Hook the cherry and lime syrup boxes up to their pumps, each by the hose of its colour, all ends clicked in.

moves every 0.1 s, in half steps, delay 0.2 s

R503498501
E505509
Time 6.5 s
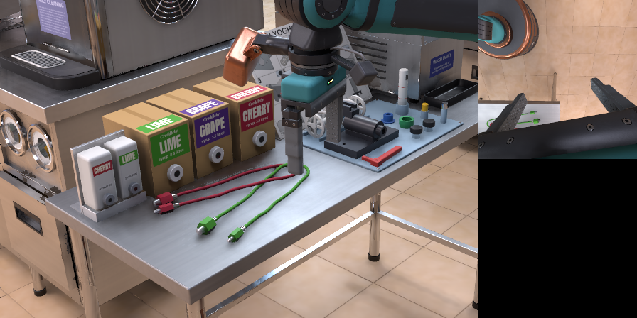C525 R523612486500600500447500415110

E518532
E537565
E557599
E573627
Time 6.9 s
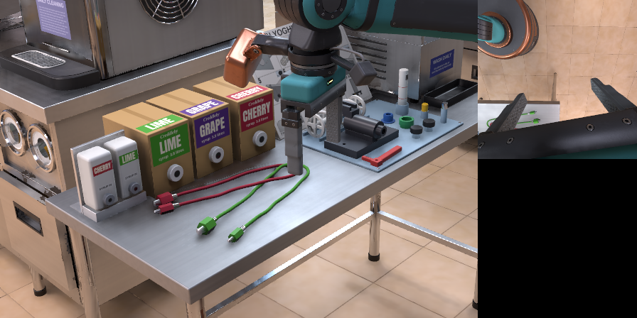C525 R523612486500600500447500415110

E581642
E582643
E574628
E558601
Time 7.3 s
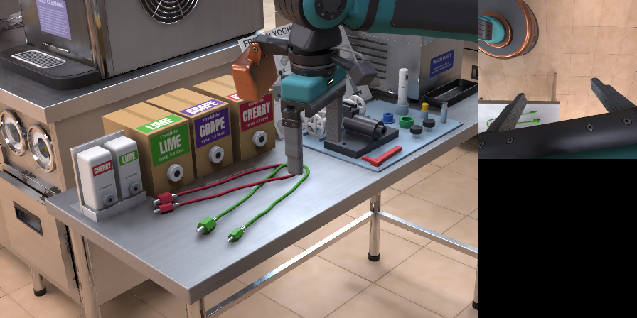C525 R523612486500600500447500415110

E537564
hold
hold
hold
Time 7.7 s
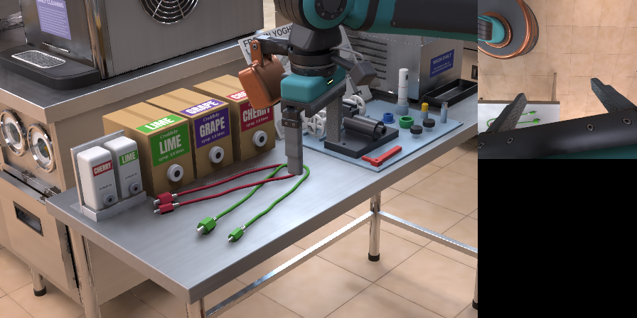C525 R523612486500600500447500415110

hold
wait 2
R495508522502496503497
R484520546503492505491
R471536577506488510500
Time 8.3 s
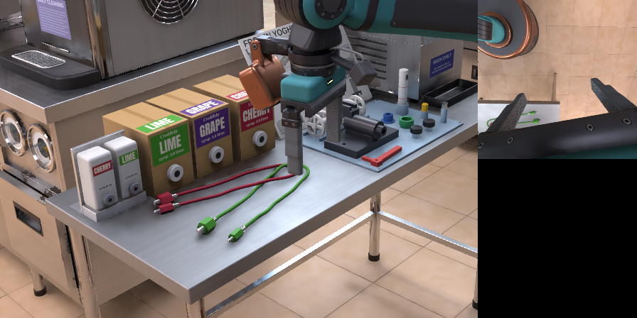C525 R523612486500600500447500415110

R461544598506484513495
R454552612506480515500
R451556618507480517494
R449558620508480516500
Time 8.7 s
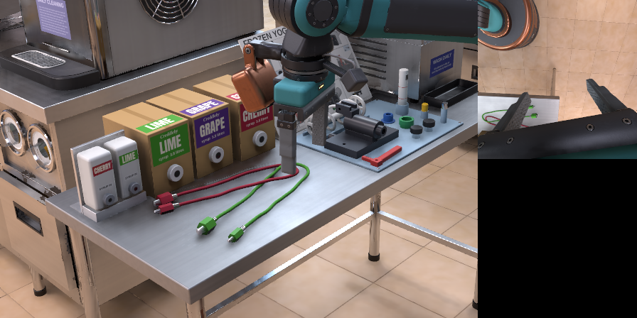C525 R519617496496600502452500412096

R451558621509480518494
R451558622508478518500
R450558622508478519494
R449556621507478519500
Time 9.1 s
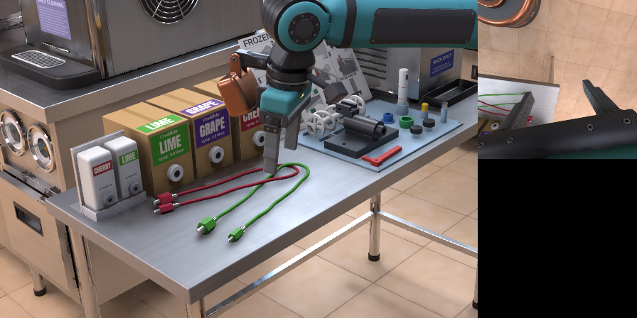C525 R510627515487599505462499407084

R449556620506480517494
R448556620505480517500
R449558621505480517495
R450558621505480519500
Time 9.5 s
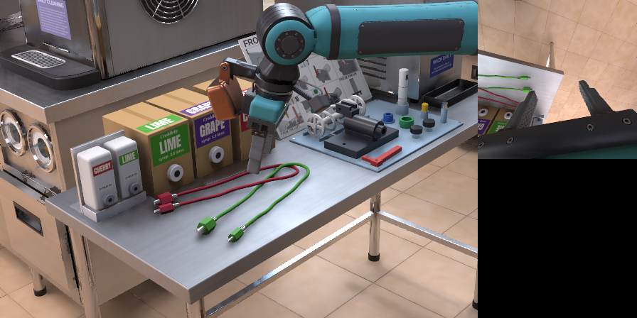C525 R501637535477597506474500403072

R449558621504478520494
R449556618503478520500
R448556618503480518494
R448556618502480518500
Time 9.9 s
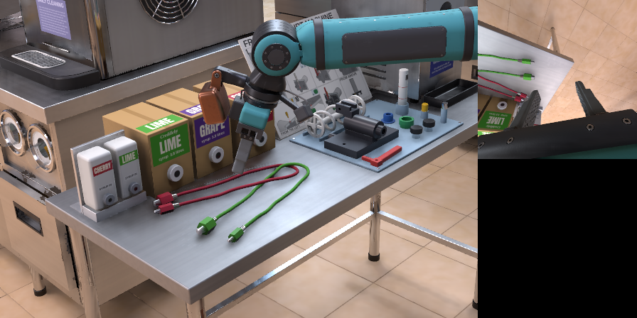C525 R493647555467594504486499401061

R449558618501480518494
R450558619501480520500
R450556617500480520495
R450556617500480518500
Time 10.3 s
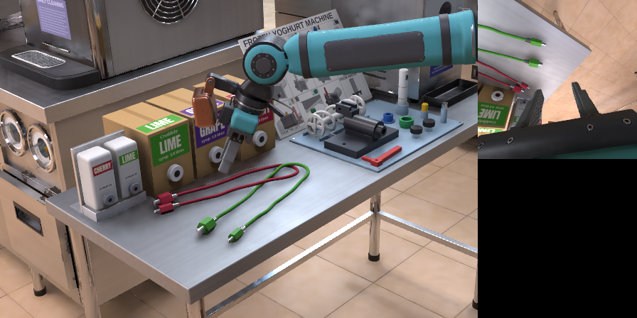C525 R484657574458591500498499400049

R451556616499480518494
R449556617499480518500
R450556615500480518494
R451556612500480518500
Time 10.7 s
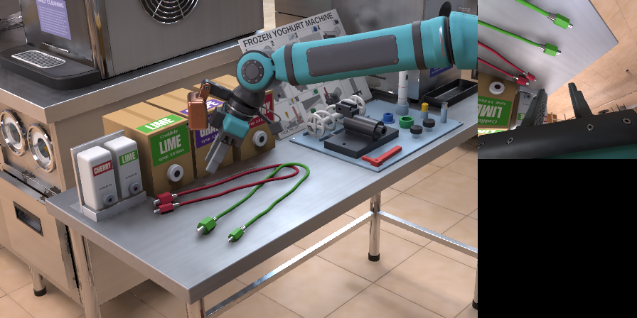C525 R475667594449586494510499401038

R451558610497480518497
R453560603497482516500
R452562596497484514500
R454568581497486512500
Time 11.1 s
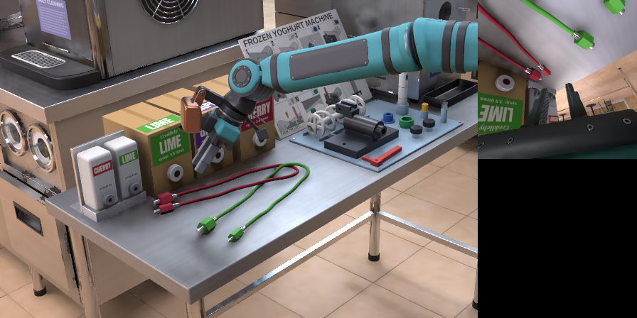C525 R466677613442580487522500402029

R456570567497490510500
R464562550498492508500
R473550533
R484528518
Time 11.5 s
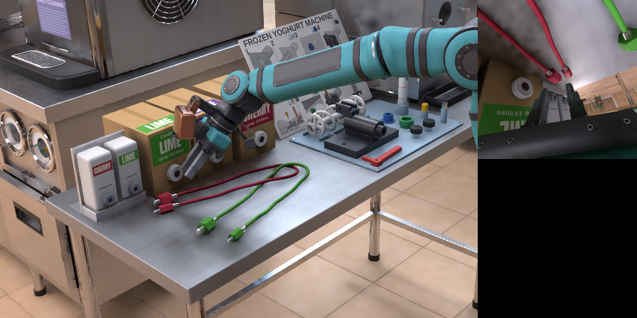C525 R458688627438576479531499405029

hold
R499500502502500501500
hold
hold
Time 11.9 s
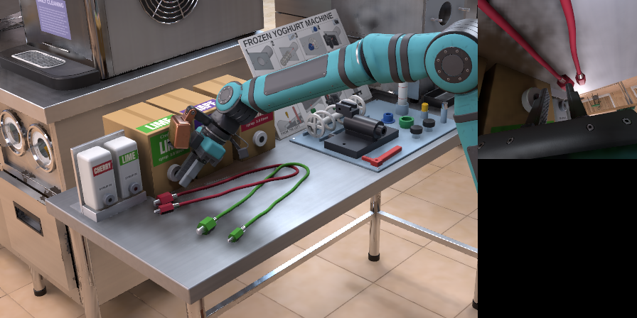C525 R455695632437574478533499405029

hold
hold
R503496499
hold
R503494499
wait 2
R497514490
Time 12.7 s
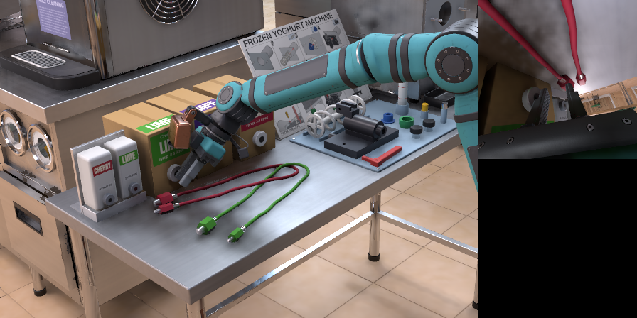C525 R455695632437574478533500405029

R491532484500502500500
R488546481
R491546484500500500500
R499532485500496500500
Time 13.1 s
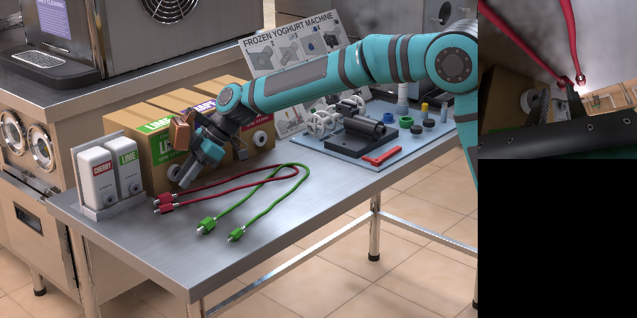C525 R454696631437574478532500405029

R505514485500492500500
R510502484500490500500
R510498484500490500503
R510498485500490500500
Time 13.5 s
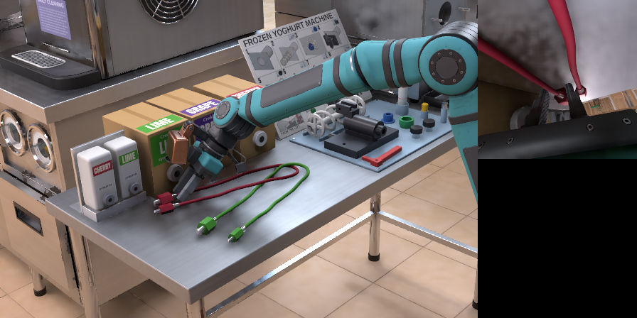C525 R453703628437574478534500406029

R508498486500488500503
R508498486500488500500
R506498485500488500500
R507496485499490502500
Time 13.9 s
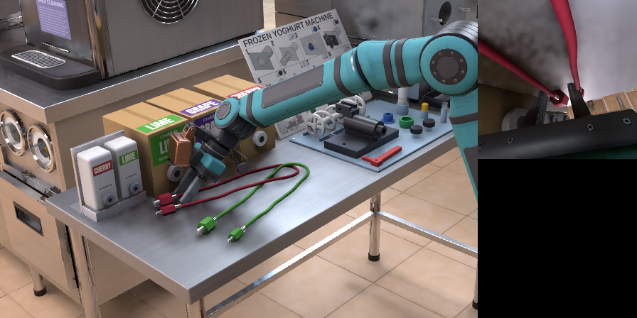C525 R454703626439574474539500408035

R507496486499488502505
R506496487500490500500
R506498488500490500500
hold
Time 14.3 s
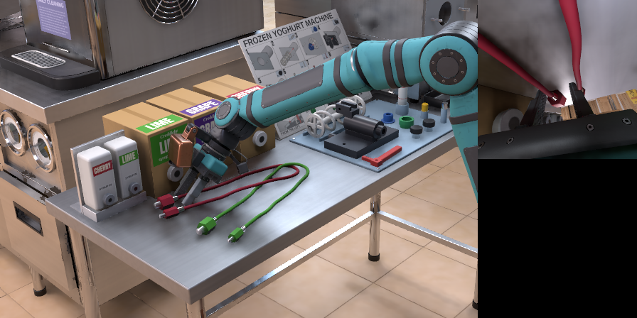C525 R455703624440574470545500411040

hold
hold
hold
hold
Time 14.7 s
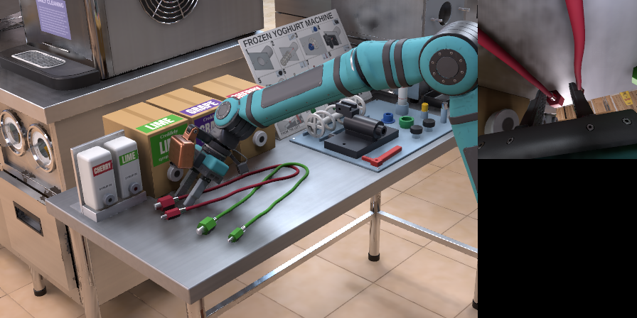C525 R456703622441574467549500413040

R496496503502498501500
R490496506505496503500
R484496507507496504500
R483496506509496505500
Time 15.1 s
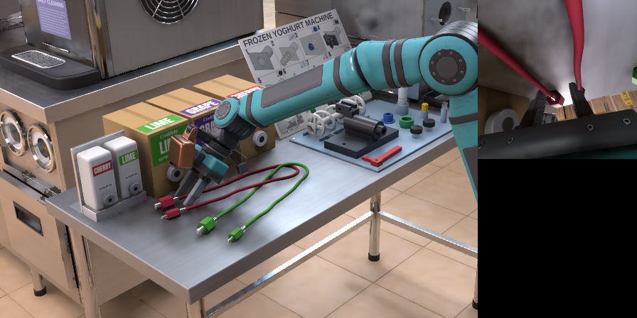C525 R455703622441574467549501413040

R478496501507498504500
R475496495505498503500
R472496488503500502500
R473498484
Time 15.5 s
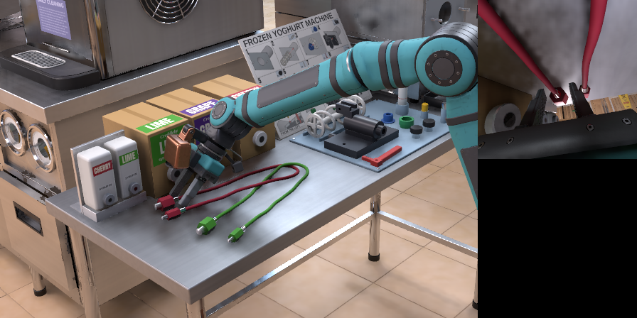C525 R452703623440574469551505414040

R475498480
R478498482
R485496486
hold
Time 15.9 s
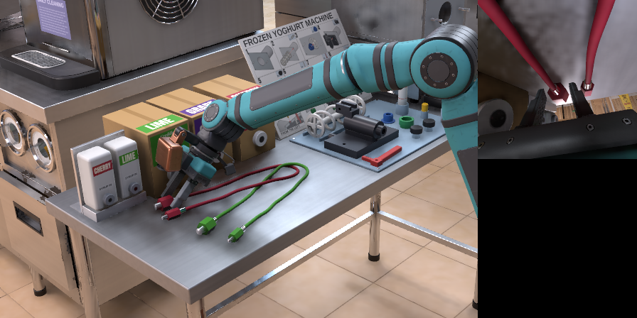C525 R447703621440574470551507414040

hold
hold
R502496501500500500460
hold
hold
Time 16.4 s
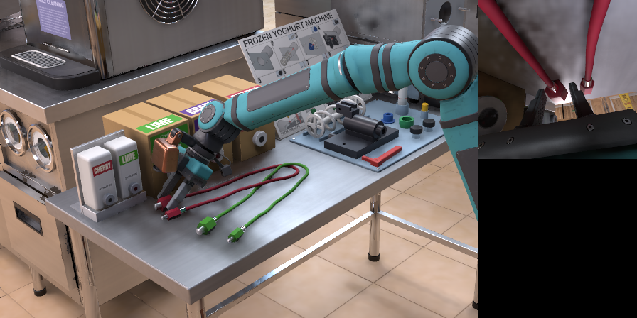C525 R446703620440574470551507414040

R503498499
hold
hold
R511478490500504500500
R520456482500508500500
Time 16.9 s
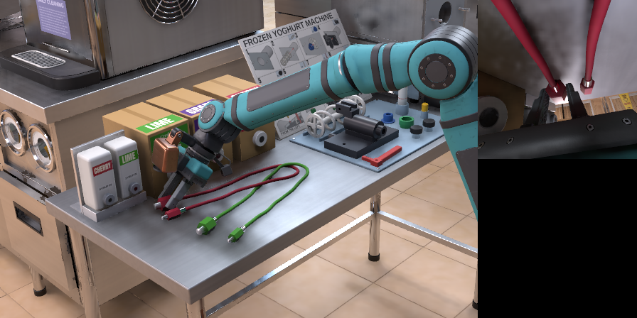C525 R446703620440574470551507414030

R539424474500518500500
R553406475500526500500
R567404493498536499500
R576412513498542499500
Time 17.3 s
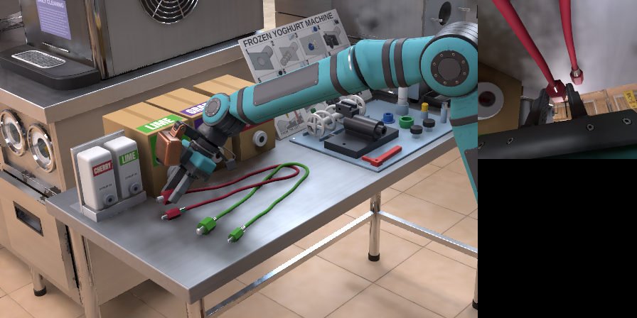C525 R449695617438574474546506411030

R580428532498546499500
R583438542498548499500
R582444548498548499500
R583444550498548500500
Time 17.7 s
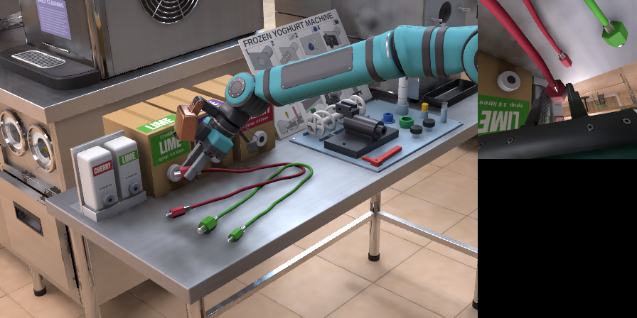C525 R462682619434574488524505403030

R584446552498548500500
R585450552500548500500
R586458558500548500500
R589468564500548500500
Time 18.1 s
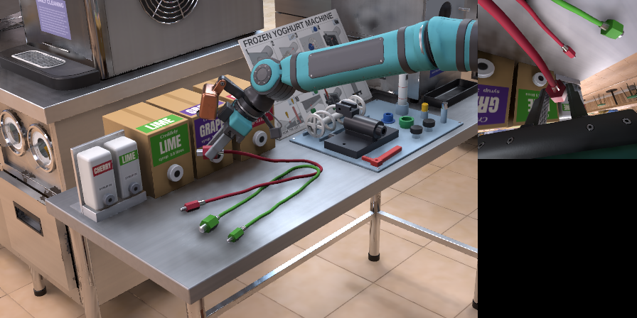C525 R475673627433574505496503400030

R591486574498548500500
R595504584498548500500
R595526594498544499500
R592542597499540498500
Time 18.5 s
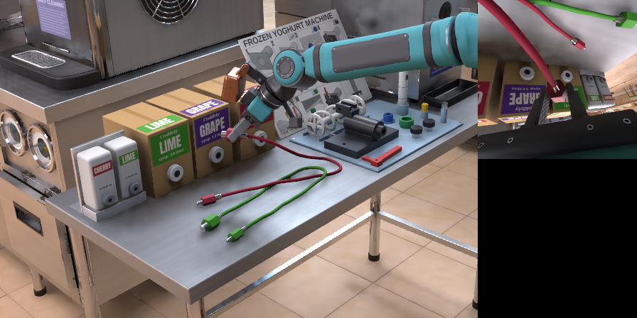C525 R490668639436574522469502405030

R586556598499538498500
R581562598500534500500
R575566595500534500500
R567566593500532500500
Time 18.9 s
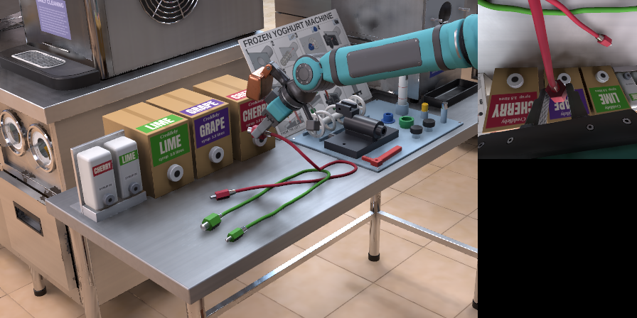C525 R504675655443574535448501415030

R548566586500530500500
R526562576500526500500
R504552560500522500500
R490540542500516500500
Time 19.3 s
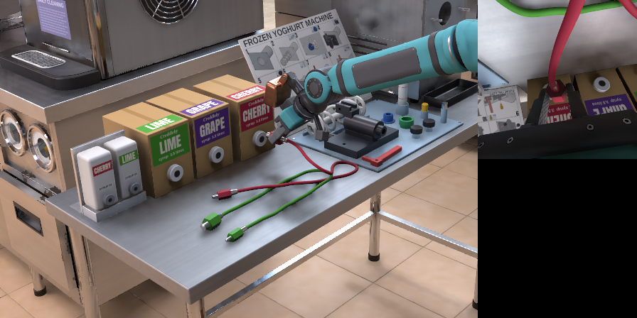C525 R515687670450574544433500425030

R489522523
hold
hold
hold
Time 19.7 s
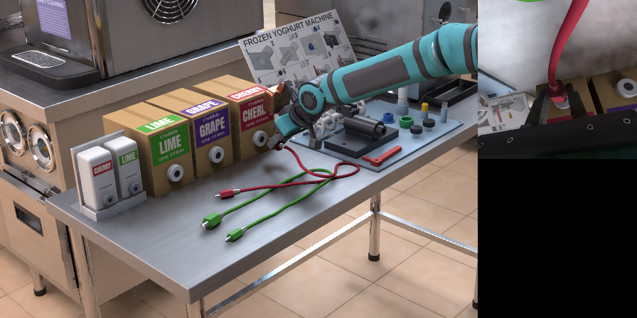C525 R513694677454574549427500432030

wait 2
R497496500500502500500
R494496503
R490496505500504500500
R489498506
R489498506501504499500
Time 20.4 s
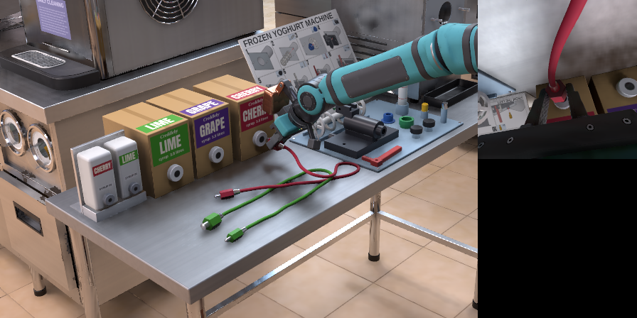C525 R513693677455574549426499432030

R490498505
R490498505
R492496506
R492496509
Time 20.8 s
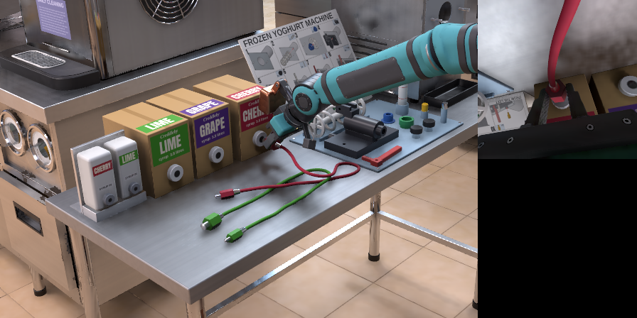C525 R511694679456575550425500434030

R492496509
R492496509
R492498509500500500500
R492498509
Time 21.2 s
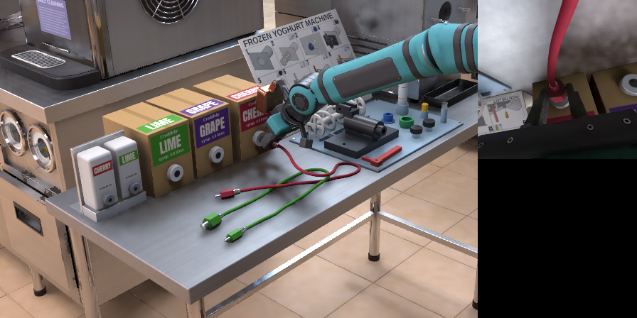C525 R509694680456575550425500434030

R491498511
R489498512
R489498512
R489498512
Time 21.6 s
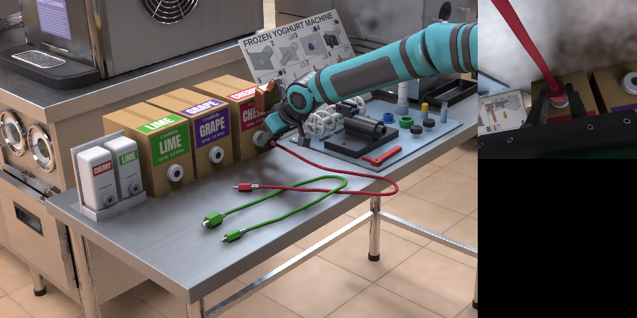C525 R508694681457575550425500434030

R488498514
R488498514
hold
hold
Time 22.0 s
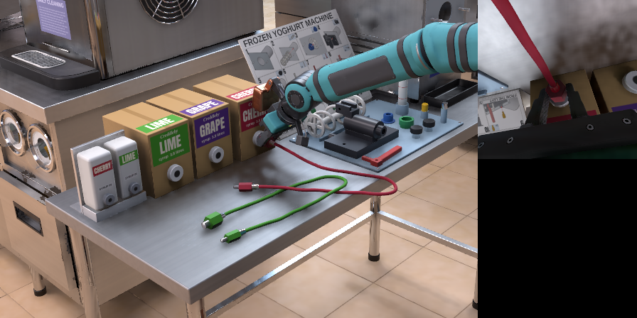C525 R507693682457575550425500434030

R496498505
R499498502
R501498498
R504498495
hold
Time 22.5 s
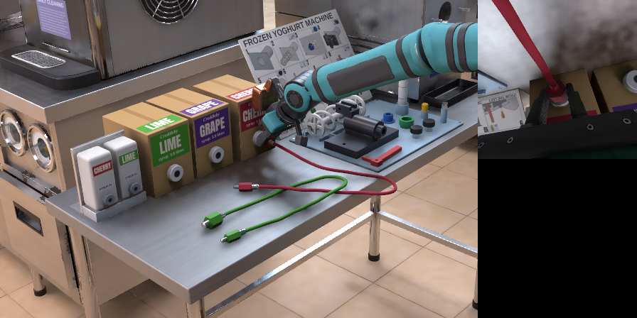C525 R507694683457575550425500434030

hold
hold
R501496498
hold
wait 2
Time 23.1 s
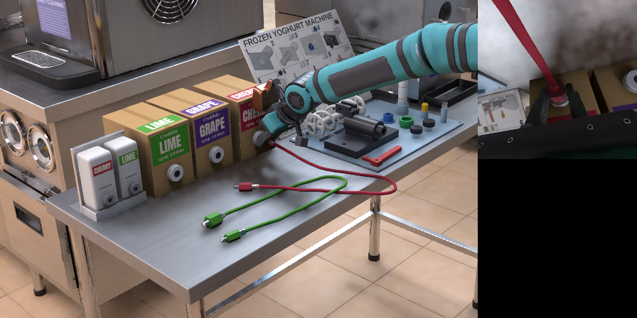C525 R507694683456574551425500434030

R503496497500500500514
hold
hold
hold
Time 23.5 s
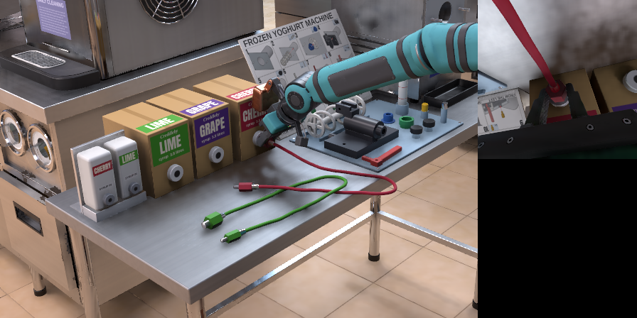C525 R507694683456574550425500434040

R503490497
R508470488
R512446471500498500500
R513426440500492500497
R504426410498484499500
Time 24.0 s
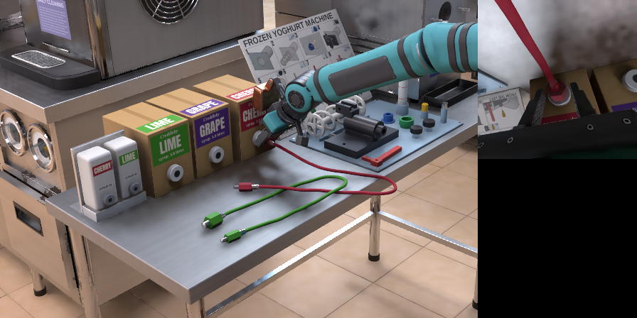C525 R507692682456575550425500434044

R489438383499476499497
R477456366499470499496
R469468358497468497500
R467472357496466498500
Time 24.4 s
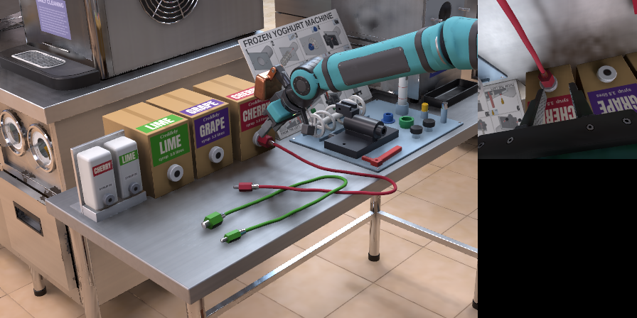C525 R508681670453575547430500429039

R468474361496466498500
R473476375497468500497
R480480400499476498500
R486486431497482499500
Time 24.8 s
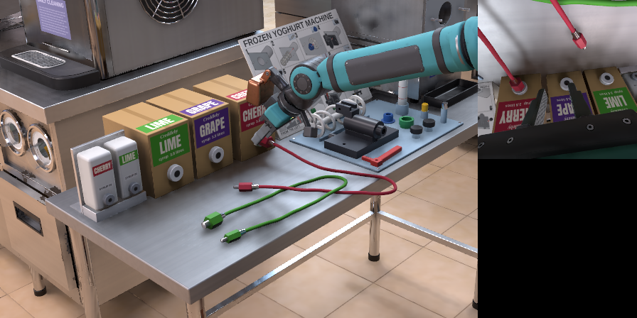C525 R503676647446576537444500417037

R492492461
hold
hold
hold
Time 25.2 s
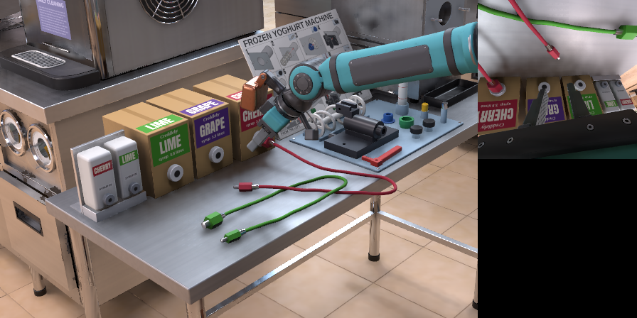C525 R500674634443577530454500411034

R496500493501492502500
R490502485501484502500
R483506475501472502500
R478508466501464502503
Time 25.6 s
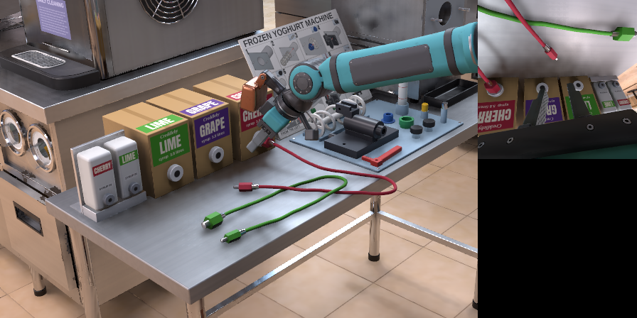C525 R500674633442577529455500411034

R476510463501456502500
R473510461501454502500
R474510460501454502500
R475512458500454502500
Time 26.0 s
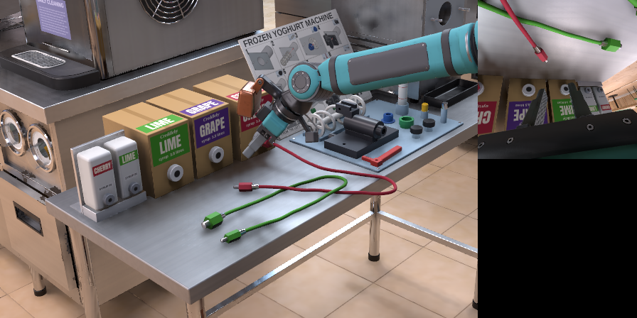C525 R496675628438576518472500404037

R476512457498452502500
R475512458498452502503
R476512458498452502500
R476512459500454502500
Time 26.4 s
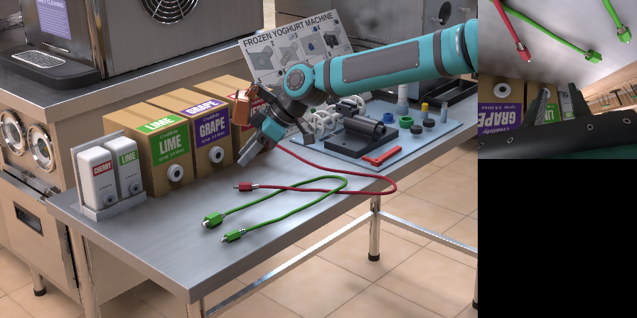C525 R492678621434576501499500400037

R477512459500454502500
R478510459500454502500
R480512459498452501500
R480512459497454501503
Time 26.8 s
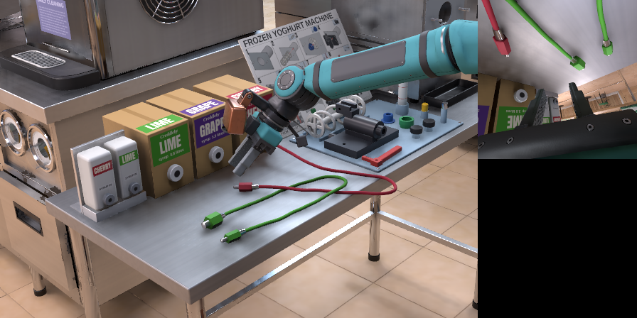C525 R487680615436575483526500403040

R480514459499454502500
R479520458499456502500
R478536459499458502500
R475550462497464501500
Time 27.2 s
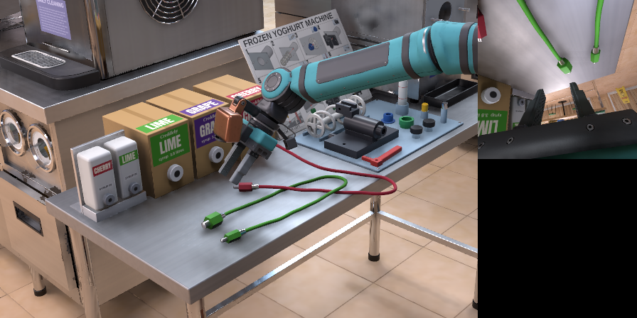C525 R484682608442574466550500414043

R480556470497474500500
R485550477499484502500
R495530487500492500500
R498514493
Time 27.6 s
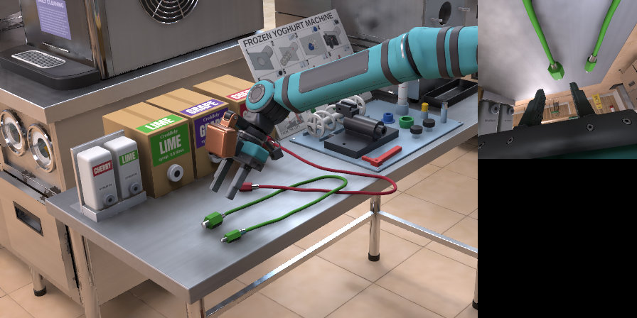C525 R479690602450574454568500426043

hold
hold
hold
R491516492
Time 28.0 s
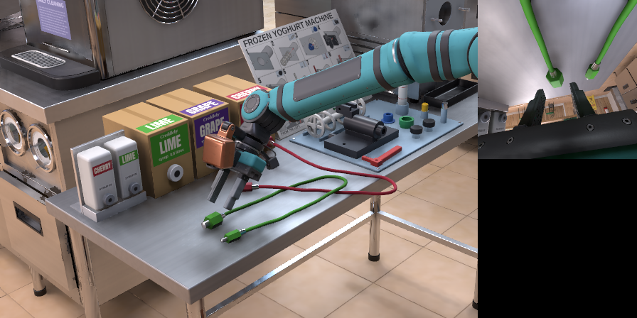C525 R479694600452574452570500429043

R482532485
R477546480
R482544485
R491530492
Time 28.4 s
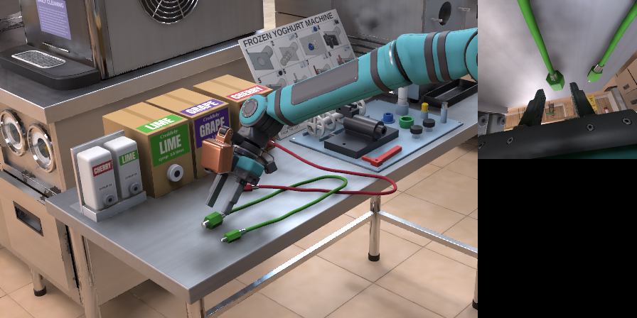C525 R477697599452574452570500429043

R499514496
hold
hold
R503498500501500501460
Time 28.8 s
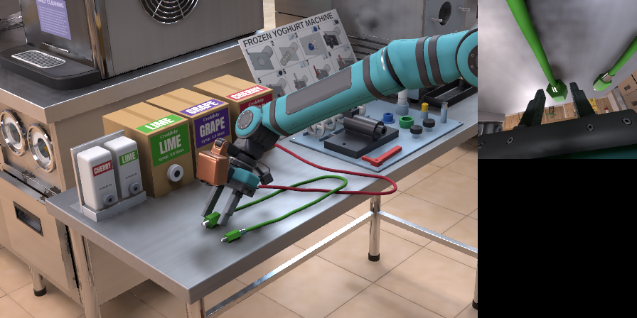C525 R475703597452574452570500429043

R503498500500500500460
R503498500500500500461
hold
hold
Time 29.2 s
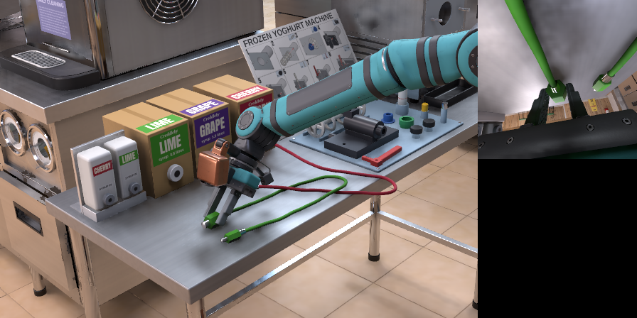C525 R475703597452574452570500429030

hold
R500472500500506500500
R499446501500514500500
R496420507501528501500
R495414514501538501500
R489432522502544501500
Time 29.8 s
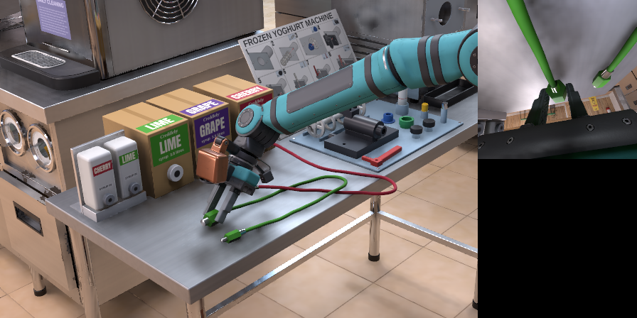C525 R475700597451574454568499427030

R486456527500548500500
R486480532500548500500
R488492532500550500500
R488494534502550501500
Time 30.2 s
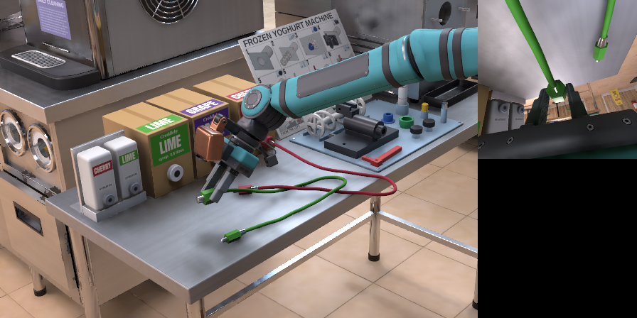C525 R473688600442574466550500413030

R488496534502550501500
R489496534502548501500
R490496535500548500500
R488496535500548500500
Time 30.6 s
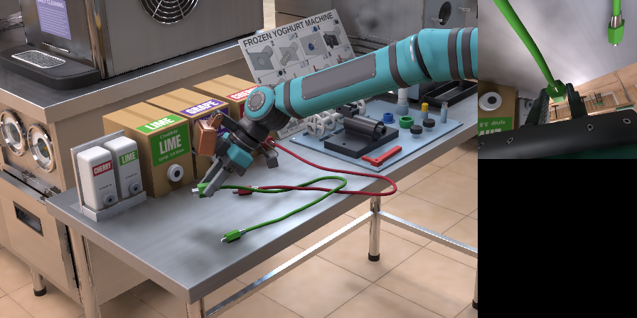C525 R471687606435574484523500403030

R488496535500550500500
R491496536502550500500
R491496534502550500500
R492496533502548500500
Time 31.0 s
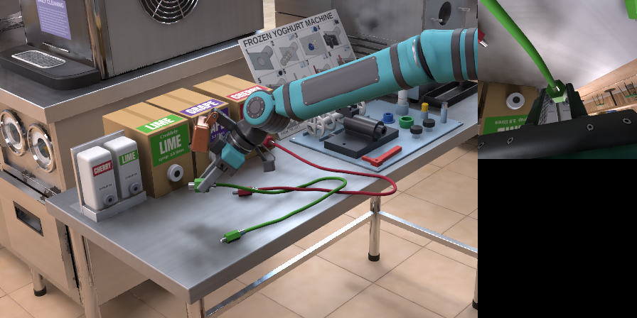C525 R468687612433574503496499400030

R492496534500550500500
R493496535500550500500
R494498534500550500500
R493500535500548500500
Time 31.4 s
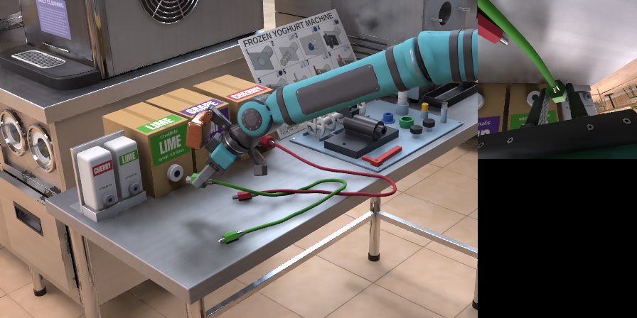C525 R467687618437574521468500405030

R491504536500546500500
R484512540501542502500
R479520541501538502500
R478526540500532500500
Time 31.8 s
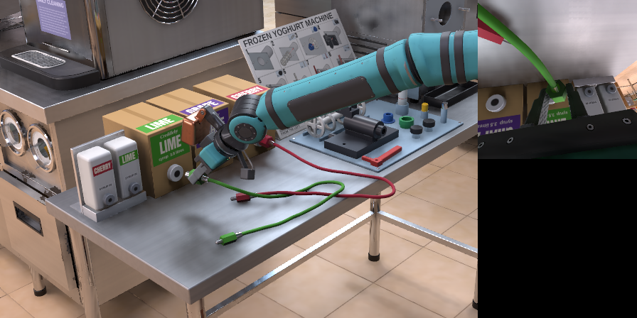C525 R465688624445574537444500417030

R476528534500524500500
R485520522
hold
hold
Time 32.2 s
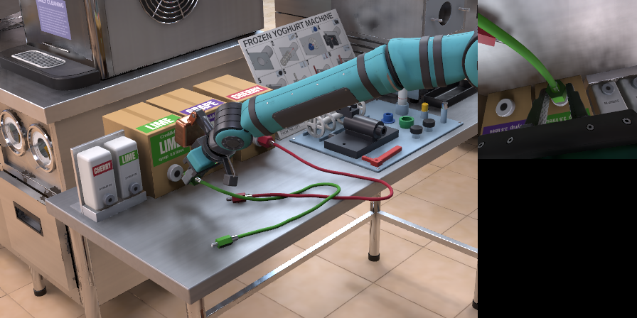C525 R461692630453574547429500430030

hold
hold
hold
hold
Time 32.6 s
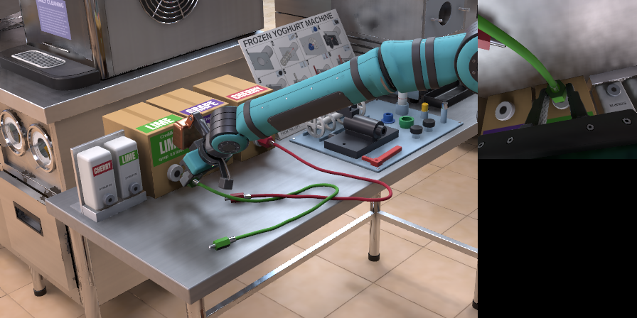C525 R460693631454574549427500431030

hold
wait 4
R499496504
R496496507
R493496510
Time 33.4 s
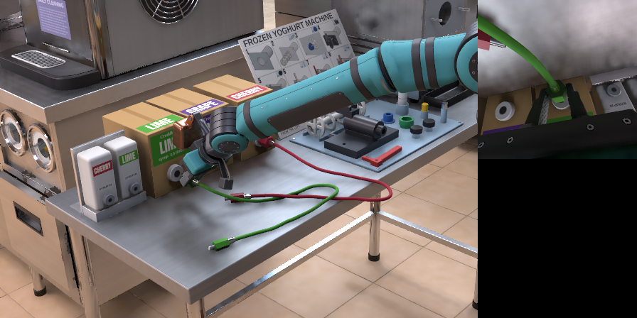C525 R460694631454574549427500431030

R492498509
R492498509
R493498510
R493498510
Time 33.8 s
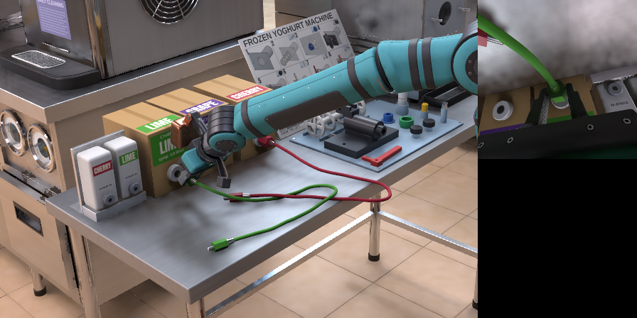C525 R459693633454574549427500431030

R493496510
R493496510
R493496510
R493496510
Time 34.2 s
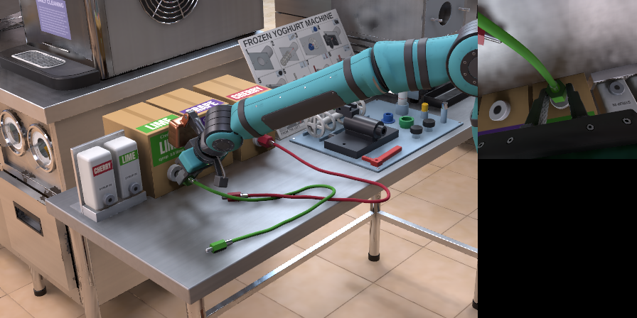C525 R457694635454574549427500431030

R493496510
R493496510
R490496510
R490496510
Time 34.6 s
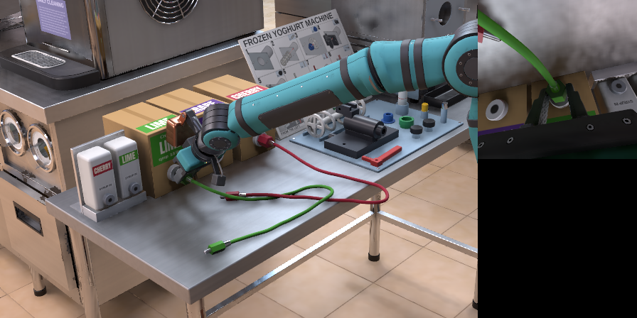C525 R456694636454575548427500431030

R490496510
R488496513
R486496515
hold
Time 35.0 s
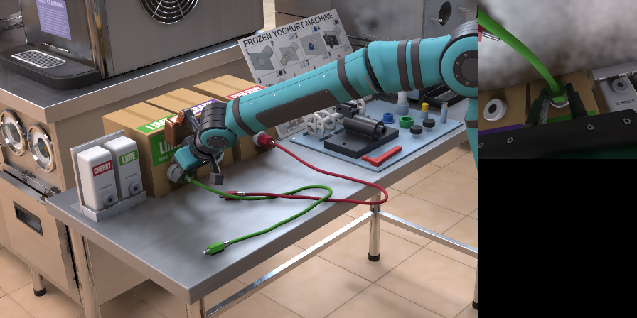C525 R455694637455575548427500432030

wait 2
R497496506
R501496501
R503496500
R506496497
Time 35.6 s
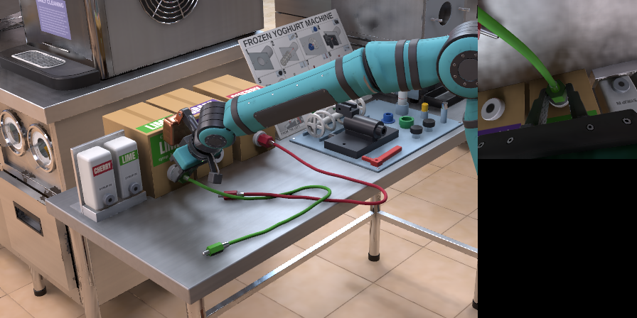C525 R454694638455575548427500431030

hold
hold
R504496498
hold
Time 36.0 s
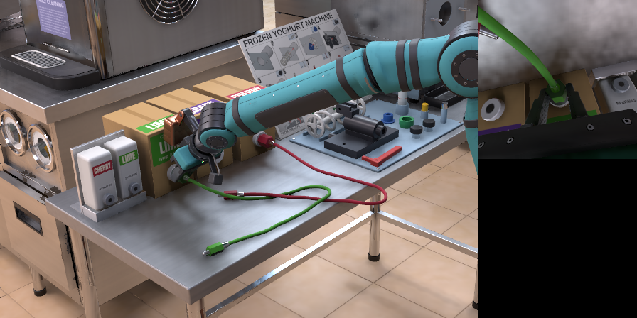C525 R454694638454574548427500431030

hold
R503496500
hold
R503496500500500500500
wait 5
R503498500500500500514
hold
hold
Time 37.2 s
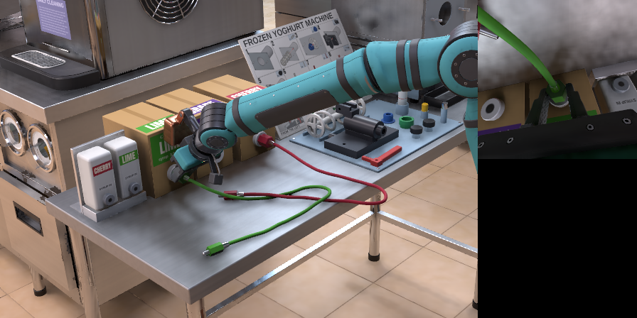C525 R454694638454574548428500431030

hold
R501492499
R508474491
R519450483
R539430468500492500500
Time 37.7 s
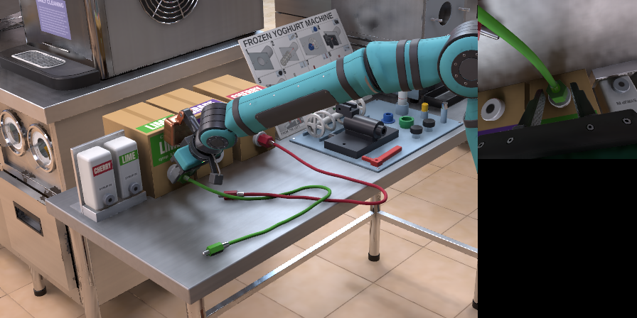C525 R454694638454574548428500431044

R558424456499482499496
R576438448499468499500
R584456446497460497495
R587472447497454497500
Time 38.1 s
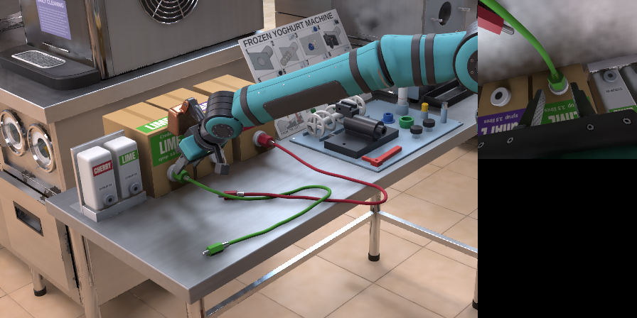C525 R459685633452574547430500428042

R588476447498454497500
R589476446498452497500
R589476446498454497496
R586476448498454496500
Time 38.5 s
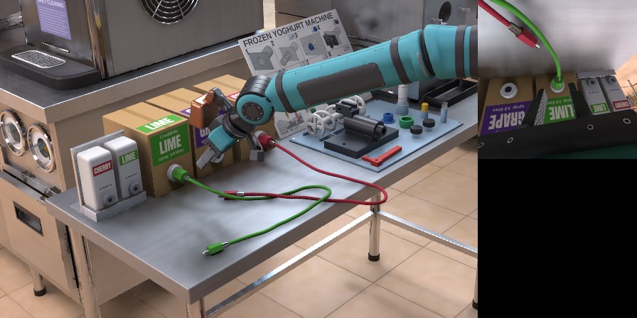C525 R473679625444576533449500414037

R579480452498458496500
R565482461499466498500
R546486473499476498500
R527492484500486498500
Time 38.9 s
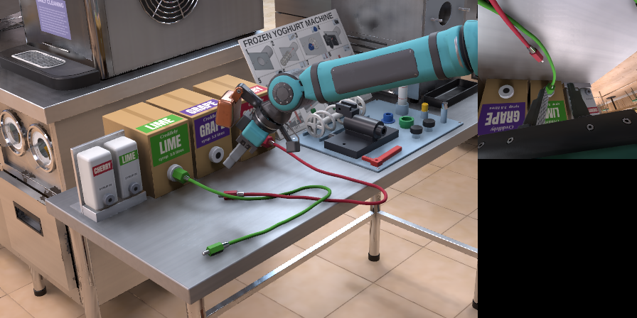C525 R487675616439577517473500404033

hold
hold
hold
R500500502
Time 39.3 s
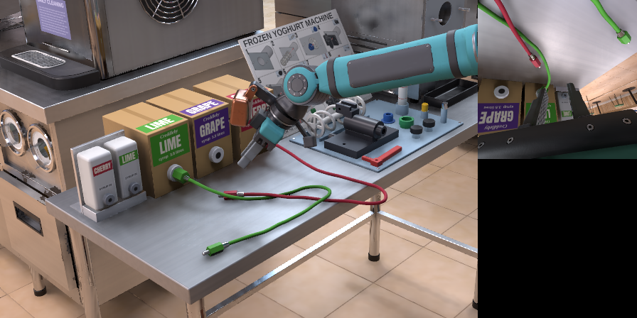C525 R493674612438578510484500401033

R501510516500498500500
R497524535
R493544556500496498500
R488562569500496498500
R483574565500496498500
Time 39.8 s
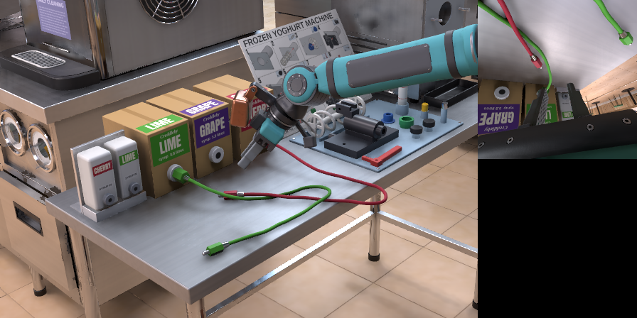C525 R493675614438578510485500401033

R481578553
R482568531500498500500
R484552514
R490532503
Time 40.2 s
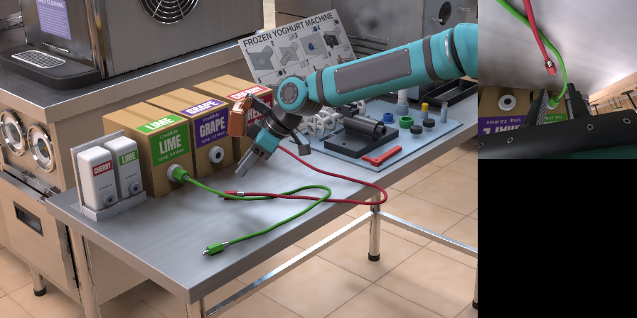C525 R490687625439578508487500401033

hold
hold
hold
hold
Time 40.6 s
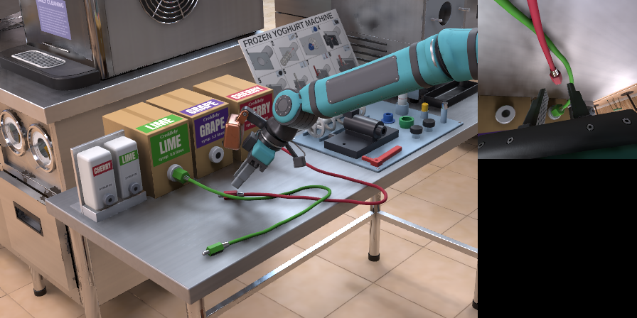C525 R488694627438578508487500401033

R490510501500500498496
R482524502500500498494
R476538503
R480540503500500498500
R488532501
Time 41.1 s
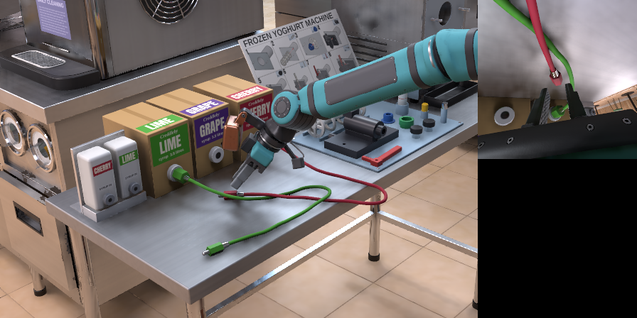C525 R487696627439579508487500401027

R494524499
R498516498
hold
R502500500
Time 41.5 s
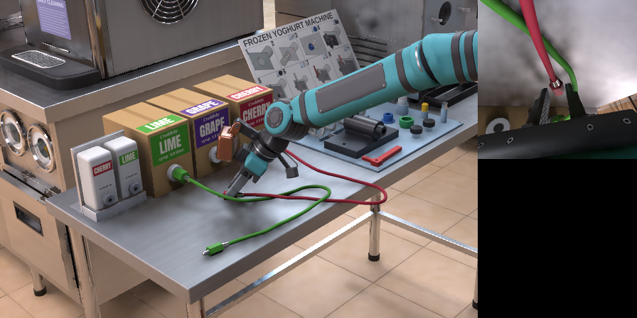C525 R484702628440579507487500401027

hold
R502496500500500500472
hold
hold
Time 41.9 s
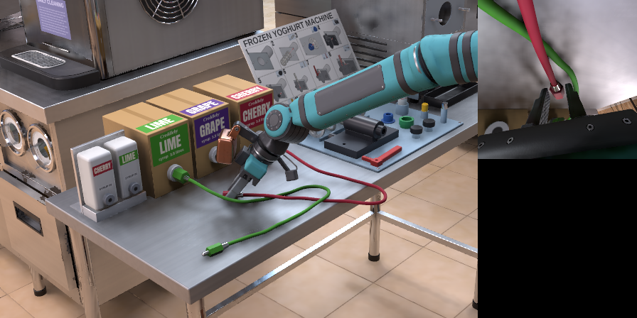C525 R484703628440579507487500401027

hold
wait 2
R520494497
R540488495
R560476492
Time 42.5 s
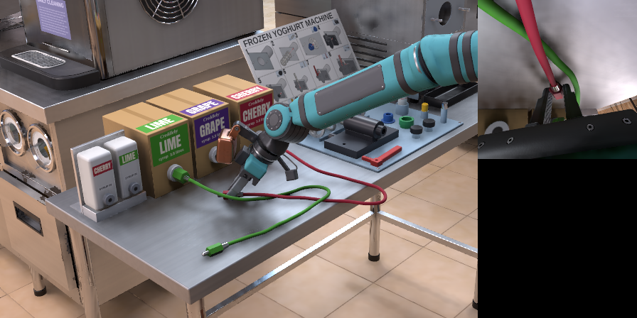C525 R484703628440580507487500401020

R561462490500504500500
R543434489500510500500
R512412482500518502500
R463418471502524502500
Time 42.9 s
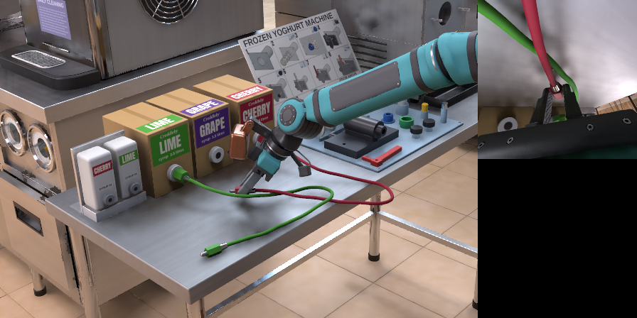C525 R492699627440579508486500401020

R422446459503528504500
R391474449501530504500
R379490446501532504500
R379494445501532504500
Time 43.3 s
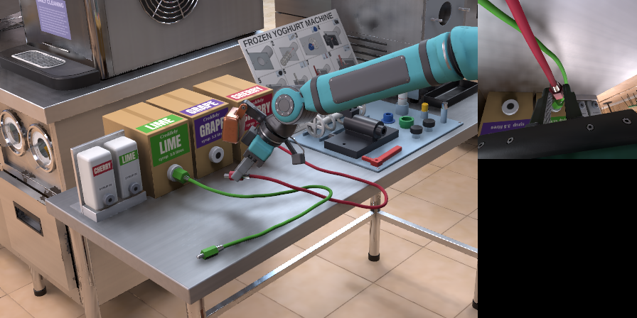C525 R486688622441579517473500404020

R378496443501532504500
R380496443502530506500
R380496445503532505500
R381496444503532505500
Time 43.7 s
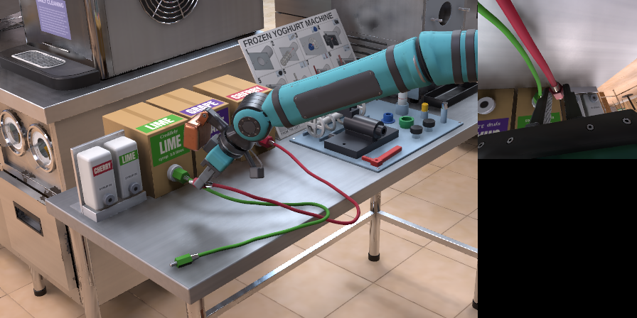C525 R466687613444578528456501410020

R381498446501532506500
R382500449500530504500
R387504457501530504500
R397512474502526503500
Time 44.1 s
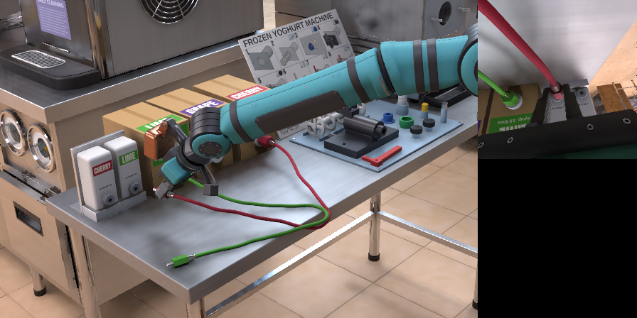C525 R446687604448576539441501419020

R411522491503524503500
R436526510503516503500
R459526521501512501500
R480516520
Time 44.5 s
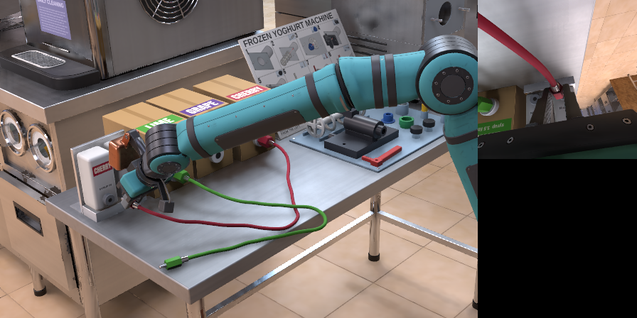C525 R428690599453575547429500429020

R493508510
hold
hold
hold
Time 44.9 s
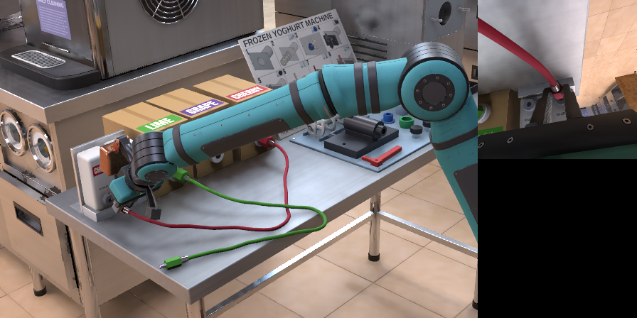C525 R424693602455574549427501432020

hold
R503496503
hold
hold
R504496501
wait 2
R500496503499500501500
R497498506
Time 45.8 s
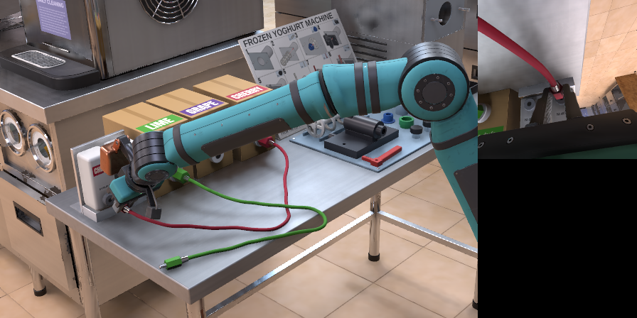C525 R424693602455574549427501432020

R495498509
R493498510499498499500
R492496512
R492496512
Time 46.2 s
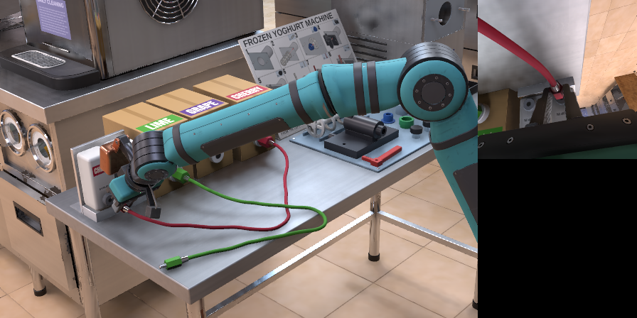C525 R423693603454574549427500432020

R492498512
R493498510
R493498510
R493496510
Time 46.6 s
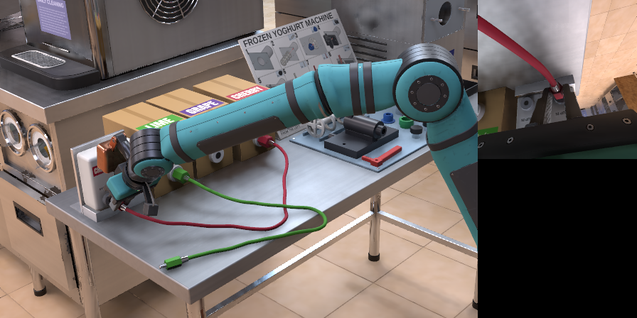C525 R422693605454575548428500431020

R492496511
R492496511
R490496513
R489496514
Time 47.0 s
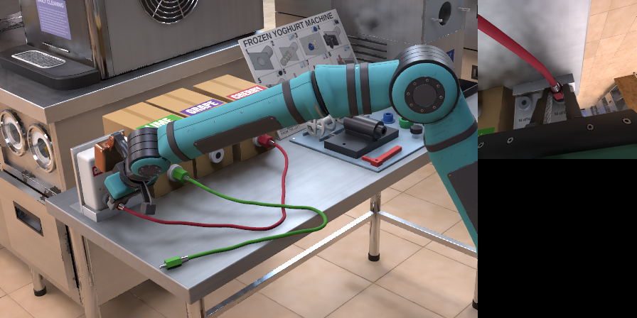C525 R420693606455575548428500431020

R490496516
R489498517
R486498517
hold
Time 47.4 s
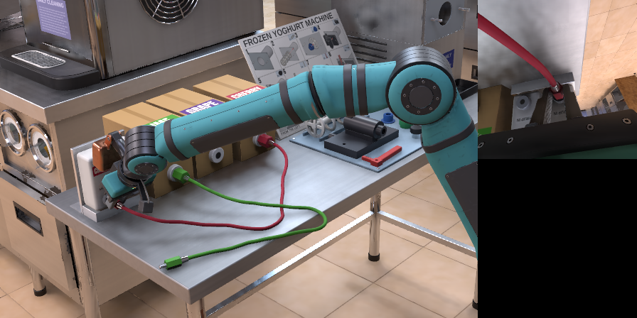C525 R419693607455576547428500431020

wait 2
R497498506
R500498503
R503496500
R506496500
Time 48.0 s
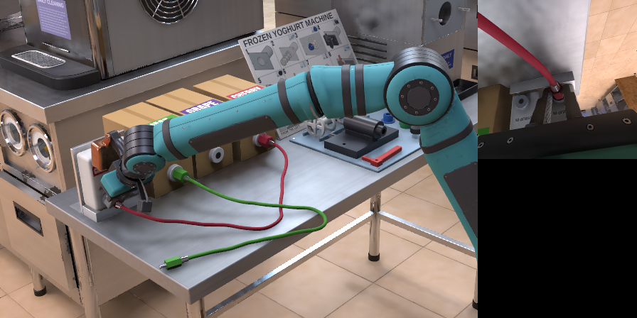C525 R419693608455576547428500431020

R506496500
R506496500501500501500
hold
hold
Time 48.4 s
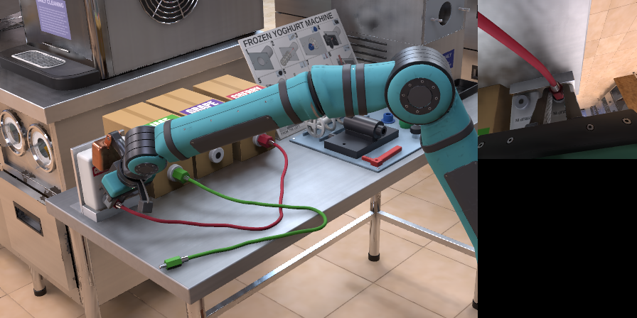C525 R419693608454575547428500431020

R503496500
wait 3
R503496500
hold
hold
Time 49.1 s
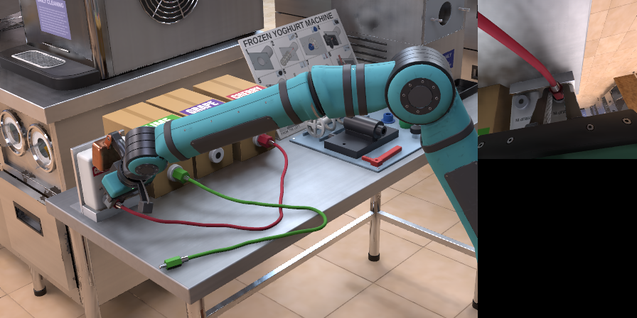C525 R419693608454575548428500431020

hold
R503496500500500500513
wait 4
R506486497
R513466490
R528444477499494501500
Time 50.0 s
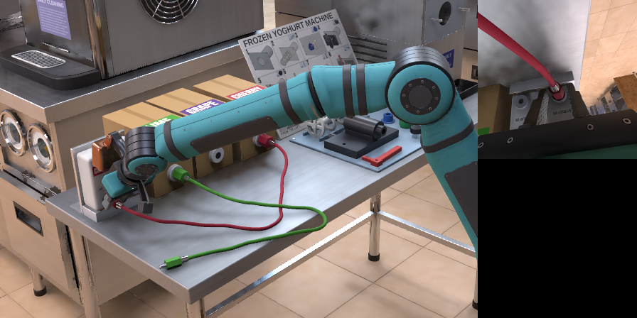C525 R419693608454575548428500431033

R547428462499486501500
R563434453500476500500
R571456450500466500500
R574478451499458499500
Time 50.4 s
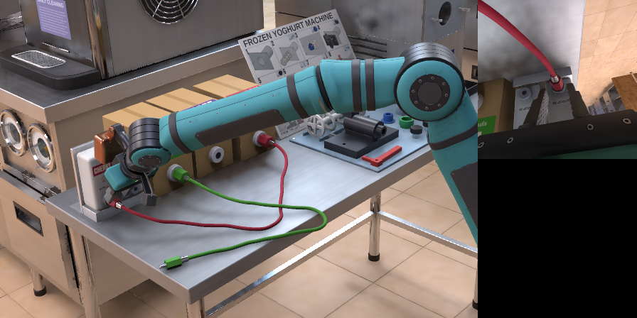C525 R422687605453575546430500429033

R576490450499454498500
R578490451499454498500
R579490448499456498500
R578490451497456499500
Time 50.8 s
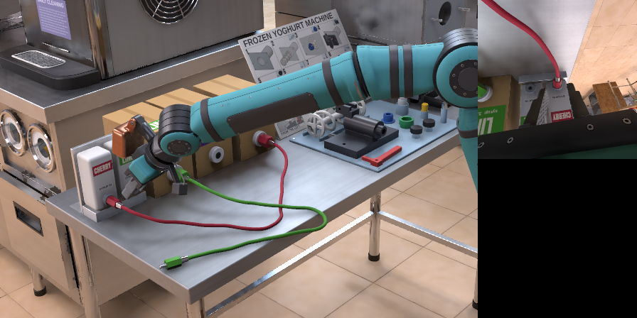C525 R434681596444575535447500415033

R579492451497454499500
R579492450499454498500
R578492448499454498500
R576490449500456498500
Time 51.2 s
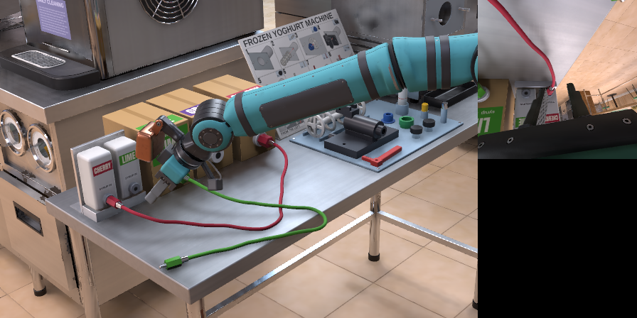C525 R446680588438576519470500405033

R573490453500458498500
R564492461500464500500
R551494470500472500500
R532496480498482500500
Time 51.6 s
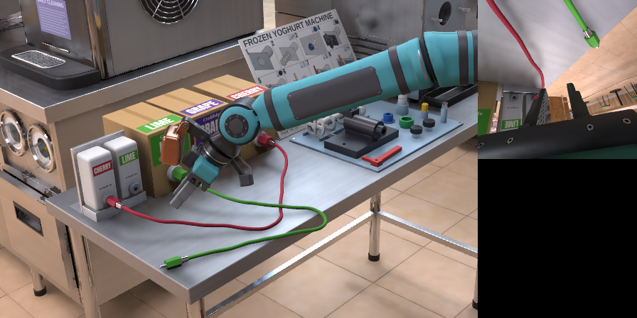C525 R459679579435576503495500400033

R517496489
hold
R502496498500498500500
R502498500
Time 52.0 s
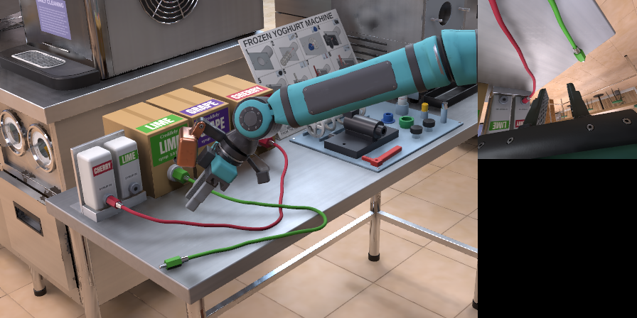C525 R465679575436576495508500400033

hold
hold
R501502492500494500500
R498506482500486502500
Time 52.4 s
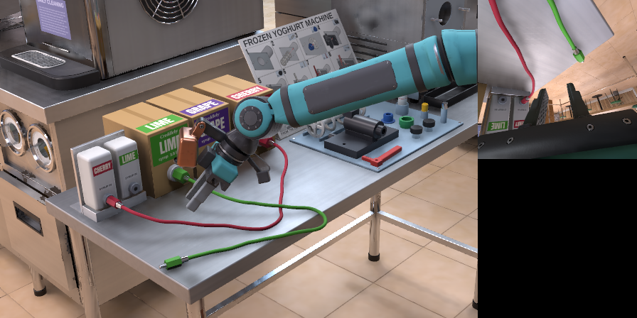C525 R466679575436576494509500400033

R495512467500474502500
R493516457500466504500
R492522450499460504500
R491530447499458504500
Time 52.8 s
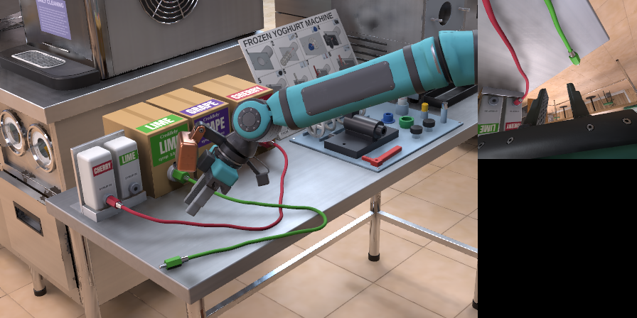C525 R465680572436576488518500402033

R487546451497462503500
R481560456497470503500
R482560469497480501500
R485550480
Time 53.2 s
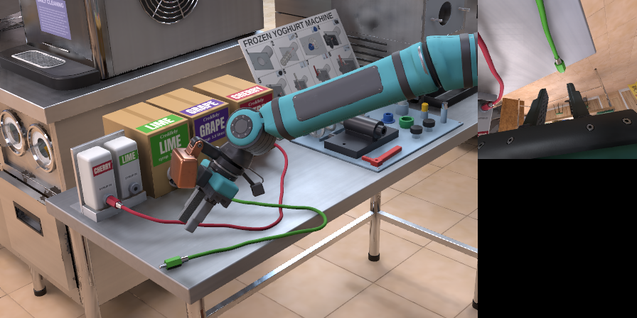C525 R463686563439575474540500408033

R493528492
hold
R502502501
R502498501
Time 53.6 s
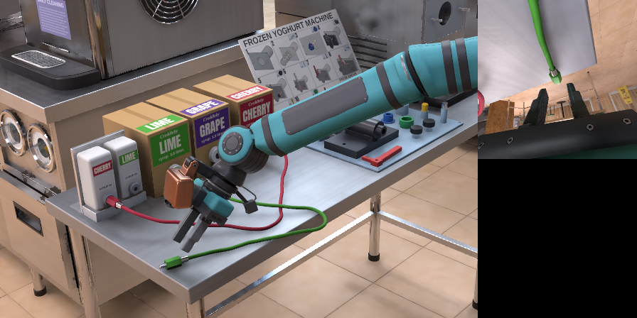C525 R460694560441574469546500411033

hold
hold
R489516495
R477534488502500501500
R473548486
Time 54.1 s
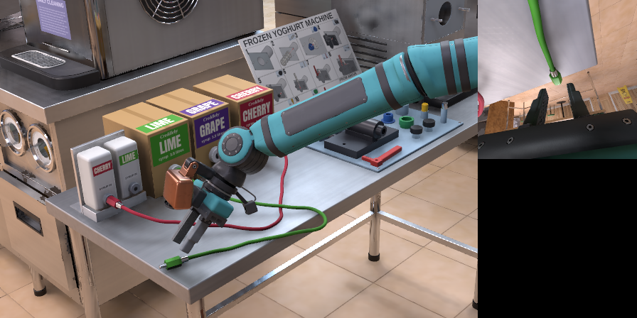C525 R460695560441574469546500411033

R479544489
R492528494
hold
hold
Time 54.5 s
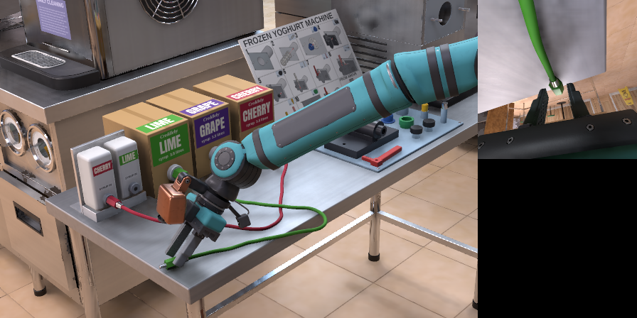C525 R456702558440575470546500411033

hold
R502498501500500500467
hold
hold
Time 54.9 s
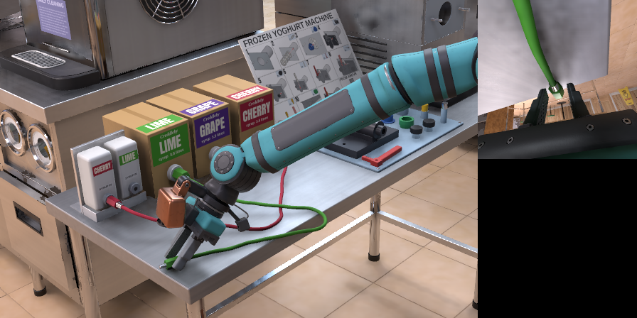C525 R455703558440574470545500411033

hold
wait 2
R501472503500506500500
R499446506500512500500
R495418518499524502500
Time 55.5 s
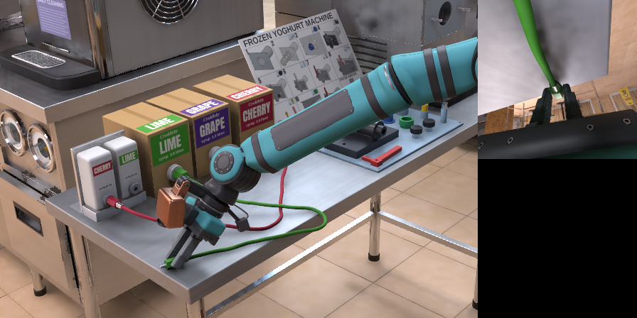C525 R455703558440574470545500411020

R493412532499534502500
R486432551500544500500
R482454564500548500500
R480478571500550500500
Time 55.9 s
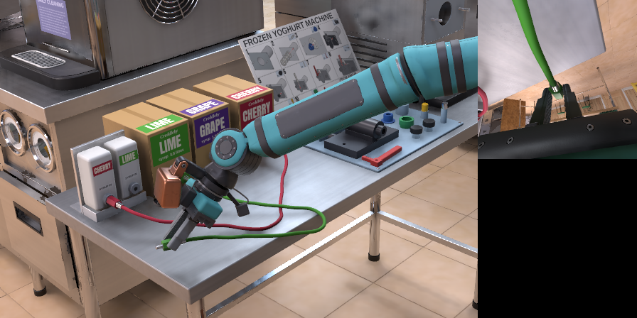C525 R454692561437574478533500405020

R478490575501548502500
R480494578502548502500
R479494578502550500500
R480494578500550500500
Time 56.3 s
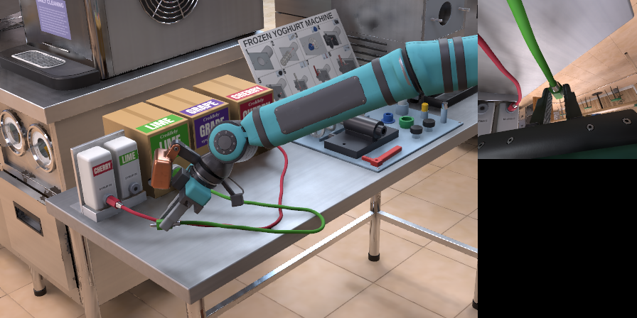C525 R451688573433574496505500400020

R482496577500550500500
R483496577500550500500
R485496578502550500500
R484494579502550499500
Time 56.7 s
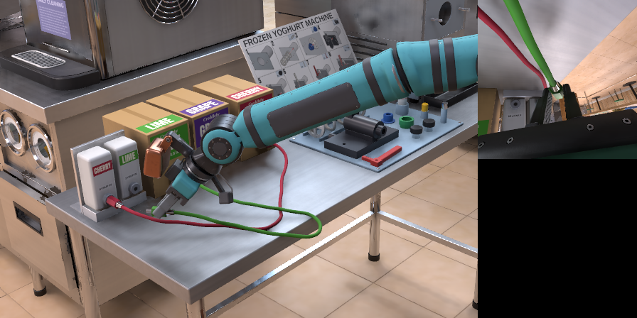C525 R447687586435574515477499403020

R483496578503550501500
R483500577503548501500
R482502574501546502500
R478512572500542500500
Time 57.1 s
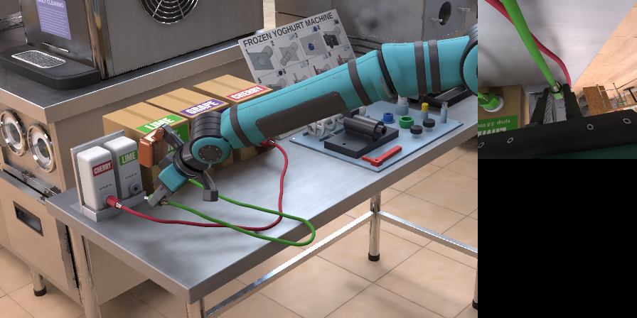C525 R444687598441574533451500413020

R474520567500538500500
R474528557502530499500
R476528542501520499500
R485518525500512500500
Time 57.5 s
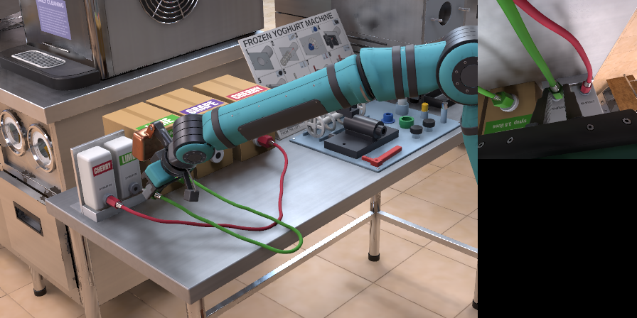C525 R440690610451574545432500427020

R494508511
hold
hold
R501498501
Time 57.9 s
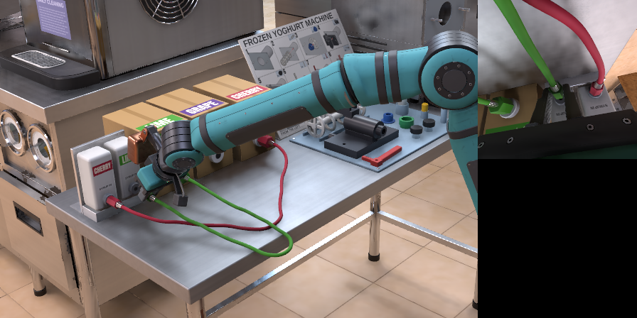C525 R437693614454574549427500432020

R499498504
R496498507
R495496509
R493496510
R495496512
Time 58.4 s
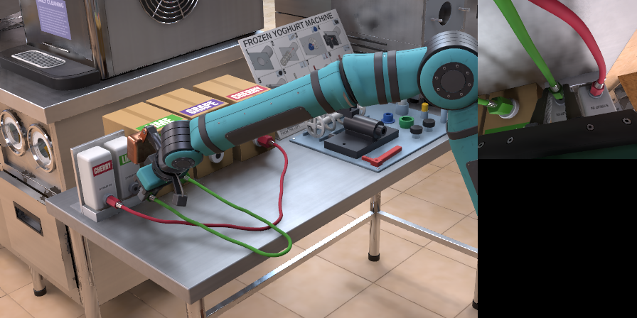C525 R436693615454574549427500432020

R495498512
R495498512
R493498510
R492498512
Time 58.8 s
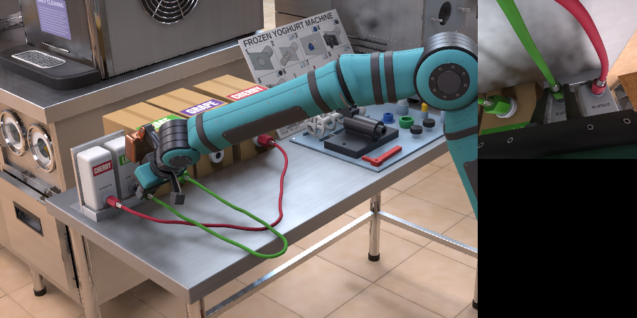C525 R435693617454574549427500432020

R492496512
R492496512
R493496510
R493496510
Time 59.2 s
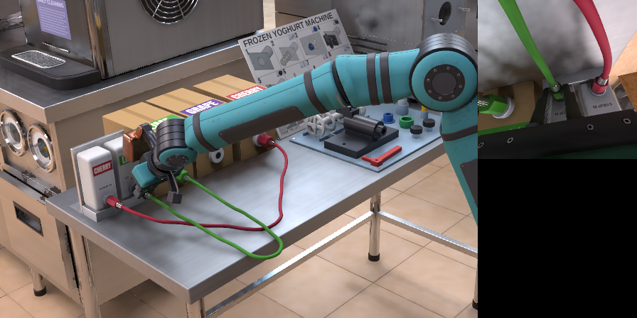C525 R433693618454574549427500432020

R492496512
R491496513
R491498513501498501500
R489498515
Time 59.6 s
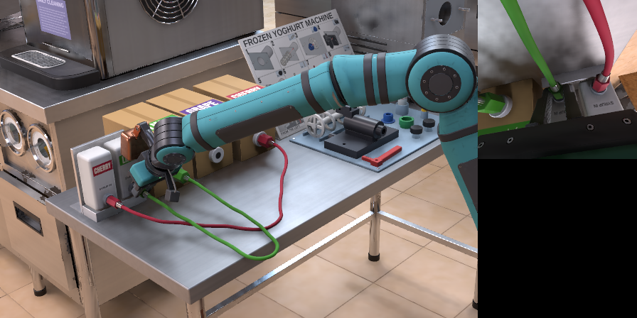C525 R432693620455575549427500432020

R488498516
hold
hold
hold
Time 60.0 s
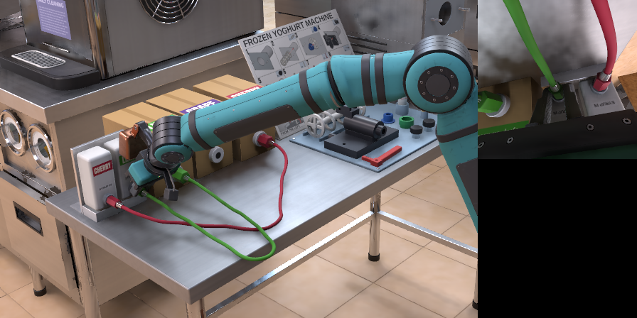C525 R431693621455575548427500432020

R496498504
R500498500
R503498500
R506498497
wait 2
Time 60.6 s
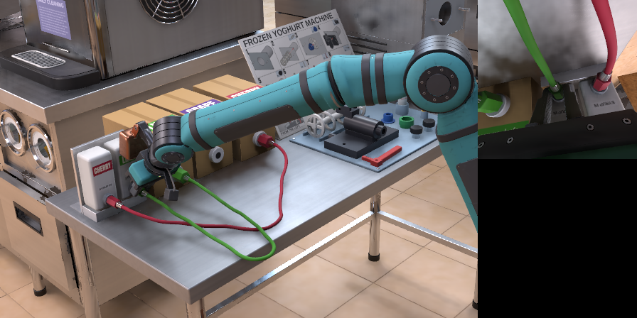C525 R431693621454575548427500431020

hold
R504496498500502500513
hold
hold
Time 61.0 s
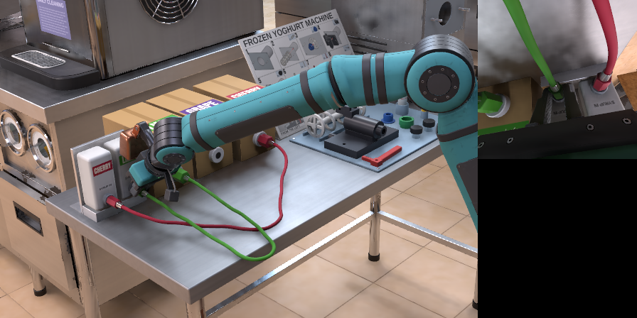C525 R431693621454574549427500431020

hold
R504488498
R510470493
R524448486499500499505
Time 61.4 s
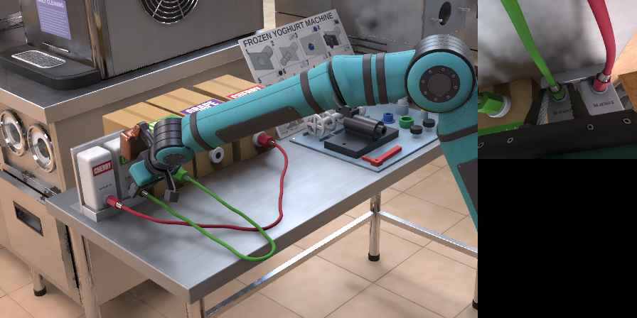C525 R432693620454574549427500432033

R542426479
R564420478499500499512
R586426479497498497500
R603436484497498497513
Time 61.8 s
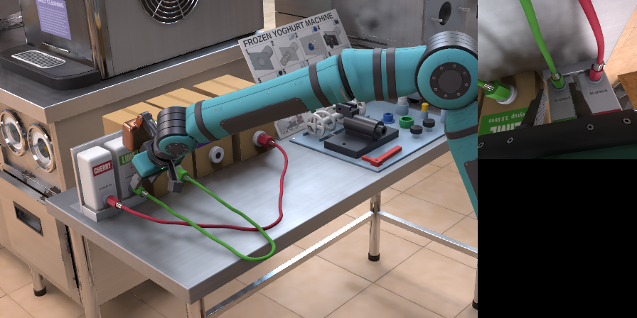C525 R436685618455574549427500432048

R611444486496500496500
R616446488496500496512
R616448488496500496500
R613450488496500496511
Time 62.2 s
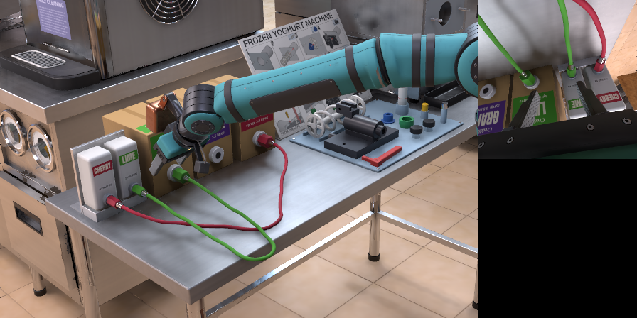C525 R452675615455576547427500431073

R606452487496500496500
R589458491497500497504
R568468492497500497500
R545480496
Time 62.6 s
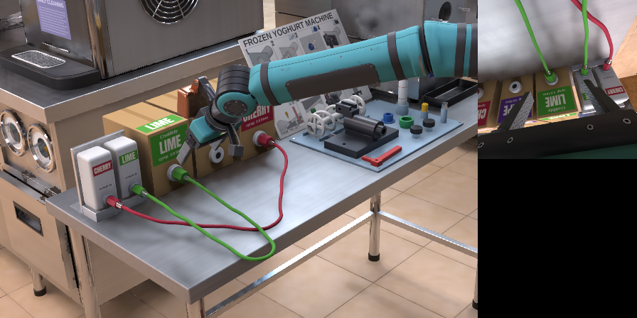C525 R470667613457578545427500431090

R524490498
hold
hold
hold
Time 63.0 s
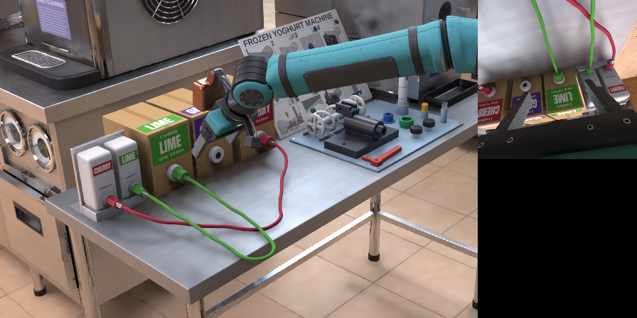C525 R477664612458579545427500431090

hold
hold
hold
hold
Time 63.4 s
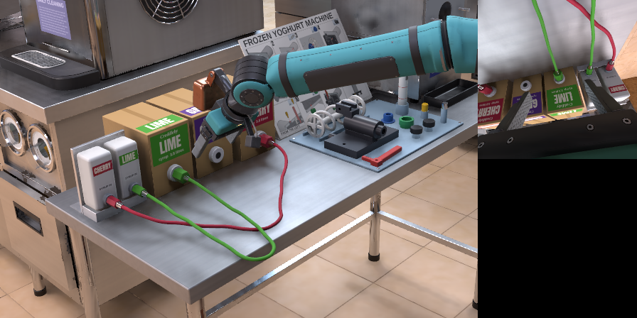C525 R477664612458579545427500431090

hold
hold
hold
hold
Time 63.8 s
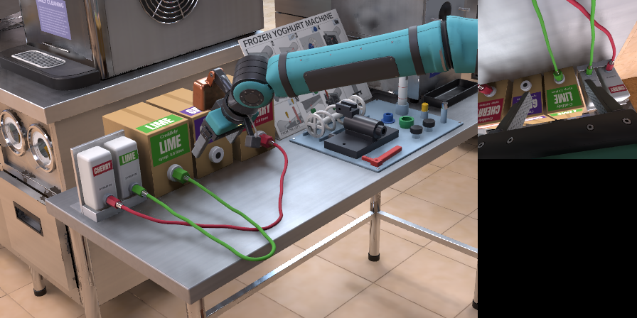C525 R477664612458579545427500431090

done
